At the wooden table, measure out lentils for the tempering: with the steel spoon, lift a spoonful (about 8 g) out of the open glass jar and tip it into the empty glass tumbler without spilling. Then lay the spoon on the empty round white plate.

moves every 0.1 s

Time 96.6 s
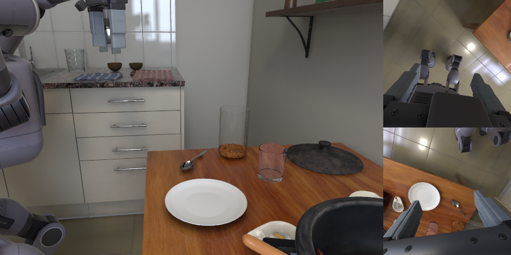C519 R453508409499600500438500578094e416481355 L430516498501600500562500422094e361479508

hold
R500498500 L500498500
R500491500e500491500 L500491500e500491500
R500483500e500482500 L500483500e500482500
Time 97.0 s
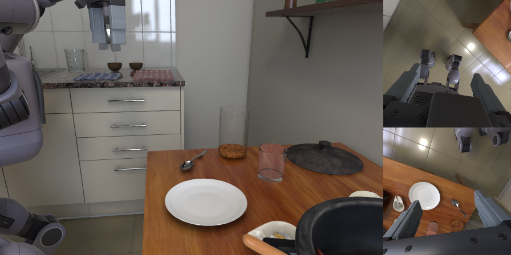C519 R453506409499600500438500578094e416479355 L431514498501600500562500422094e361478508

R500477500e500478500 L500477500e500479500
R500474500e500478502 L500474500e502480499
R500476500e500478502 L500476500e501480499
R500480500e500479500 L500480500e500479500
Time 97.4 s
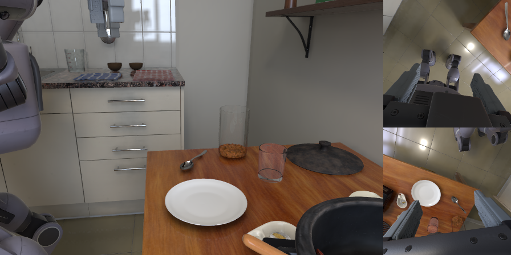C519 R453494409499600499438500578094e416469356 L430503498501600500562500422094e361469508

R500481500e500480499 L500481500e499479500
R500482500e500481499 L500482500e499480501
R500487500e500483497 L500487500e498480502
hold
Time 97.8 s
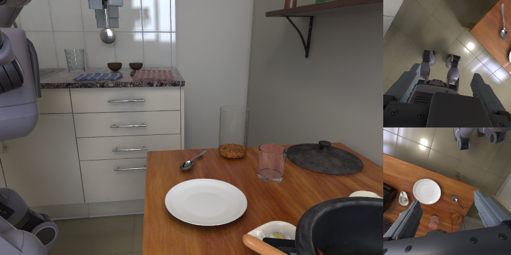C519 R453488409499600500438500578094e416461355 L430496498501600500562500422094e361459508

hold
hold
hold
hold
hold
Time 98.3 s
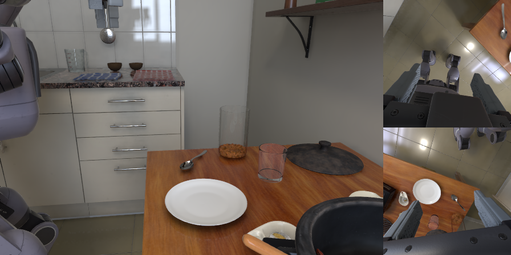C519 R453488409499600500438500578094e416461355 L430496498501600500562500422094e361459509

R502501499500502500500
R506502497501505500500
R511503494503508499500e506507493
R515506490504512499500e509512489
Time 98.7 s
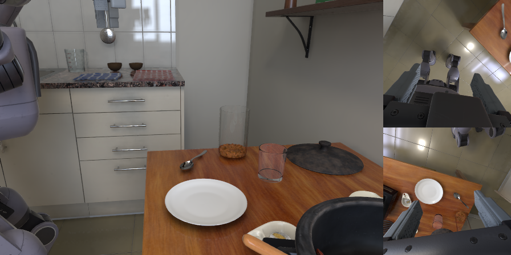C519 R456489408500600501443499582094e417462353 L430496498501600500562500422094e361459509

R520509487505517499500e510515486
R525512486506521499500e511518485
R528516484507524500500e513522484
R532521483507527501500e515526483
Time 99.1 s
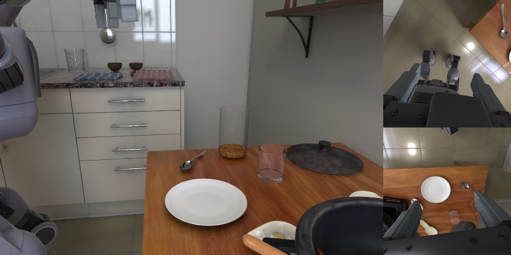C519 R466494402502599510471491595094e422470347 L430496498501600500562500422094e361459509

R535525482507529502500e518529484
R536531483508532503500e519534484
R537537486508534503500e520538485
R538543489508535505500e521541488
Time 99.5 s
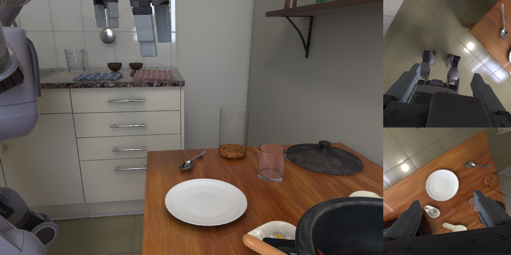C519 R484510394506598521525478594094e431485340 L430496498501600500562500422094e361459509

R537548493507536507500e523544493
R535552498507536508500e523546497
R533555505506535508500e522547501
R530557513506534508500e523549506
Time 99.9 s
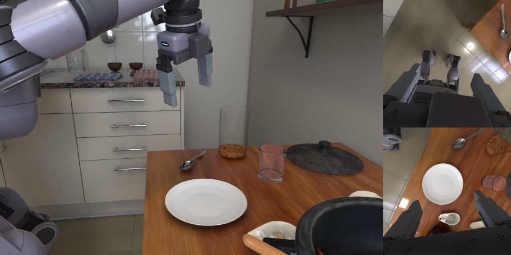C519 R499534395507596528572476565094e441505338 L430496498501600500562500422094e361459509

R526559521505534509500
R522557528505532509500e521545515
R518556534504530508500e518543520
R514553541504528507500e518541525
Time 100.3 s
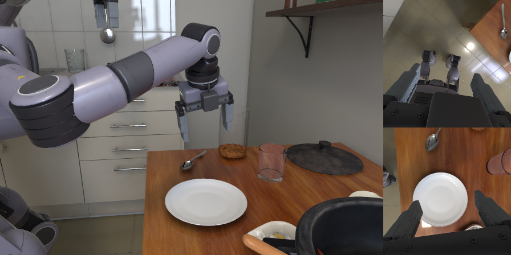C519 R508558408508595530596484523094e451526345 L430496498501600500562500422094e361459509

R509549546504526507500e516538528
R505544550504524506500
R502537552504522505500
R498531552504519504500
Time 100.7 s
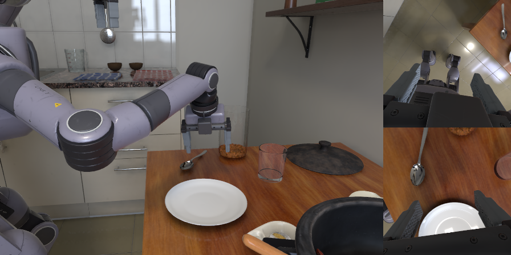C519 R510577431511594533599493488094e457542359 L430496498501600500562500422094e361459509

R495525551504517503500
R493521549504515503500
R492516545504513502500
R492512541504511501500
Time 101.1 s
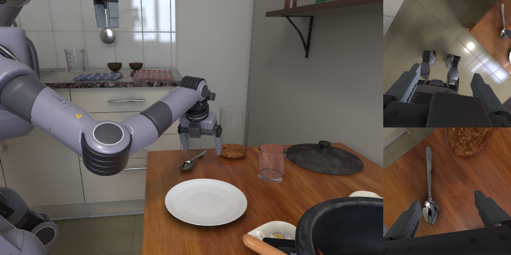C519 R507585452515592535594498467094e460552373 L430496498501600500562500422094e361459509

R492508535503508501500
R492506528503507501500
R494503521503505500500e501503511
R496502514502503500500
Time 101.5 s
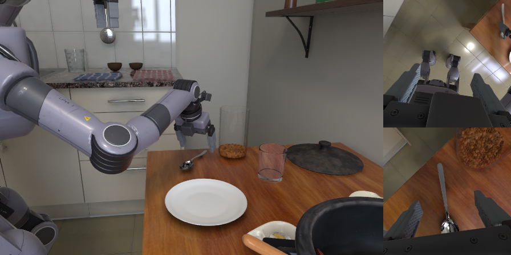C519 R504587463517591538591500458094e460555381 L430496498501600500562500422094e361459509

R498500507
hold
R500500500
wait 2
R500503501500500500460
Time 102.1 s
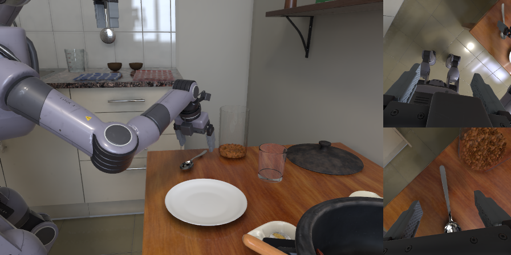C519 R504587464517591538591501457094e460555382 L430496498501600500562500422094e361459509

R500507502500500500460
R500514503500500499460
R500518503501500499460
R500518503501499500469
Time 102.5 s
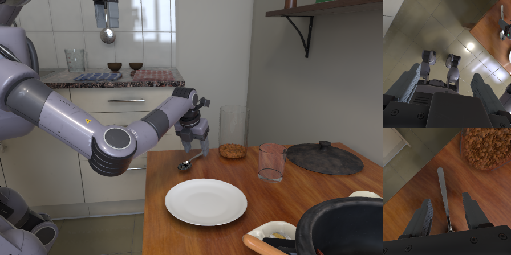C519 R504594466518590539591500458054e459557382 L430496498501600500562500422094e361459509

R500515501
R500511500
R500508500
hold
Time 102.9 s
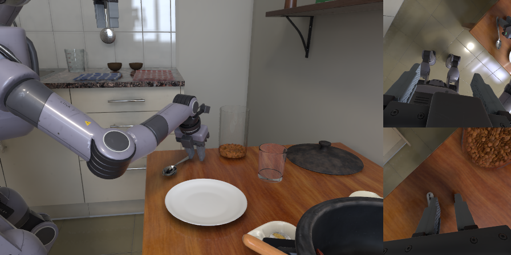C519 R504598466517590539591500458028e458559383 L430496498501600500562500422094e361459509

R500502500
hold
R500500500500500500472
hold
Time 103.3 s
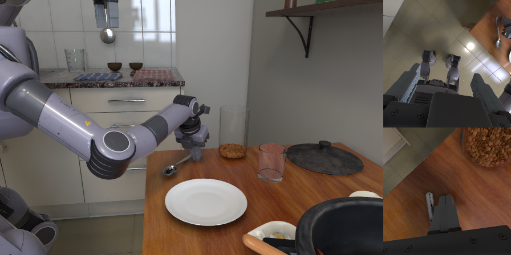C519 R504598466517590539591500458000e458559383 L430496498501600500562500422094e361459509

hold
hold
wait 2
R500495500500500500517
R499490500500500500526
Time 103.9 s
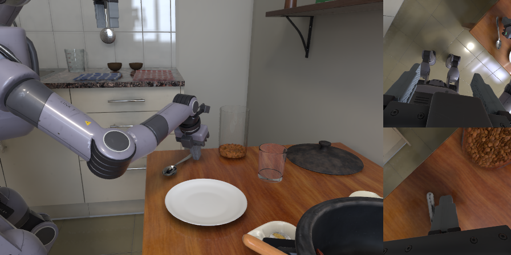C519 R504597466517590539591500458000e458559383 L430496498501600500562500422094e361459509

R497483498499500501500
R494480495498500503500
R486485490497500507500
R479495486495500511500
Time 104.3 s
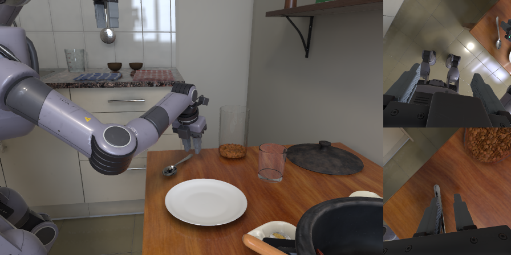C519 R499590463511593536591506458026e460556381 L430496498501600500562500422094e361459509

R477501485495500511500
R480503486496501510500
R487507491497500507500
R494511496498500504500
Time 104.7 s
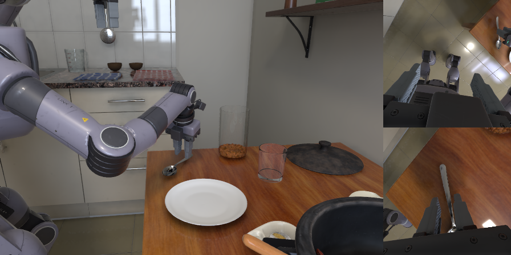C519 R492593458499595530589514457026e459556379 L430496498501600500562500422094e361459509

R497513498
R499511499
R500509500
R500508501
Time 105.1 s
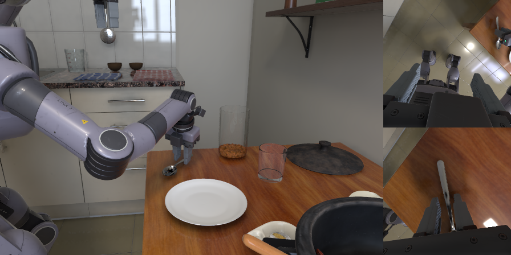C519 R492597457498595530589515457026e458557378 L430496498501600500562500422094e361459509

hold
hold
R500500500500500500474
hold
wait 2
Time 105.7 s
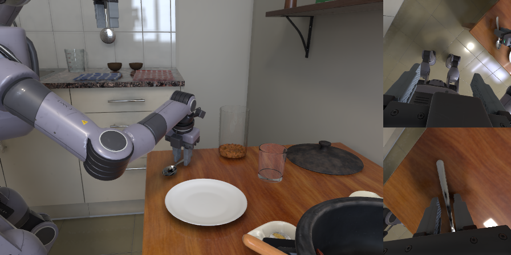C519 R492598458498595530589515457019e458557378 L430496498501600500562500422094e361459509

hold
hold
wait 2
R500496500500498500500
R500490501500496500500
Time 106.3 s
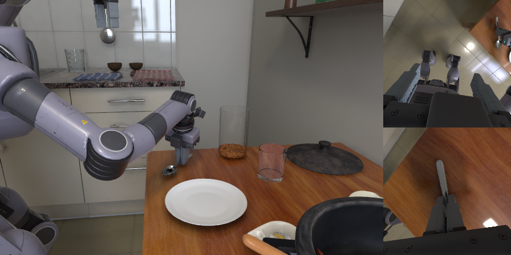C519 R492597458498595530590515458007e458557379 L430496498501600500562500422094e361459509

R500484501500493499500
R500482501500489499500
R500488501499485498500
R500496502499483497500
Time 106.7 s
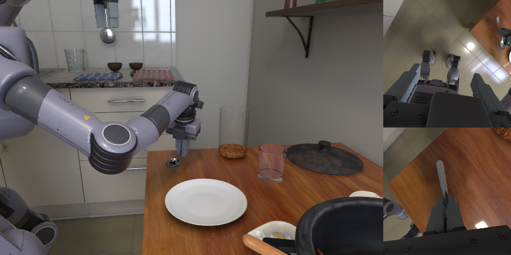C519 R492591458495596529595513473007e460554380 L430496498501600500562500422094e361459509

R500500502499483497500
R500499502500483497500
R500500501500482497500
R500500501500483497500
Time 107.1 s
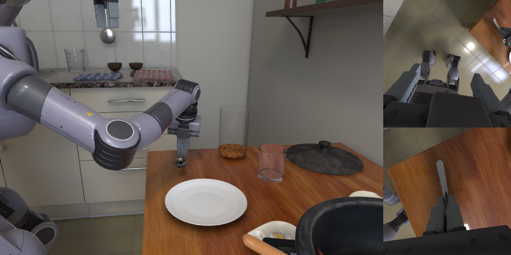C519 R492591459493596527600509496007e462553382 L430496498501600500562500422094e361459509

R500500501500482496500
R500500500500482496500
R500500500501483497500
R500500500501483497500
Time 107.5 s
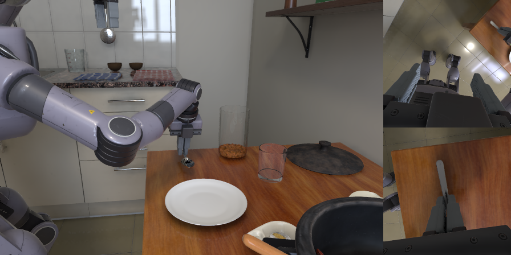C519 R492591459491596525597503526007e462552383 L430496498501600500562500422094e361459509

R500500500501482497500
R500499500501482497500
R500499500502483497500e500502502
R500500500502483497500
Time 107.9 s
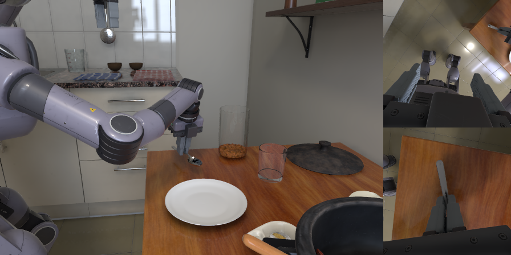C519 R492591459489596524586498551007e463552384 L430496498501600500562500422094e361459509

R500504500502483497500
R500507500501484497500
R500511500501486498500
R500513500501490499500
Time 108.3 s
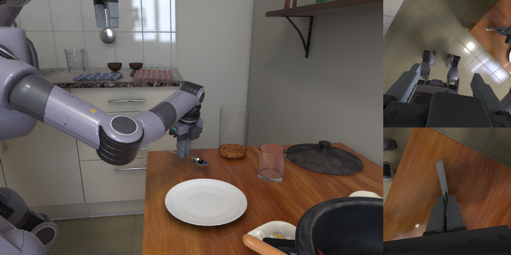C519 R492593459487596523573493568007e463552384 L430496498501600500562500422094e361459508

R500512500500493500500
R500509500500495500523
R500505500
hold
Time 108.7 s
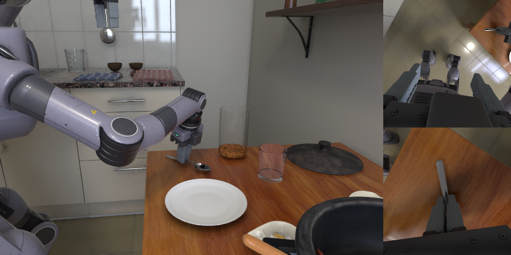C519 R492598459485596522565493575007e462553385 L430496498501600500562500422094e361459508

R500500500500500500500
hold
hold
hold
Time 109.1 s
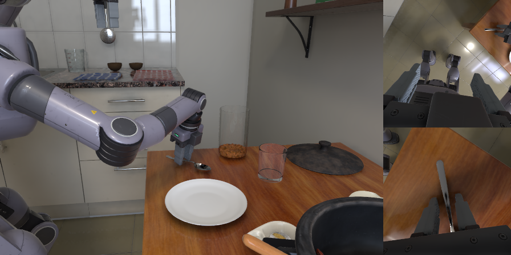C519 R492598459485596522565493575030e462553385 L430496498501600500562500422094e361459508

R500495500499500501500
R500488499498500501500
R500477499497501502500
R501469500497504503500
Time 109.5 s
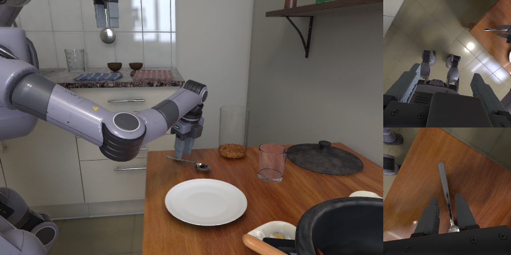C519 R492590459483597519566497575030e464551386 L430496498501600500562500422094e361459508

R504466503498510503500
R507466506499515502500
R509467507499517501500
R509468507499518500500
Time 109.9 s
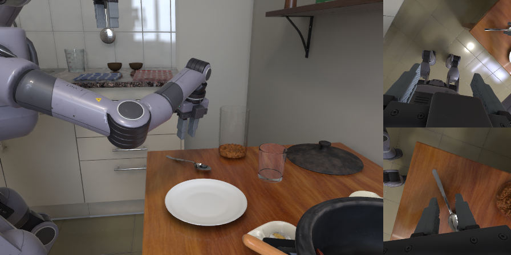C519 R495576461485597521582500558030e466545390 L430496498501600500562500422094e361459508

R509469507500518500500
R509469507500518500500e506482505
R511471508500518500500
R513473509500519500500
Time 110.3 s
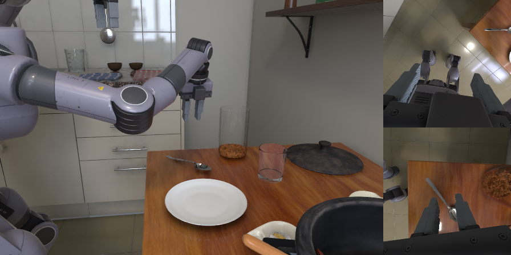C519 R499562464492597524594500533030e469538393 L430496498501600500562500422094e361459509

R516476511500519500500
R519480513500518499500
R521485516500518500500
R524489518500518500500
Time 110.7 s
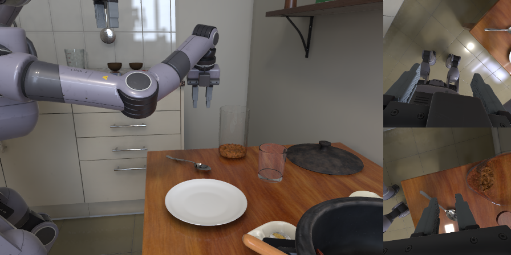C519 R508554470499597526600500505030e470532401 L430496498501600500562500422094e361459509

R528493520500518499500
R530497522500518499500
R529500521500516500500
R525502519500513499500
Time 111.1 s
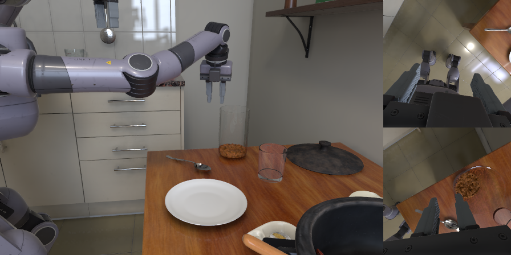C519 R521552479505597525598500479030e469524416 L430496498501600500562500422094e361459509

R518502513500509499500
R511502508500505499500
R506501503
hold
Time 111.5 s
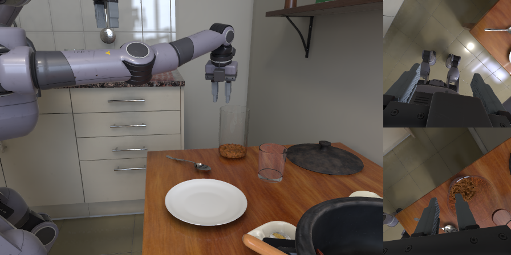C519 R525553482508597525596499473030e466518425 L430496498501600500562500422094e361459508

hold
hold
R500505500
R500510500
R500515500
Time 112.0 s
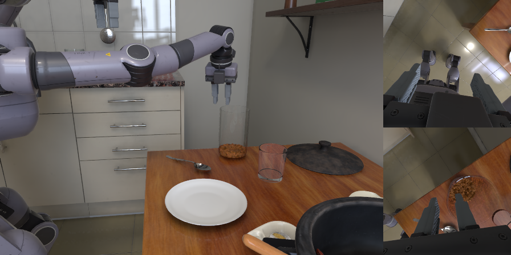C519 R525555482508597525596499473030e466519424 L430496498501600500562500422094e361459509

R499519500
R499521500
R500519500
R500515500
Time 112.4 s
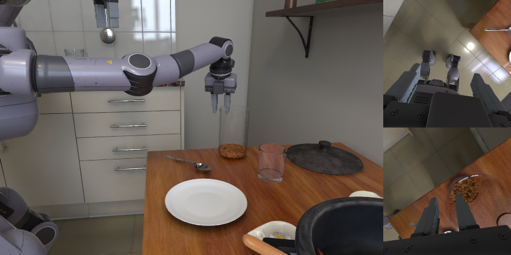C519 R525563482508597525596499473030e467525422 L430496498501600500562500422094e361459509

R500511500
R500506500
hold
hold
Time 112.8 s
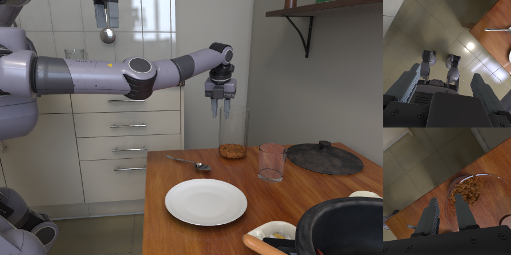C519 R525567482508597525596499473030e467526422 L430496498501600500562500422094e361459509

R500499500500501500469
hold
R500500500
hold
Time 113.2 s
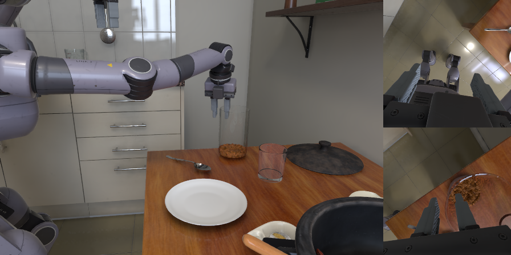C519 R525566482508597525596499472030e467526422 L430496498501600500562500422094e361459509

hold
hold
hold
hold
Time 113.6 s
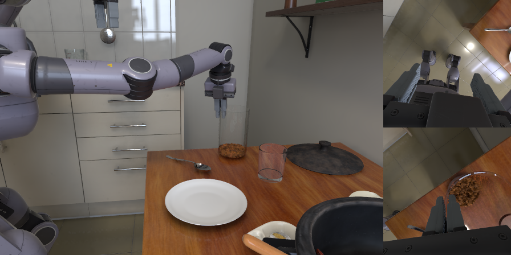C519 R525566482508597525596499472009e467527422 L430496498501600500562500422094e361459509

hold
R497498498
R493496496
R488496493
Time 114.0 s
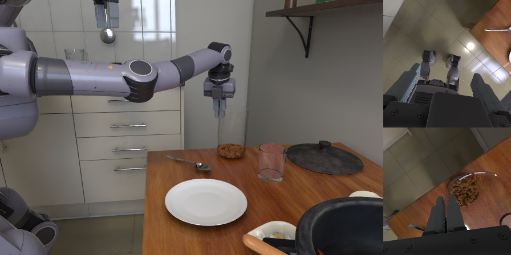C519 R523566482508597525596499472008e467528419 L431496498501600500562500422094e361459509

R484496491
R484498490
R486499492
R490501495
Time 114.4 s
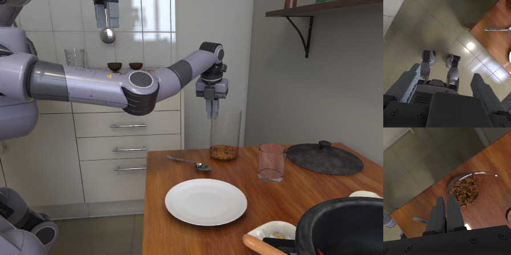C519 R517566478508597525596500472008e469533410 L431496498501600500562500422094e361459509

R494502497500500500524
R497502498
Re499503500
R500501499
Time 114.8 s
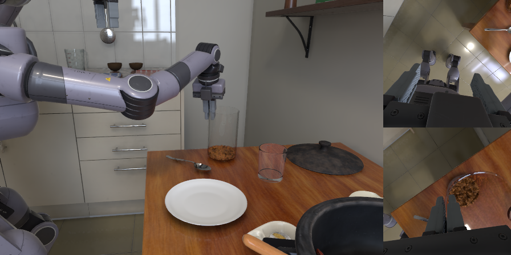C519 R515566477508596525596499472008e469535408 L430496498501600500562500422094e361459509

hold
hold
hold
hold
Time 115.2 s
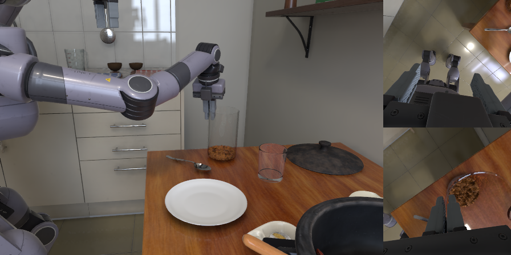C519 R515566477508597525596499473015e469535408 L430496498501600500562500422094e361459509

hold
hold
hold
hold
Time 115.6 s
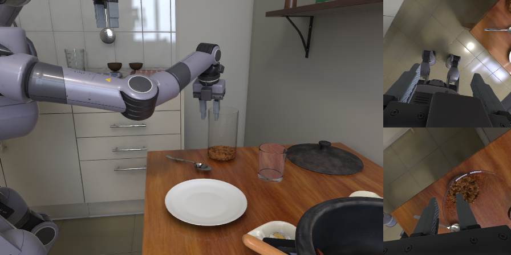C519 R515567477508597525596499472032e469535408 L430496498501600500562500422094e361459509

hold
R500494499
R499487497
R498476494
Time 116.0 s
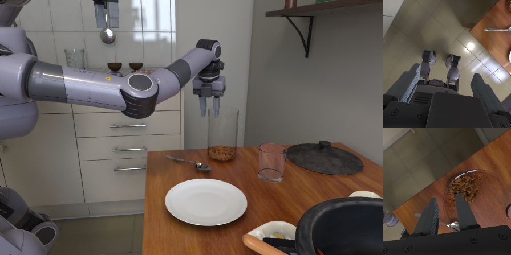C519 R515563476508597525596499472032e469534407 L430496498501600500562500422094e361459509

R497468491
R497469491501505500500
R496477491502511499500
R496489493502515499500
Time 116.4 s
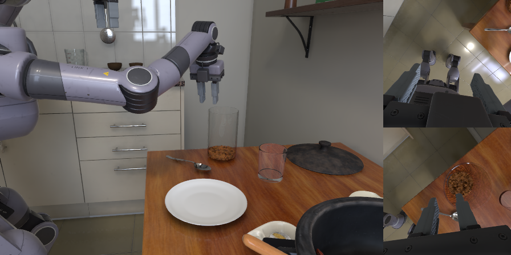C519 R513551472512596526592499462032e470530404 L430496498501600500562500422094e361459509

R497500496502517499510
R497505497503518499500
R496506497503519499500e498513493
R497505496502519499500
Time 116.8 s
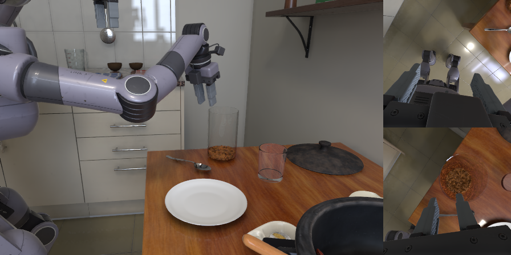C519 R511553470521595525578500438034e470534400 L430496498501600500562500422094e361459509

R496505497502518498500
R496505496502518498500
R496505496502519498500
R497505496501519498500
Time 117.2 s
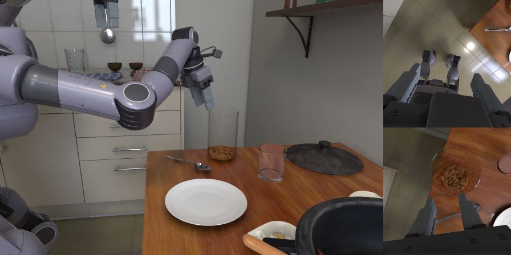C519 R510555469529593522560500420042e469537397 L430496498501600500562500422094e361459509

R496505496501518498500
R495505496501518498500
R496505496501519498500e499503499
R496505496501518497500e501497498
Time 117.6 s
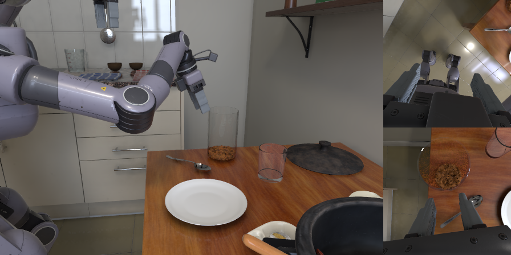C519 R508557467538591513532500405042e469539397 L430496498501600500562500422094e361459509

R495505496501518497500e502494497
R495506496501518497500e502492497
R495507496501518496500e502491497
R494508496500518495500e502490499
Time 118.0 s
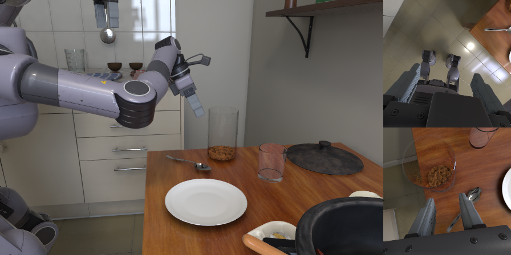C519 R506560465545589504509500400042e469536396 L430496498501600500562500422094e361459509

R493510496500518494500e502491502
R493511496500518493500e502490503
R493513496499517493500e502490506
R492514496499516492500e502490509
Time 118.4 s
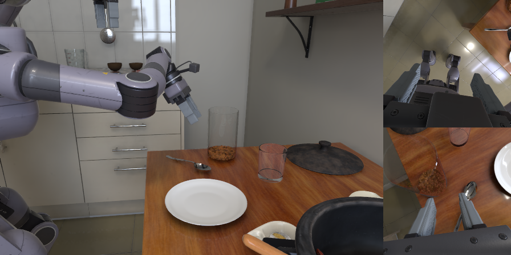C519 R503566463554583489479500402042e470532397 L430496498501600500562500422094e361459509

R492516496498516491500e501492512
R492517496497516491500e500494516
R491519496496515490500e499495520
R490522496495514489500e498496522
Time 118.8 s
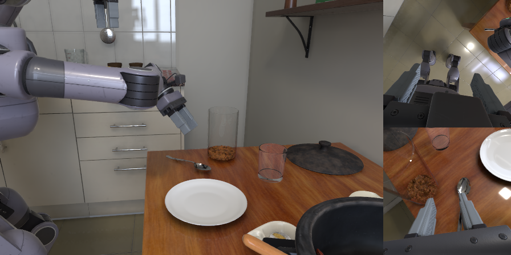C519 R499573461561575473459500409042e470529404 L430496498501600500562500422094e361459508

R491523496494514489500e496499528
R491524497493513488500e494501530
R490525497492511488500e492502531
R491524497492510489500e490506530
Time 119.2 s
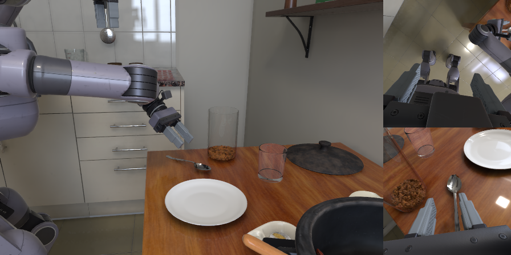C519 R495583460566559454442501418042e468529417 L430496498501600500562500422094e361459509

R492522497493509491500e489509528
R494516498494506494500e490508523
R496509499496504496500e493504514
R498505500
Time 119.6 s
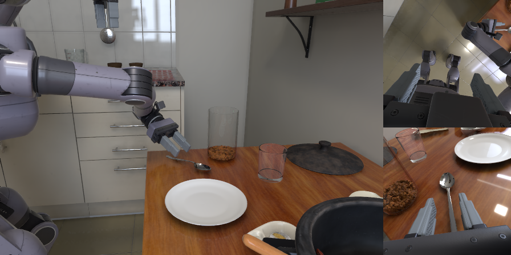C519 R493590459567546442434500425042e464532427 L430496498501600500562500422094e361459509

R499502500
hold
hold
R500500500500500500486
R500502500
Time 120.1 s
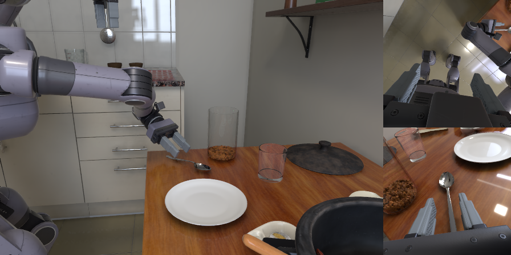C519 R493591459567547442434500425042e464532427 L430496498501600500562500422094e361459509

R500505500e499498503
R500506500e498496506
R501505500e499497503
R500505500e499501503
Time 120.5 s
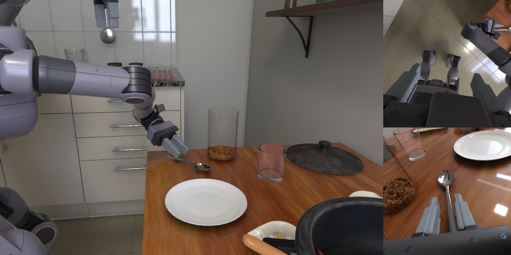C519 R493593459567547442434500425028e463532428 L430496498501600500562500422094e361459509

R500505500
R500505500
R500506499
R500506500
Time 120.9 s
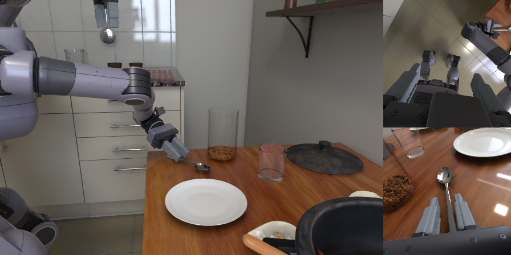C519 R493595458567547442434500425028e463533429 L430496498501600500562500422094e361459508

R500506500
R500505500
R500505500
R500506500
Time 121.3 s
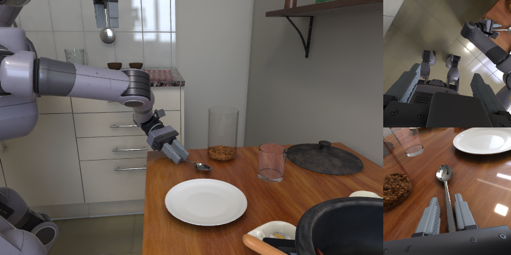C519 R493597458567546441434500425029e462534430 L430496498501600500562500422094e361459508

R500500500
hold
hold
hold
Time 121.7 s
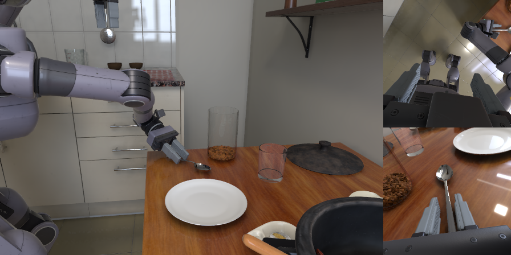C519 R493597458567546442434500425028e462534429 L430496498501600500562500422094e361459509

hold
hold
R500500500500500500471
hold
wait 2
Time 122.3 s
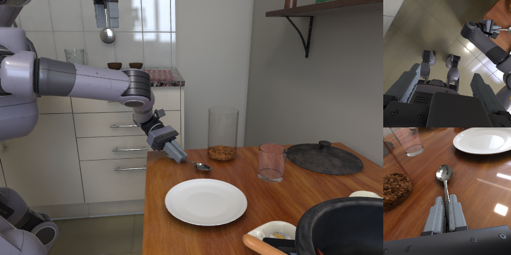C519 R493597458567547442434500425012e462534429 L430496498501600500562500422094e361459508

hold
hold
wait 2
R500495500
R500488500501500501500
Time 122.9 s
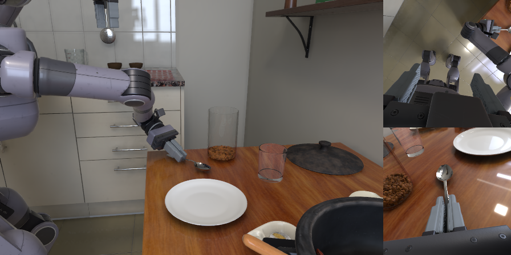C519 R493595458567547442434500425009e462533429 L430496498501600500562500422094e361459508

R501477500503500503500
R501467501504500504500e509472488
R501457504505499505500e508456491
R502452507506498507500e505453490
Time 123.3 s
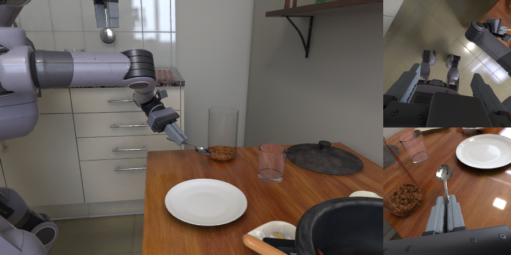C519 R493580460564555447435501424009e466521425 L430496498501600500562500422094e361459509

R505449511508497507500e502453488
R506450513508496507500e499458488
R507450513508496507500e498465487
R508451513509496508500e498472486
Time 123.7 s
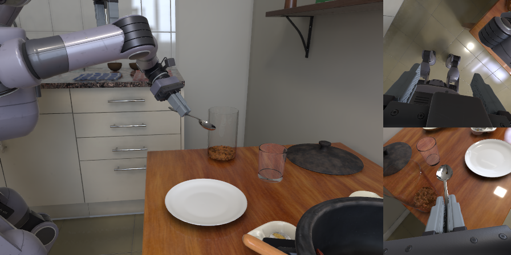C519 R496557465559569458439504421009e466503419 L430496498501600500562500422094e361459509

R510452516509495509500
R512455519509494510500
R515462521510494512500
R517470521510494513500
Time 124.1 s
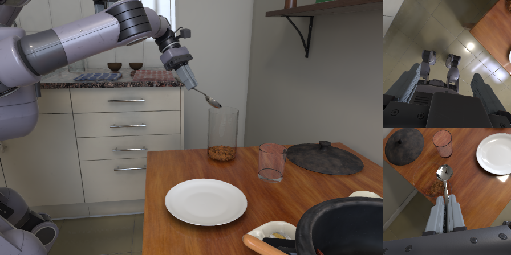C519 R501539473549583474445505416009e465495416 L430496498501600500562500422094e361459509

R517481520508494513500
R515489518507494511500
R511495513505495507500
R507497508503497504500
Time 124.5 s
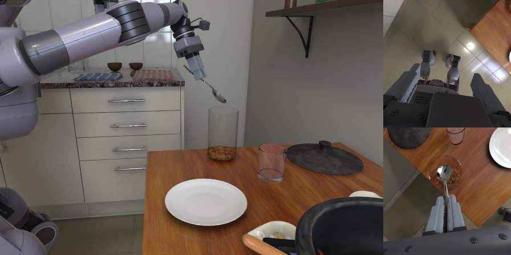C519 R507535480537592485451506413009e463495420 L430496498501600500562500422094e361459508

R503498504501499502500
hold
hold
R501502500501502501500
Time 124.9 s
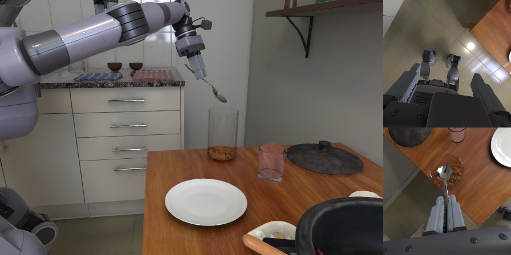C519 R508534481536592486451506413009e463495422 L430496498501600500562500422094e361459508

R503504500502504503500
R505508501505506505500
R507512501507509507500
R509514500509511509500
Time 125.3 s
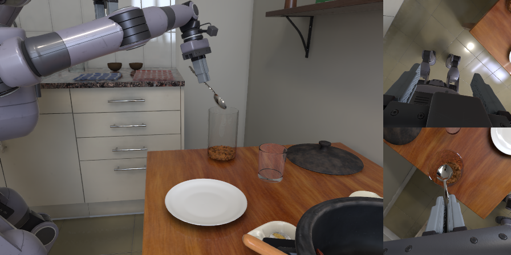C519 R510538481528595489443507418009e463498423 L430496498501600500562500422094e361459509

R509516499510512510500
R509517497511511509500
R509518497512510510500
R510518495512508511500
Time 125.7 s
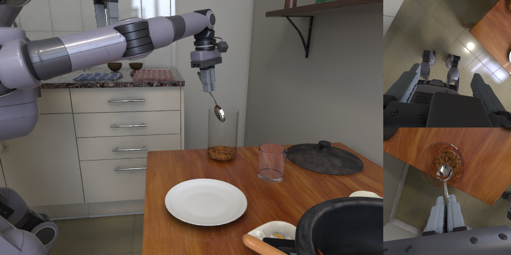C519 R514546480510599505428510432009e465503422 L430496498501600500562500422094e361459509

R510519495513507511500
R509520494513506511500
R508521493513505512500
R508522493513504511500
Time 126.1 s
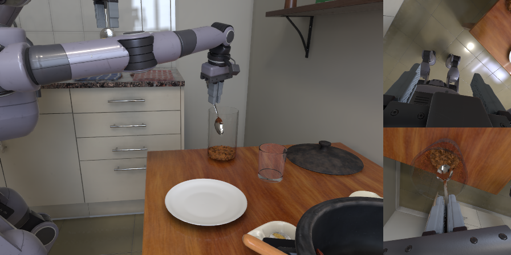C519 R518555478493597524421510440009e468511417 L430496498501600500562500422094e361459509

R507524493512503509500
R504523495509501507500
R503520497506500505500
R502519499504500504500
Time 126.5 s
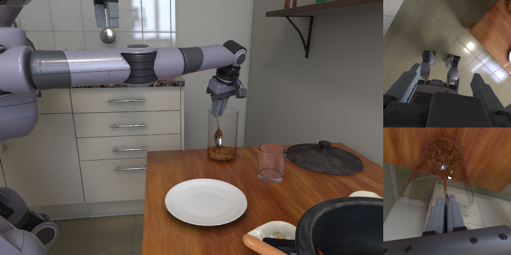C519 R520564476484592536419509442009e469518415 L430496498501600500562500422094e361459509

R501518498503500503500
R502513497498500498500
R503507496493501494500
R503504497490501492500
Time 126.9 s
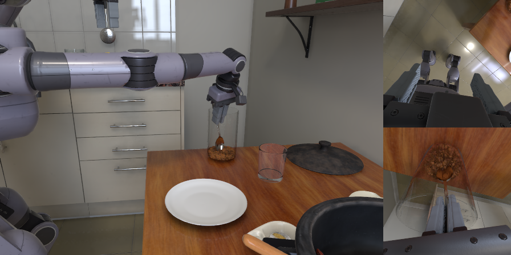C519 R521570474488594532419509443009e469520414 L430496498501600500562500422094e361459509

R504503496489501491500
R504501496489501491500
R504500495489501491500
R503500497492501494500
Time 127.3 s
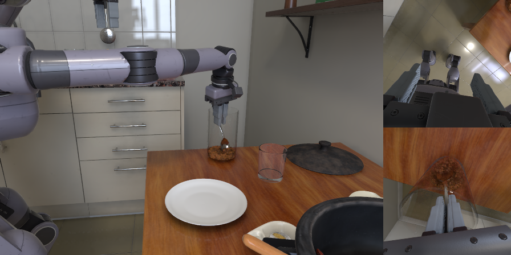C519 R522570473500598518419510442009e469518414 L430496498501600500562500422094e361459509

R502499498495501496500
R501499499497500498500
hold
hold
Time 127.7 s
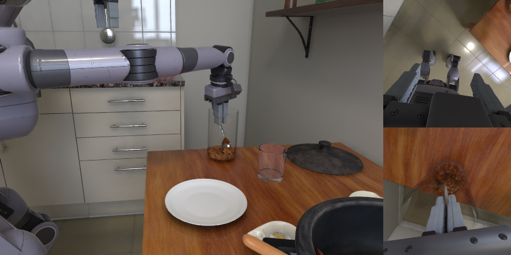C519 R523570472504599513419510442009e469517415 L430496498501600500562500422094e361459509

hold
hold
hold
hold
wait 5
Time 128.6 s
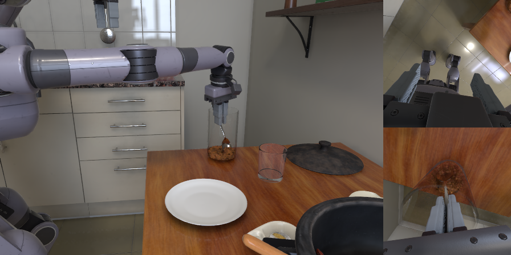C519 R523570472504599513419510442009e469517415 L430496498501600500562500422094e361459509

hold
hold
hold
hold
hold
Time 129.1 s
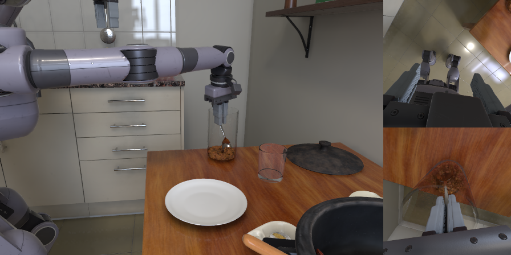C519 R523570472504599513419510442009e469517415 L430496498501600500562500422094e361459509

hold
hold
hold
hold
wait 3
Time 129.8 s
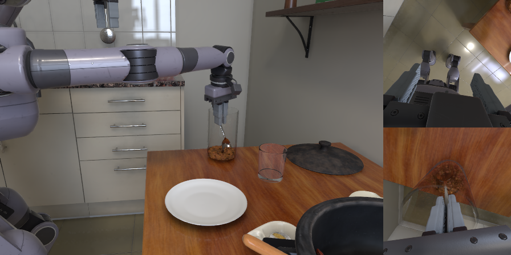C519 R523570472504599513419510442009e469517415 L430496498501600500562500422094e361459509

hold
hold
hold
hold
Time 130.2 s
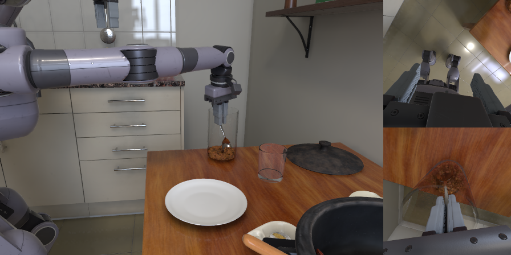C519 R523570472504599513419510442009e469517415 L430496498501600500562500422094e361459509

hold
hold
hold
hold
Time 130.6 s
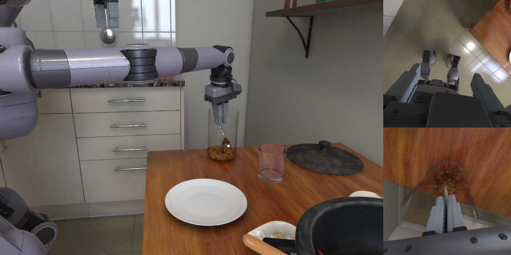C519 R523570472504599513419510442009e469517415 L430496498501600500562500422094e361459509

hold
hold
hold
hold
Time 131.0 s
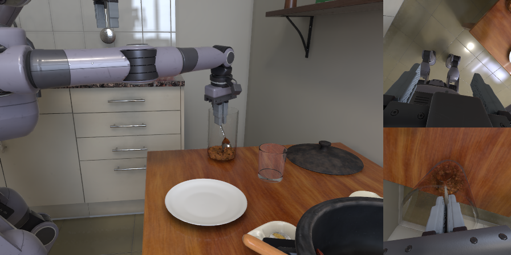C519 R523570472504599513419510442009e469517415 L430496498501600500562500422094e361459509

hold
hold
hold
hold
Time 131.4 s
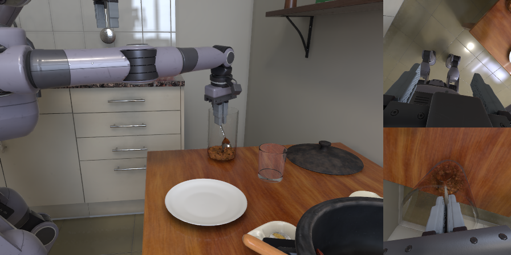C519 R523570472504599513419510442009e469517415 L430496498501600500562500422094e361459509

hold
hold
hold
hold
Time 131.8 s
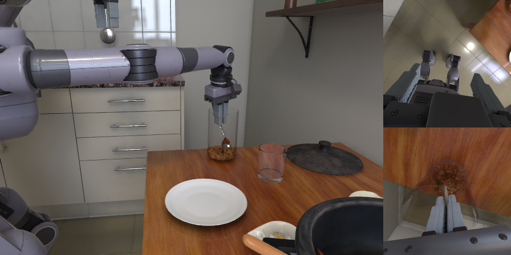C519 R523570472504599513419510442009e469517415 L430496498501600500562500422094e361459509

hold
hold
hold
hold
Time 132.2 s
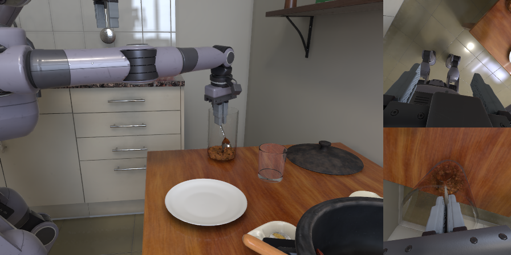C519 R523570472504599513419510442009e469517415 L430496498501600500562500422094e361459509

hold
hold
hold
hold
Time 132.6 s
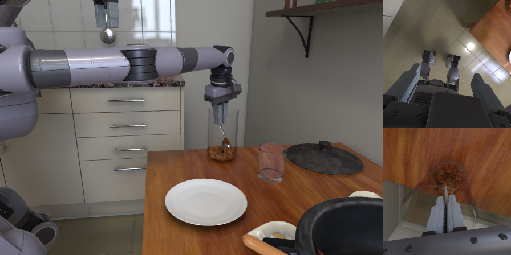C519 R523570472504599513419510442009e469517415 L430496498501600500562500422094e361459509

hold
hold
hold
hold
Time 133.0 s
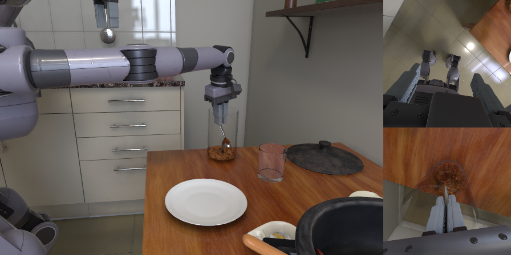C519 R523570472504599513419510442009e469517415 L430496498501600500562500422094e361459509

hold
hold
hold
hold
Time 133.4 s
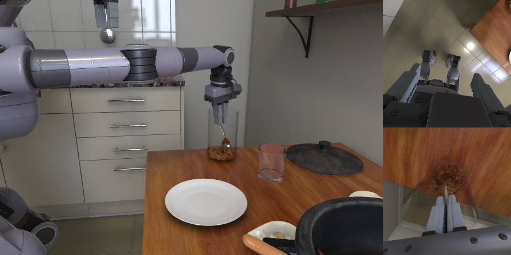C519 R523570472504599513419510442009e469517415 L430496498501600500562500422094e361459509

hold
hold
hold
hold
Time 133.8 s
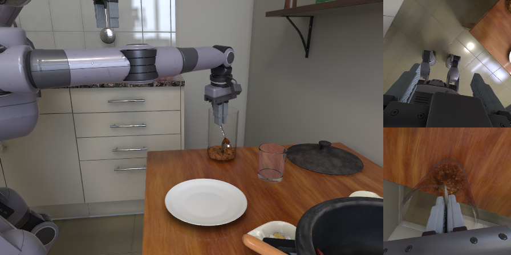C519 R523570472504599513419510442009e469517415 L430496498501600500562500422094e361459509

hold
hold
hold
hold
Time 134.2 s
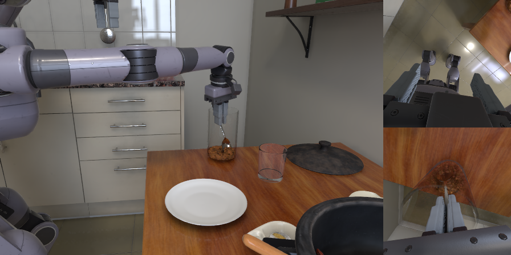C519 R523570472504599513419510442009e469517415 L430496498501600500562500422094e361459509

hold
hold
hold
hold
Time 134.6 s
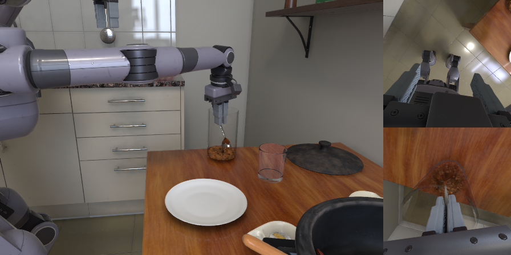C519 R523570472504599513419510442009e469517415 L430496498501600500562500422094e361459509

hold
hold
hold
hold
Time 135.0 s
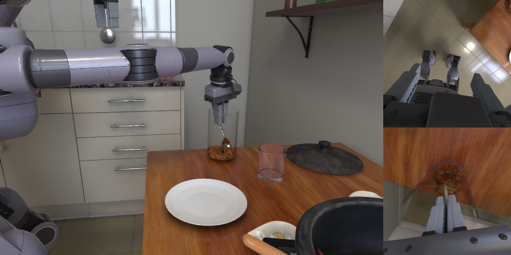C519 R523570472504599513419510442009e469517415 L430496498501600500562500422094e361459509

hold
hold
hold
hold
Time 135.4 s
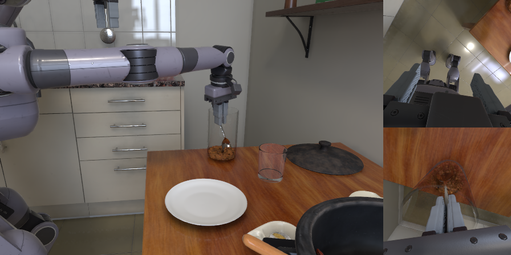C519 R523570472504599513419510442009e469517415 L430496498501600500562500422094e361459509

hold
hold
hold
hold
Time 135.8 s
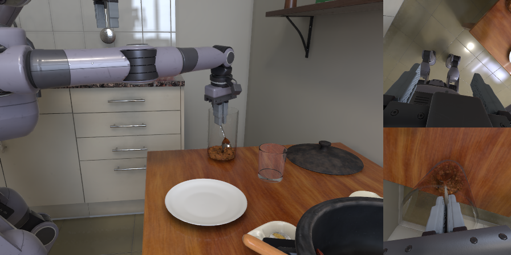C519 R523570472504599513419510442009e469517415 L430496498501600500562500422094e361459509

hold
hold
hold
hold
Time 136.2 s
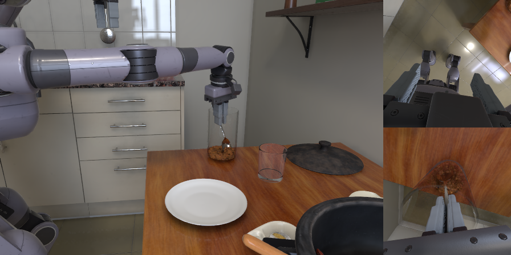C519 R523570472504599513419510442009e469517415 L430496498501600500562500422094e361459509

hold
hold
hold
hold
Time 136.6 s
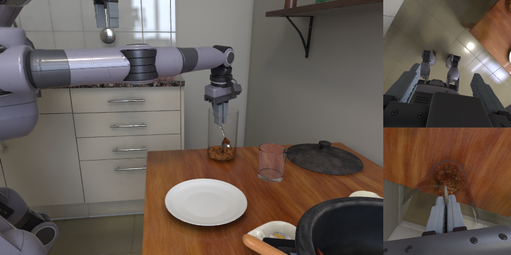C519 R523570472504599513419510442009e469517415 L430496498501600500562500422094e361459509

hold
hold
hold
hold
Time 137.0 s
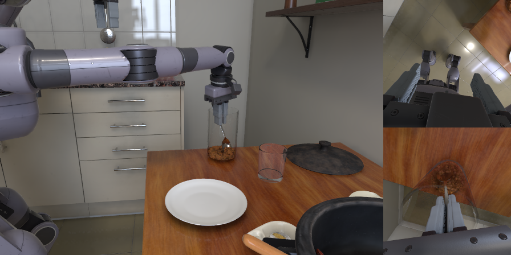C519 R523570472504599513419510442009e469517415 L430496498501600500562500422094e361459509

hold
R500499500498500498500
R500497500496501496500
R499491502493501493500
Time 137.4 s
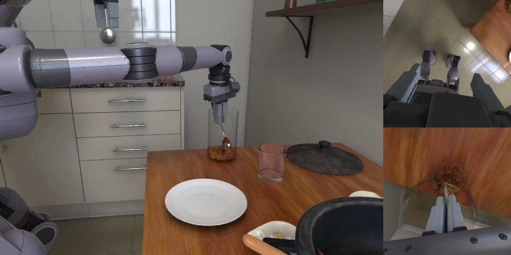C519 R523569472508599509419511442009e469516415 L430496498501600500562500422094e361459509

R497485504490501491500
R494479507488501490500
R493476509487501490500
R492479511486501490500
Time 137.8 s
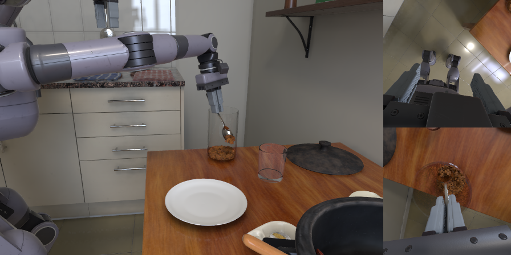C519 R521561475521598493420513442009e467511420 L430496498501600500562500422094e361459508

R492485511486500489500
R492491510486498488500
R491494510485497488500
R491496509486497489500
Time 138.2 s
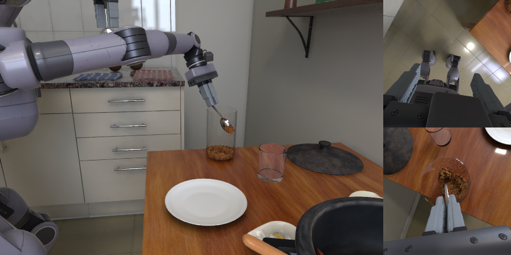C519 R517556480540587471424513436009e462508431 L430496498501600500562500422094e361459508

R491497508486496489500
R490499507487494489500
R489499506487492489500
R489499504488491489500
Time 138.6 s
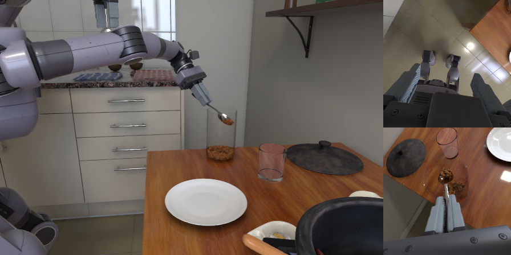C519 R513556483557571460433512427009e459508437 L430496498501600500562500422094e361459509

R489499503489490489500
R490500500489491489500
R492500499489491488500
R494500498490492488500e497495503
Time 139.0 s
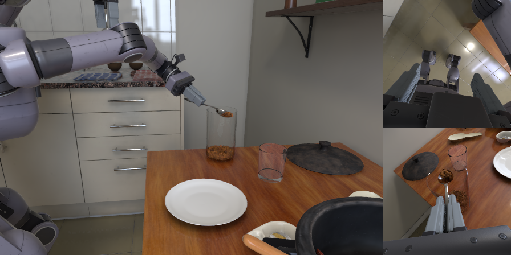C519 R509556483574553459446510416009e458506437 L430496498501600500562500422094e361459509

R495501497490493487500
R497501496490494487500
R498501496491494488500
R500501496494496490500
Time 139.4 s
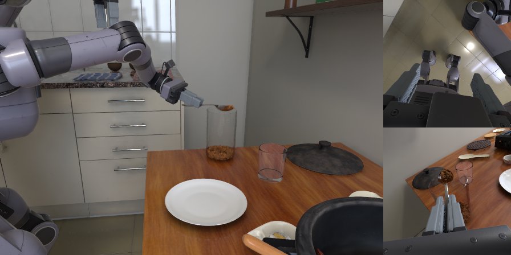C519 R507556481586531460456507410009e457506439 L430496498501600500562500422094e361459508

R500501498497498493500
R500500499498499497500
hold
hold
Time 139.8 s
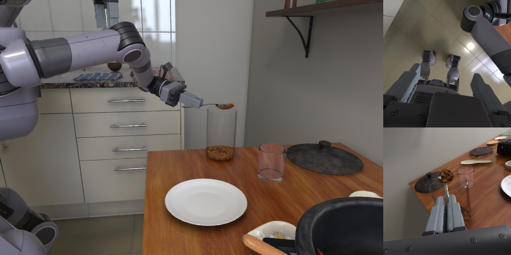C519 R508556480588527461458507410009e457506439 L430496498501600500562500422094e361459508

R500500500
hold
hold
R499500497500499500500
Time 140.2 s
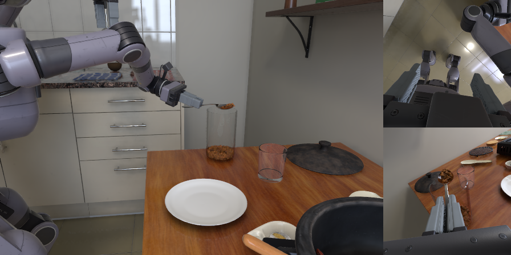C519 R508556480588527461457507410009e457506439 L430496498501600500562500422094e361459508

R499499493
R499498486500498500500
R498497479500497500500
R497496471500497500500
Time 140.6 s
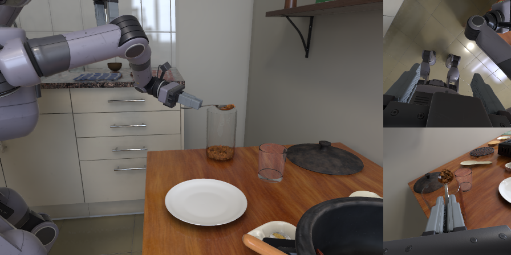C519 R507555473589527464461507408009e460503433 L430496498501600500562500422094e361459508

R497495465500496500500
R500496460500495500500
R504498457500494501500
R512503460500494503500
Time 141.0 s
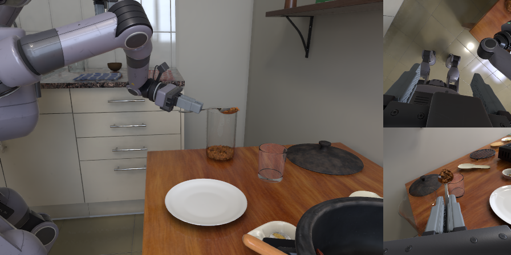C519 R507554455592529472469506405009e465496416 L430496498501600500562500422094e361459509

R518507467501495504500
R523511476501496504500e509510461
R526512482501496504500e509519463
R527513486501497504500e507523468
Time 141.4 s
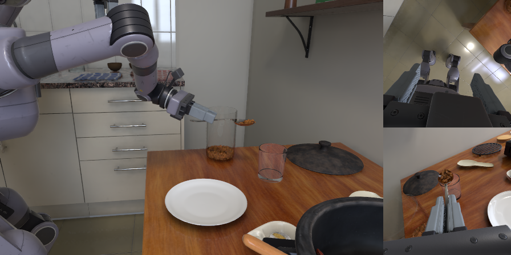C519 R518559445591536479475506403009e469499398 L430496498501600500562500422094e361459509

R528513489501497504500e504518476
R528514491501497504500e502513482
R527514491501498504500e502516483
R523512492500498503500
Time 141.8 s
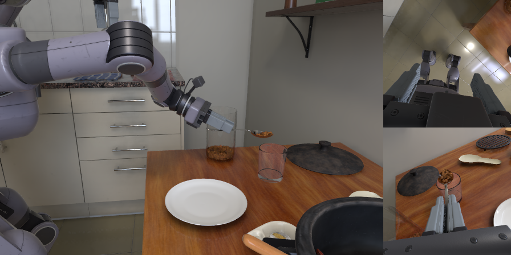C519 R530565441589542482478506403009e470507389 L430496498501600500562500422094e361459509

R519509493500498502500
R513505496501498502500
R508504497
hold
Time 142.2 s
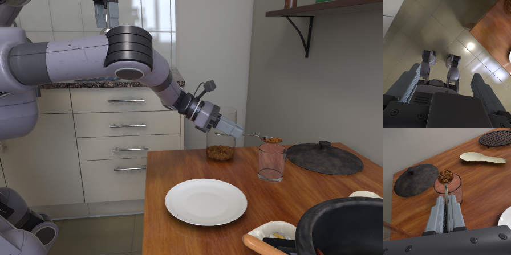C519 R535568439589544485480507402009e470509387 L430496498501600500562500422094e361459509

hold
hold
hold
R500499501500500503500
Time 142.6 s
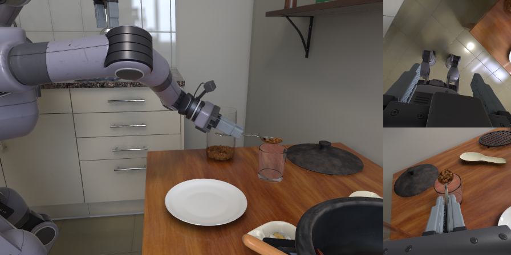C519 R535568439588545485480506402009e470509387 L430496498501600500562500422094e361459509

R501498501501500506500
R502497500503500510500
R503496499504500514500
R503495499505500517500e498499489
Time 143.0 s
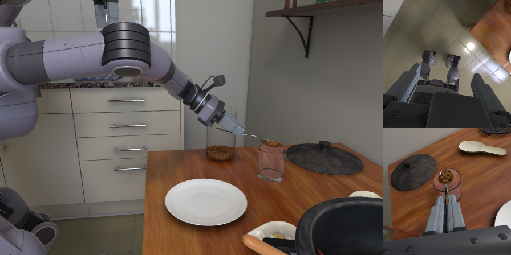C519 R536567439579560487479507402009e469507384 L430496498501600500562500422094e361459509

R504495500506500517500e499502492
R506496499508502515500
R506496499511504513500
R505496499513506511500
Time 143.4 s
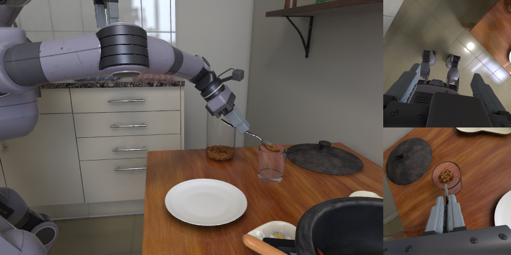C519 R538565439563578495473515405009e469508381 L430496498501600500562500422094e361459509

R505497499514507509500
R505498499514508508500
R505498499514510507500
R505498499514511505500
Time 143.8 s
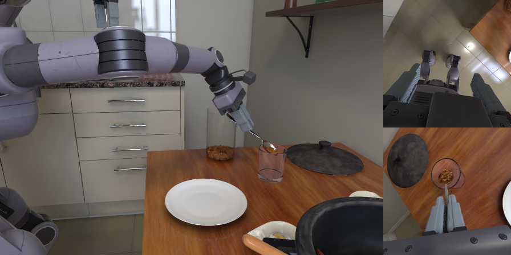C519 R540564439554584503460529413009e469509379 L430496498501600500562500422094e361459509

R504498499514511505500
R503498499513511504500
R503499500513512502500
R503499500513513501500
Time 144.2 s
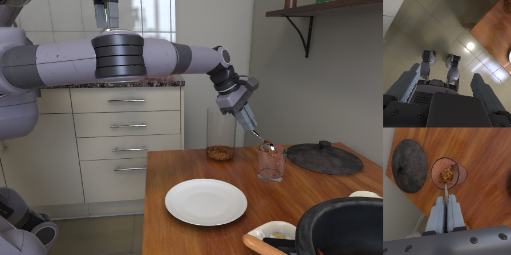C519 R541563439550586512444543429009e468510377 L430496498501600500562500422094e361459509

R502499500513513501500
R501498500513513500500
R501499499513513500500
R501499500512514500500
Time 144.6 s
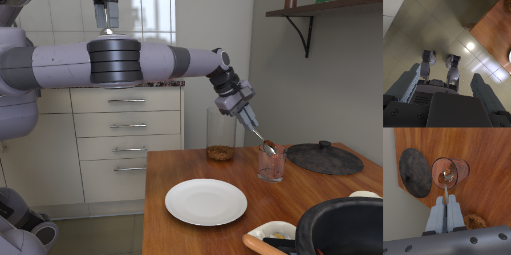C519 R542563439553583519431554452009e467512373 L430496498501600500562500422094e361459509

R501499500512514500500
R501499500512513499500
R501499500512513499500e497499493
R501499500512514500500
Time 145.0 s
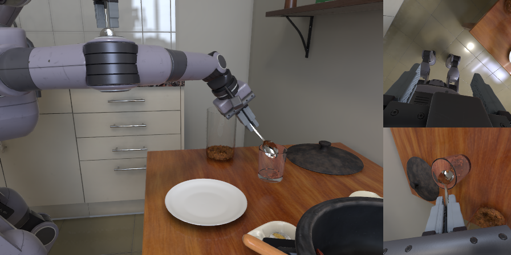C519 R542562439558578522424562481009e466513370 L430496498501600500562500422094e361459509

R502498500512514500500
R501499500512514500500
R501499500511513500500
R501499500508510500500
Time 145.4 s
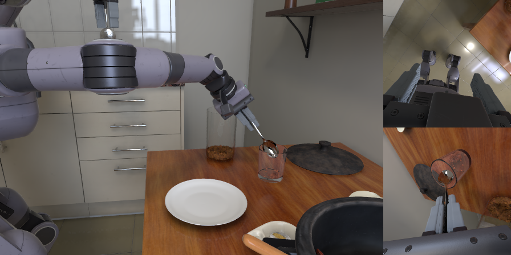C519 R543562439563574523422563508009e466514369 L430496498501600500562500422094e361459509

R501499500505507500500
R500500500
hold
hold
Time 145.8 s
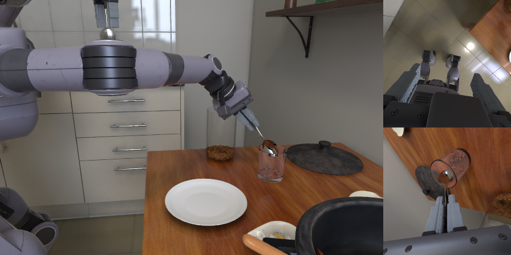C519 R543562439564574523423562513009e466514369 L430496498501600500562500422094e361459508

hold
hold
R500497500499499500500
R500494500497496499500
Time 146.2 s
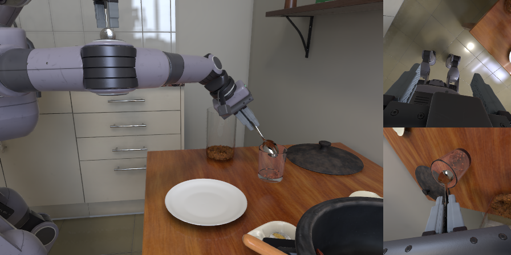C519 R543561439563574523423563511009e466514369 L430496498501600500562500422094e361459508

R499490500494493499500
R498487500492490500500
R498483501490488499500
R497482501489487499500
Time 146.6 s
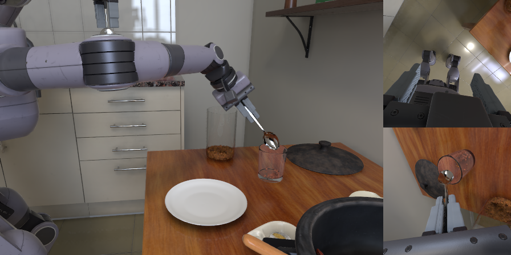C519 R542555439561576522424564490009e466512369 L430496498501600500562500422094e361459509

R496481502489487500500
R496481504488488500500
R494480507488488500500
R491480510488488501500
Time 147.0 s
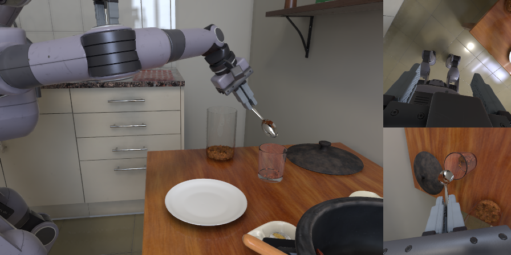C519 R540546441556580520428559465009e466508372 L430496498501600500562500422094e361459508

R487478515487489502500e503483519
R484477520486490502500e503481524
R481477525487490503500e502480528
R478479528487490505500e502483533
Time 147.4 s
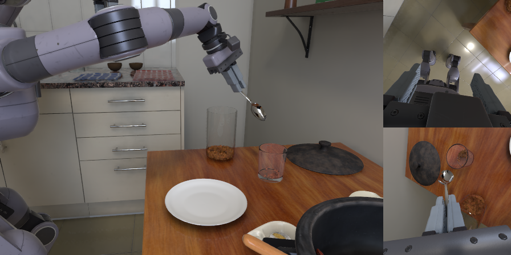C519 R532537450550586511433547443009e467500381 L430496498501600500562500422094e361459509

R477481529487490506500e501484537
R477485530488490507500e498485538
R477487530489490507500
R477490530489490508500
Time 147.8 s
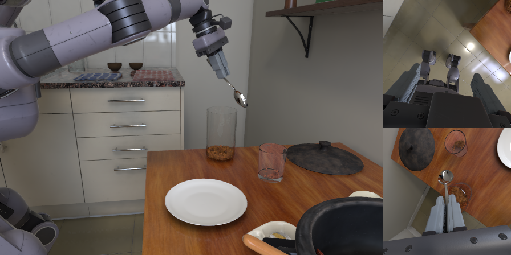C519 R522530463540592501439527426009e467494398 L430496498501600500562500422094e361459508

R478494530490490508500
R478497530491490508500
R481499526492491508500
R485500520494493506500
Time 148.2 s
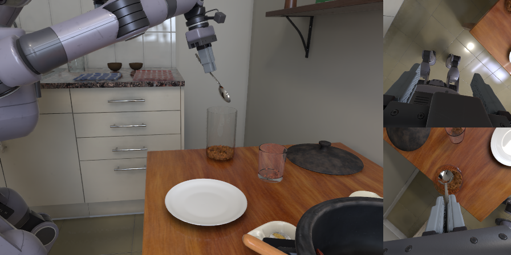C519 R513528475528596493448510415009e463492416 L430496498501600500562500422094e361459508

R490501514496495504500
R494500508498497503500
R497500504499498502500
hold
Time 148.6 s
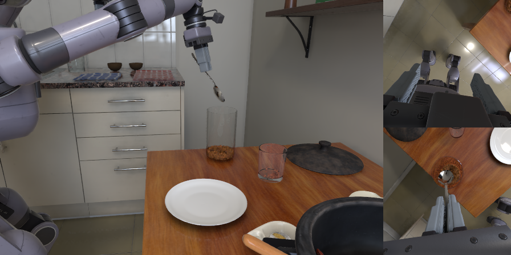C519 R511528479525596492452505413009e461493423 L430496498501600500562500422094e361459508

hold
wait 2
R501503499501501501500
R503507498502502502500
R505515497505504504500
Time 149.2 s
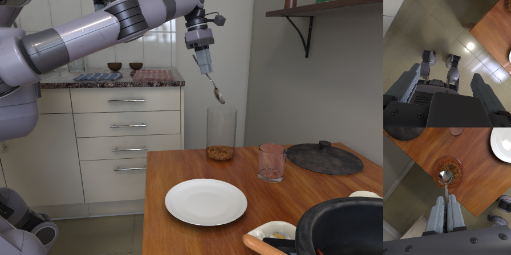C519 R512531478523597493450506414009e462493423 L430496498501600500562500422094e361459508

R506521496507505507500
R507528495509506509500
R508532494510506510500
R508534494509505510500
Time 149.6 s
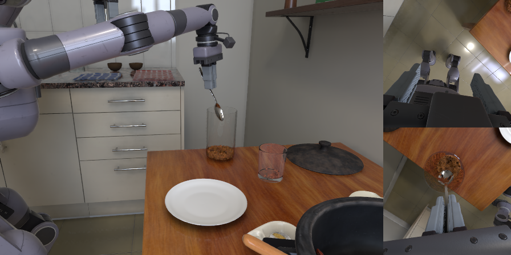C519 R515544476509599506441510419009e466501418 L430496498501600500562500422094e361459509

R508532495508504509500
R507531496507503509500
R507530496507502509500
R505528497506501508500
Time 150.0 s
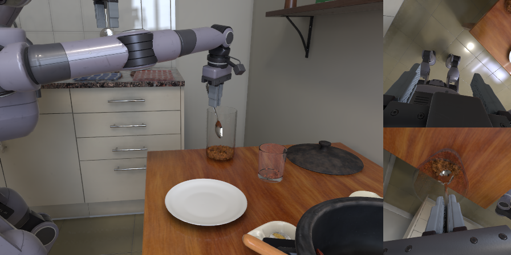C519 R518557474495599516437510423009e468509416 L430496498501600500562500422094e361459508

R503525498504500506500
R502523499503500504500
R501520500503500503500
R502516499500500500500
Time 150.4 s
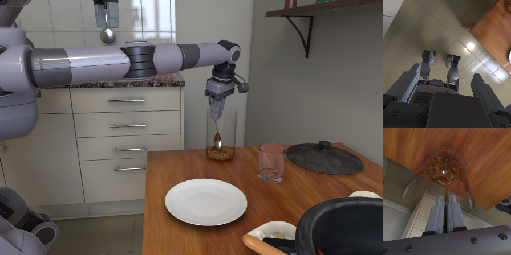C519 R519567474489597521436509423009e468516418 L430496498501600500562500422094e361459508

R503513498497500496500
R504508497494501492500
R505504496492501489500
R506500496492501488500
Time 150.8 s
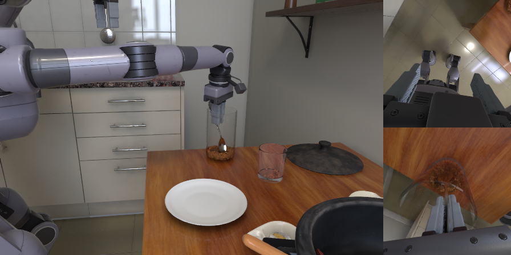C519 R521570473502599511437510423009e469516415 L430496498501600500562500422094e361459508

R505498497492501488500
R503494498491501489500
R500488501491501489500
R496481504491501488500
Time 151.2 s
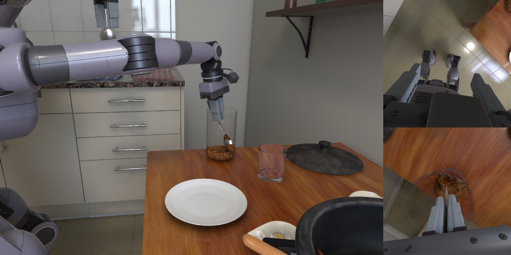C519 R521566472519598498437511423009e469512414 L430496498501600500562500422094e361459508

R493476506491501487500
R490475508490501487500
R489479509490501486500
R489487509489501486500
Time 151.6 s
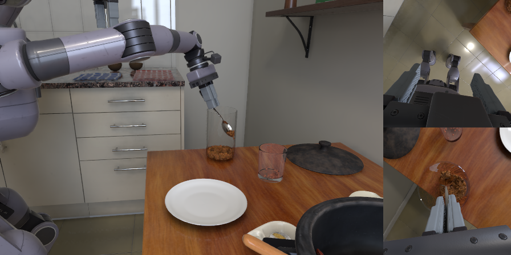C519 R517557476540590483439513422009e467505418 L430496498501600500562500422094e361459508

R489494508489500486500
R490497508489499486500e491492518
R490498508489499486500
R489498508489498486500
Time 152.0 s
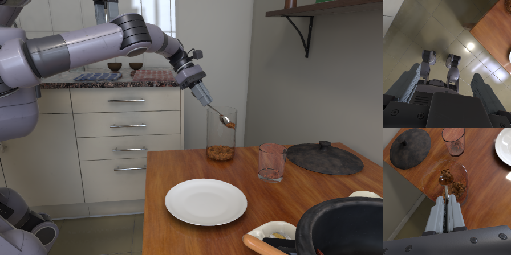C519 R513555479558575470442512419009e463501426 L430496498501600500562500422094e361459508

R487498508489497486500
R488499506489497487500
R489500505489497486500
R491501504489497486500
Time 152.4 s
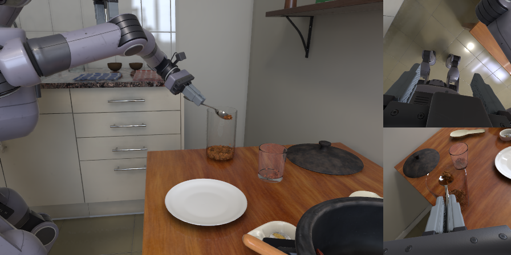C519 R508555481572558463448510415009e459502434 L430496498501600500562500422094e361459508

R493501503490497486500
R494502501490497485500
R496501500490497485500
R498501499491497486500
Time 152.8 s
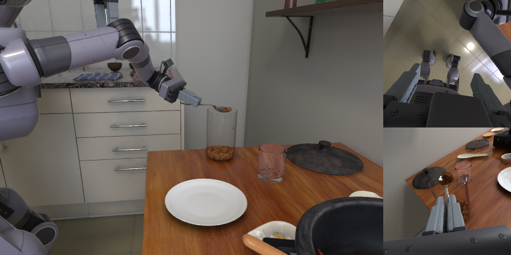C519 R506555482586531459455508411009e455504440 L430496498501600500562500422094e361459508

R499501498492497487500
R500500498494498490500
R500500499496499494500
R500500500498500497500
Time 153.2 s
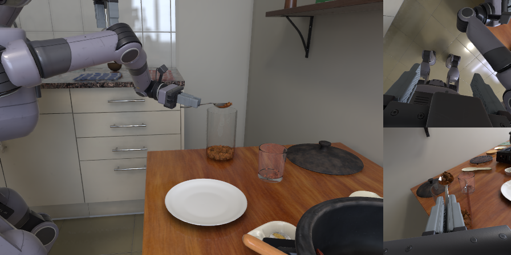C519 R506556481590517459458506409009e453507444 L430496498501600500562500422094e361459508

hold
hold
hold
hold
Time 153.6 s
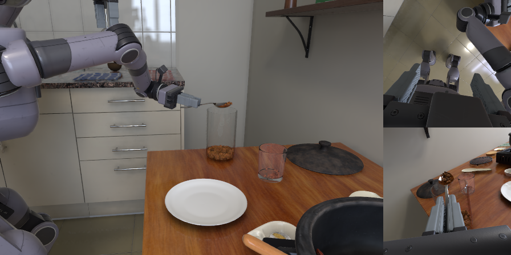C519 R506556481590516459458506410009e453508444 L430496498501600500562500422094e361459508

hold
hold
hold
R500499496
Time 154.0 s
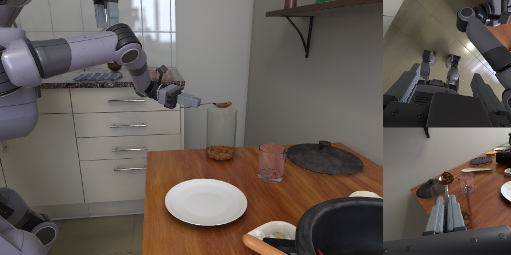C519 R506556481590516459458506410009e453507444 L430496498501600500562500422094e361459508

R500499492500499500500
R499498485500498500500
R498498479500497501500
R498496471501496501500
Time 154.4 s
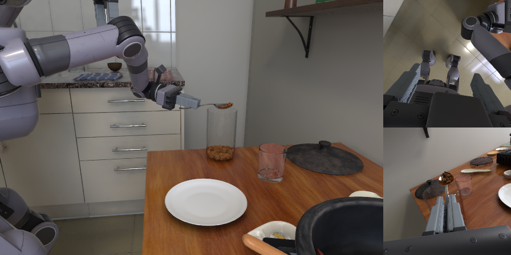C519 R505555473591517463461506408009e457503438 L430496498501600500562500422094e361459509

R499496465501495502500
R502497460500495502500e513479464
R506499457500495503500
R512503460501495504500e515493453
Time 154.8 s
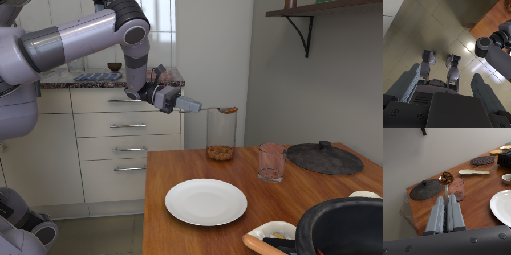C519 R506554458593520470468505405009e462494422 L430496498501600500562500422094e361459509

R518507466501495504500e516506450
R524510474501496504500e514512455
R526512481501496504500e510514463
R528513486501497504500e508518468
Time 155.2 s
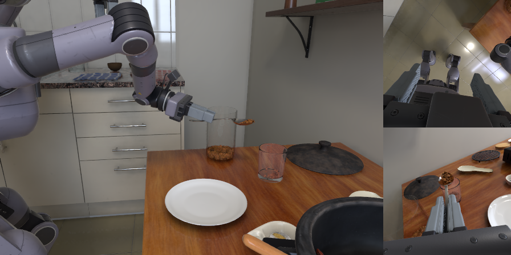C519 R515558446593528477474505404009e468498403 L430496498501600500562500422094e361459509

R529514489501497504500e506521471
R529514490501497504500e505523473
R527513491501497504500e503518480
R524512491501498504500
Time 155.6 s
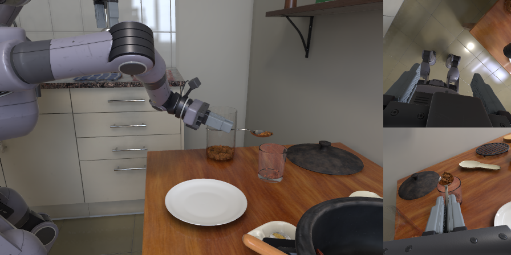C519 R529565441592535481478505403009e470507391 L430496498501600500562500422094e361459509

R519510494501498503500
R513506496500498502500
R508504497
hold
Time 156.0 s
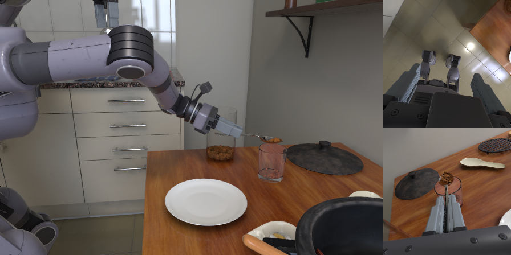C519 R535568439591538484480505402009e470509389 L430496498501600500562500422094e361459509

hold
hold
hold
R500499501501500503500
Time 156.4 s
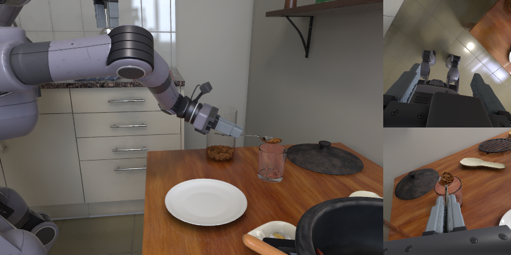C519 R534568440591538484480505402009e470509389 L430496498501600500562500422094e361459509

R501498501502500506500e499500492
R502497499502500511500
R503497498503500515500
R504495500505500516500
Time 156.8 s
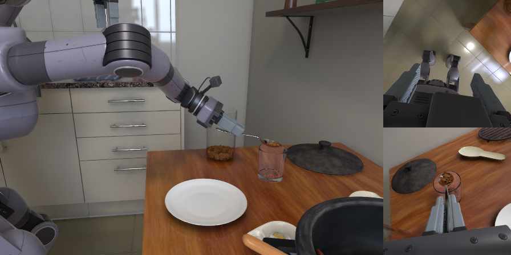C519 R535566439582555486479506402009e470508385 L430496498501600500562500422094e361459509

R505495500506501517500
R506496499509502515500
R506496499511504513500
R505497499512506511500
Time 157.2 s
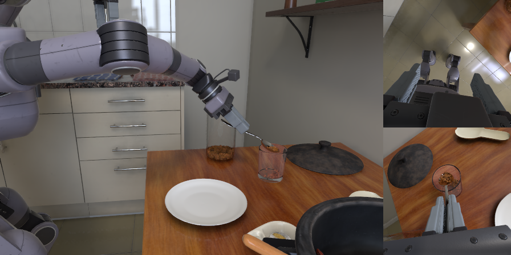C519 R538565439567573492473514405009e469506382 L430496498501600500562500422094e361459509

R505497499513507509500
R505497499514508508500
R505497499514509507500
R505498499514510506500
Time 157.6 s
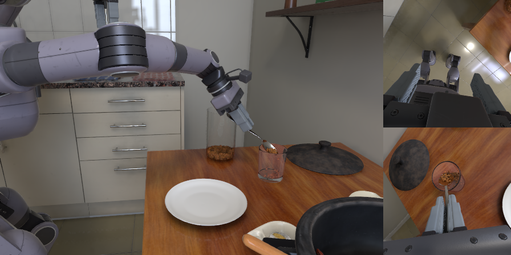C519 R540563439557582500458530414009e469507380 L430496498501600500562500422094e361459509

R504498499514511505500
R503499499514512503500
R503499499513513502500
R502499499513513502500
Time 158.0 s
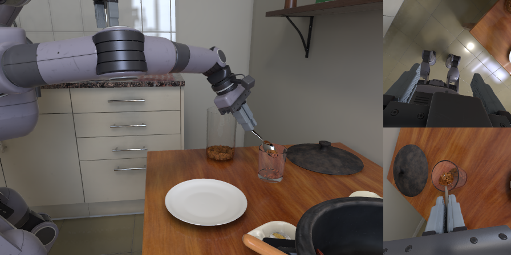C519 R541563439554584507442543431009e468509378 L430496498501600500562500422094e361459509

R502498500513513501500
R501499500513513500500
R501499500513513499500
R501499500512513499500
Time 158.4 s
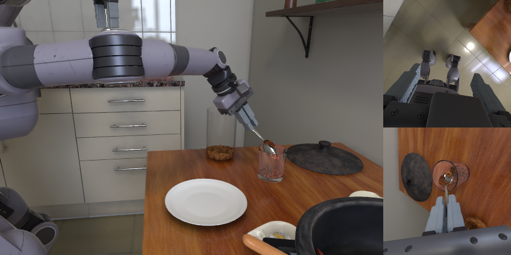C519 R542563439556582512431554451009e468510375 L430496498501600500562500422094e361459509

R501499500512514500500
R501499500512514500500
R501499500512514500500
R501498500512514499500
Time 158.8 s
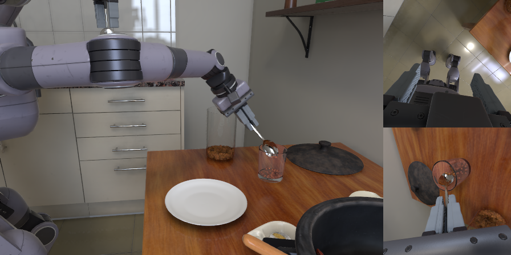C519 R542562439559579515423561481009e467512373 L430496498501600500562500422094e361459509

R501499500512514499500
R502499500511513500500
R502499500511512500500e499498498
R501499500508510500500
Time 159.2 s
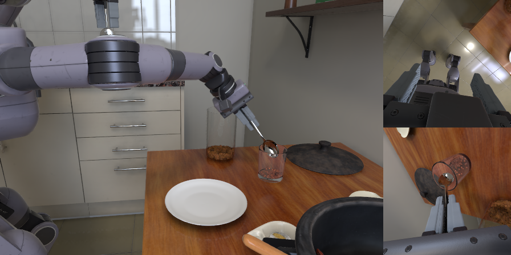C519 R543562439563576517422563507009e467512371 L430496498501600500562500422094e361459509

R500499500505507500500
hold
R500500500501501500500
hold
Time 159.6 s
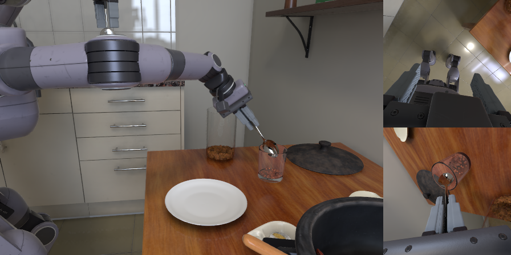C519 R543562439563576516423562512009e467512371 L430496498501600500562500422094e361459509

hold
R499498500498498499500
R499494500496495499500
R498489500493492499500
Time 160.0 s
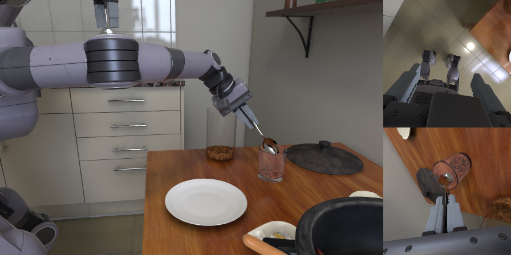C519 R543560439563576516423563506009e467512371 L430496498501600500562500422094e361459509

R497485501490489499500
R496483501489487498500
R496483501488486498500
R495484499487487498500
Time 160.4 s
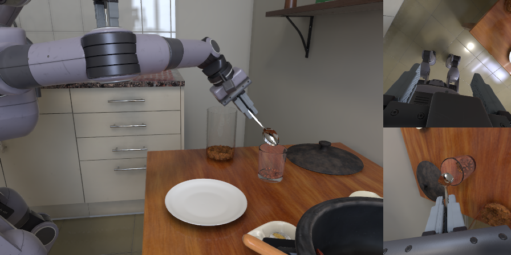C519 R541554439562577515425564483009e466509371 L430496498501600500562500422094e361459509

R493486498486488498500
R490489495485489497500
R487494492484491497500
R483501487483493496500
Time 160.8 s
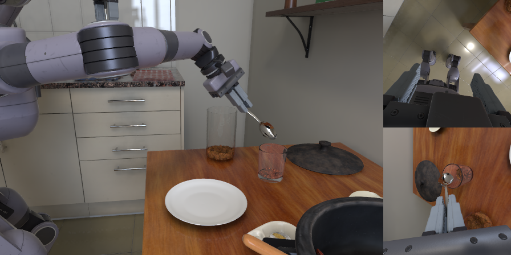C519 R536549436564577507434559454009e465507370 L430496498501600500562500422094e361459509

R481506484483495496500
R479509482482497497500
R479510482482498497500e498497497
R479512482481499497500
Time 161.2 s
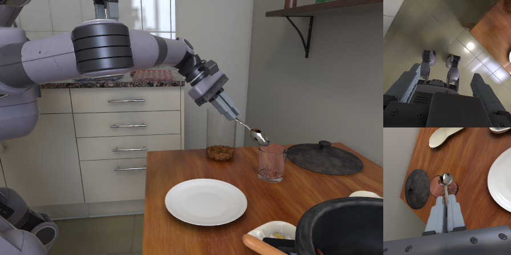C519 R527553428568572489439547436009e464506367 L430496498501600500562500422094e361459509

R479514481481500498500
R479518481481502498500
R480520481482504498500
R480522481482505498500
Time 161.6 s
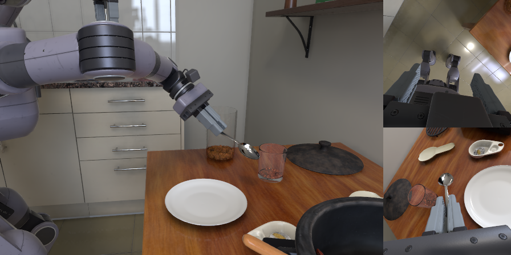C519 R518561420569564467438530427009e465507369 L430496498501600500562500422094e361459509

R480524481483506498500
R481528479483508497500e508507521
R482530479483509497500e509509524
R483532479484510497500e508514523
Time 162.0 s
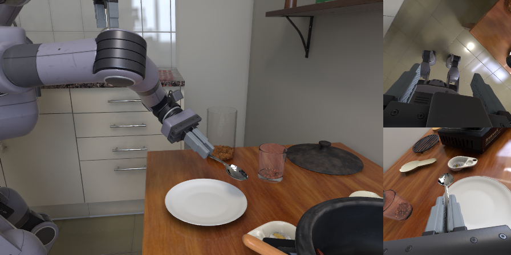C519 R510573411567549444430514430009e468511377 L430496498501600500562500422094e361459509

R484533479486510497500e507519525
R488531481488508497500
R491528485491507498500
R495524492495504499500
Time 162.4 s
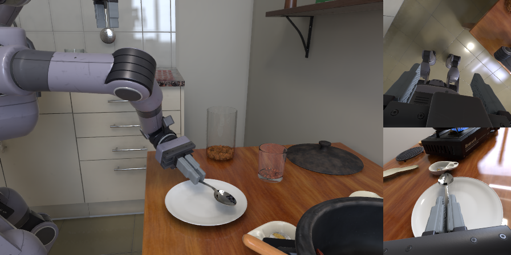C519 R505586403561536429423506437009e471519386 L430496498501600500562500422094e361459509

R498519498
R499515500500500500500
R500511500
R500506500
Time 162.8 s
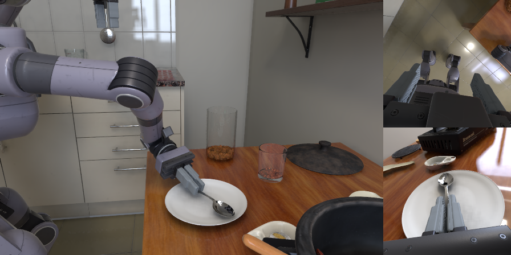C519 R505592403560536429422506437009e471524389 L430496498501600500562500422094e361459509

hold
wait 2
R500500500500500500524
hold
hold
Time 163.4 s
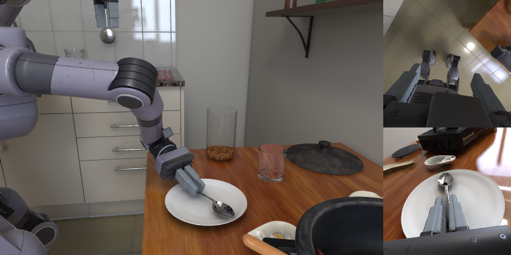C519 R504592403561536429423506437028e471524389 L430496498501600500562500422094e361459509

hold
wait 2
R500497500
R499491501
R498482503
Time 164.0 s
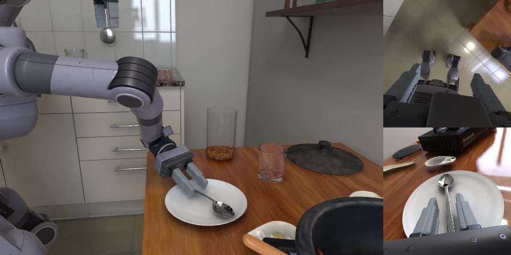C519 R504591403561536429423506437033e471523389 L430496498501600500562500422094e361459509

R498475504
R497471504
R497469505e499482495
R497473504e499481499
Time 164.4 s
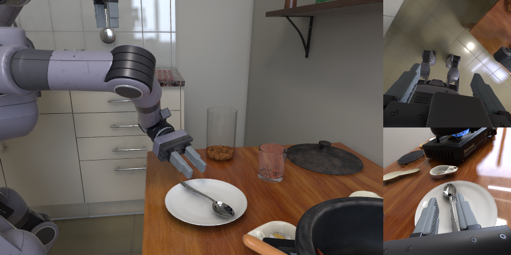C519 R503578405561536429423506437033e471517386 L430496498501600500562500422094e361459509

R498480503e499483501
R498487502e499488502
R499494501
hold
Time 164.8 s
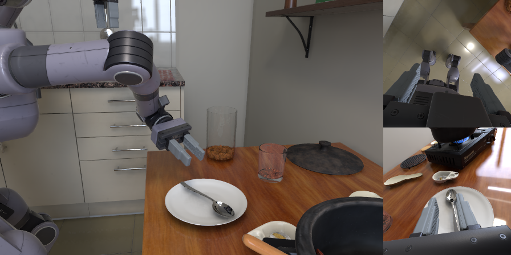C519 R502572406561536429423506437033e470511386 L430496498501600500562500422094e361460508

hold
hold
hold
hold
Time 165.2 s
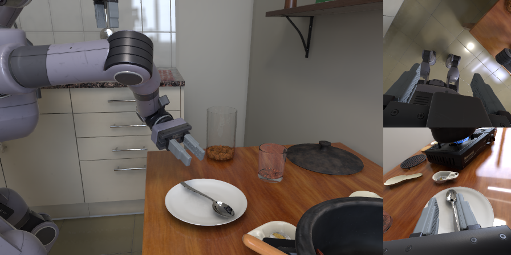C519 R502572406561535429423506437033e470511386 L430496498501600500562500422094e361460508

hold
hold
hold
hold
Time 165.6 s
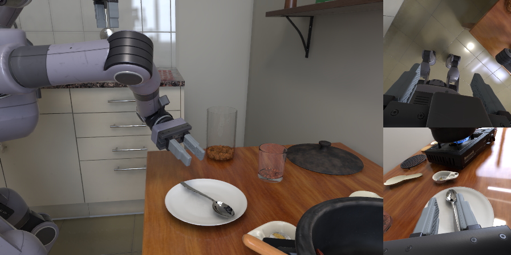C519 R502572406561535429423506437033e470511386 L430496498501600500562500422094e361460508

done
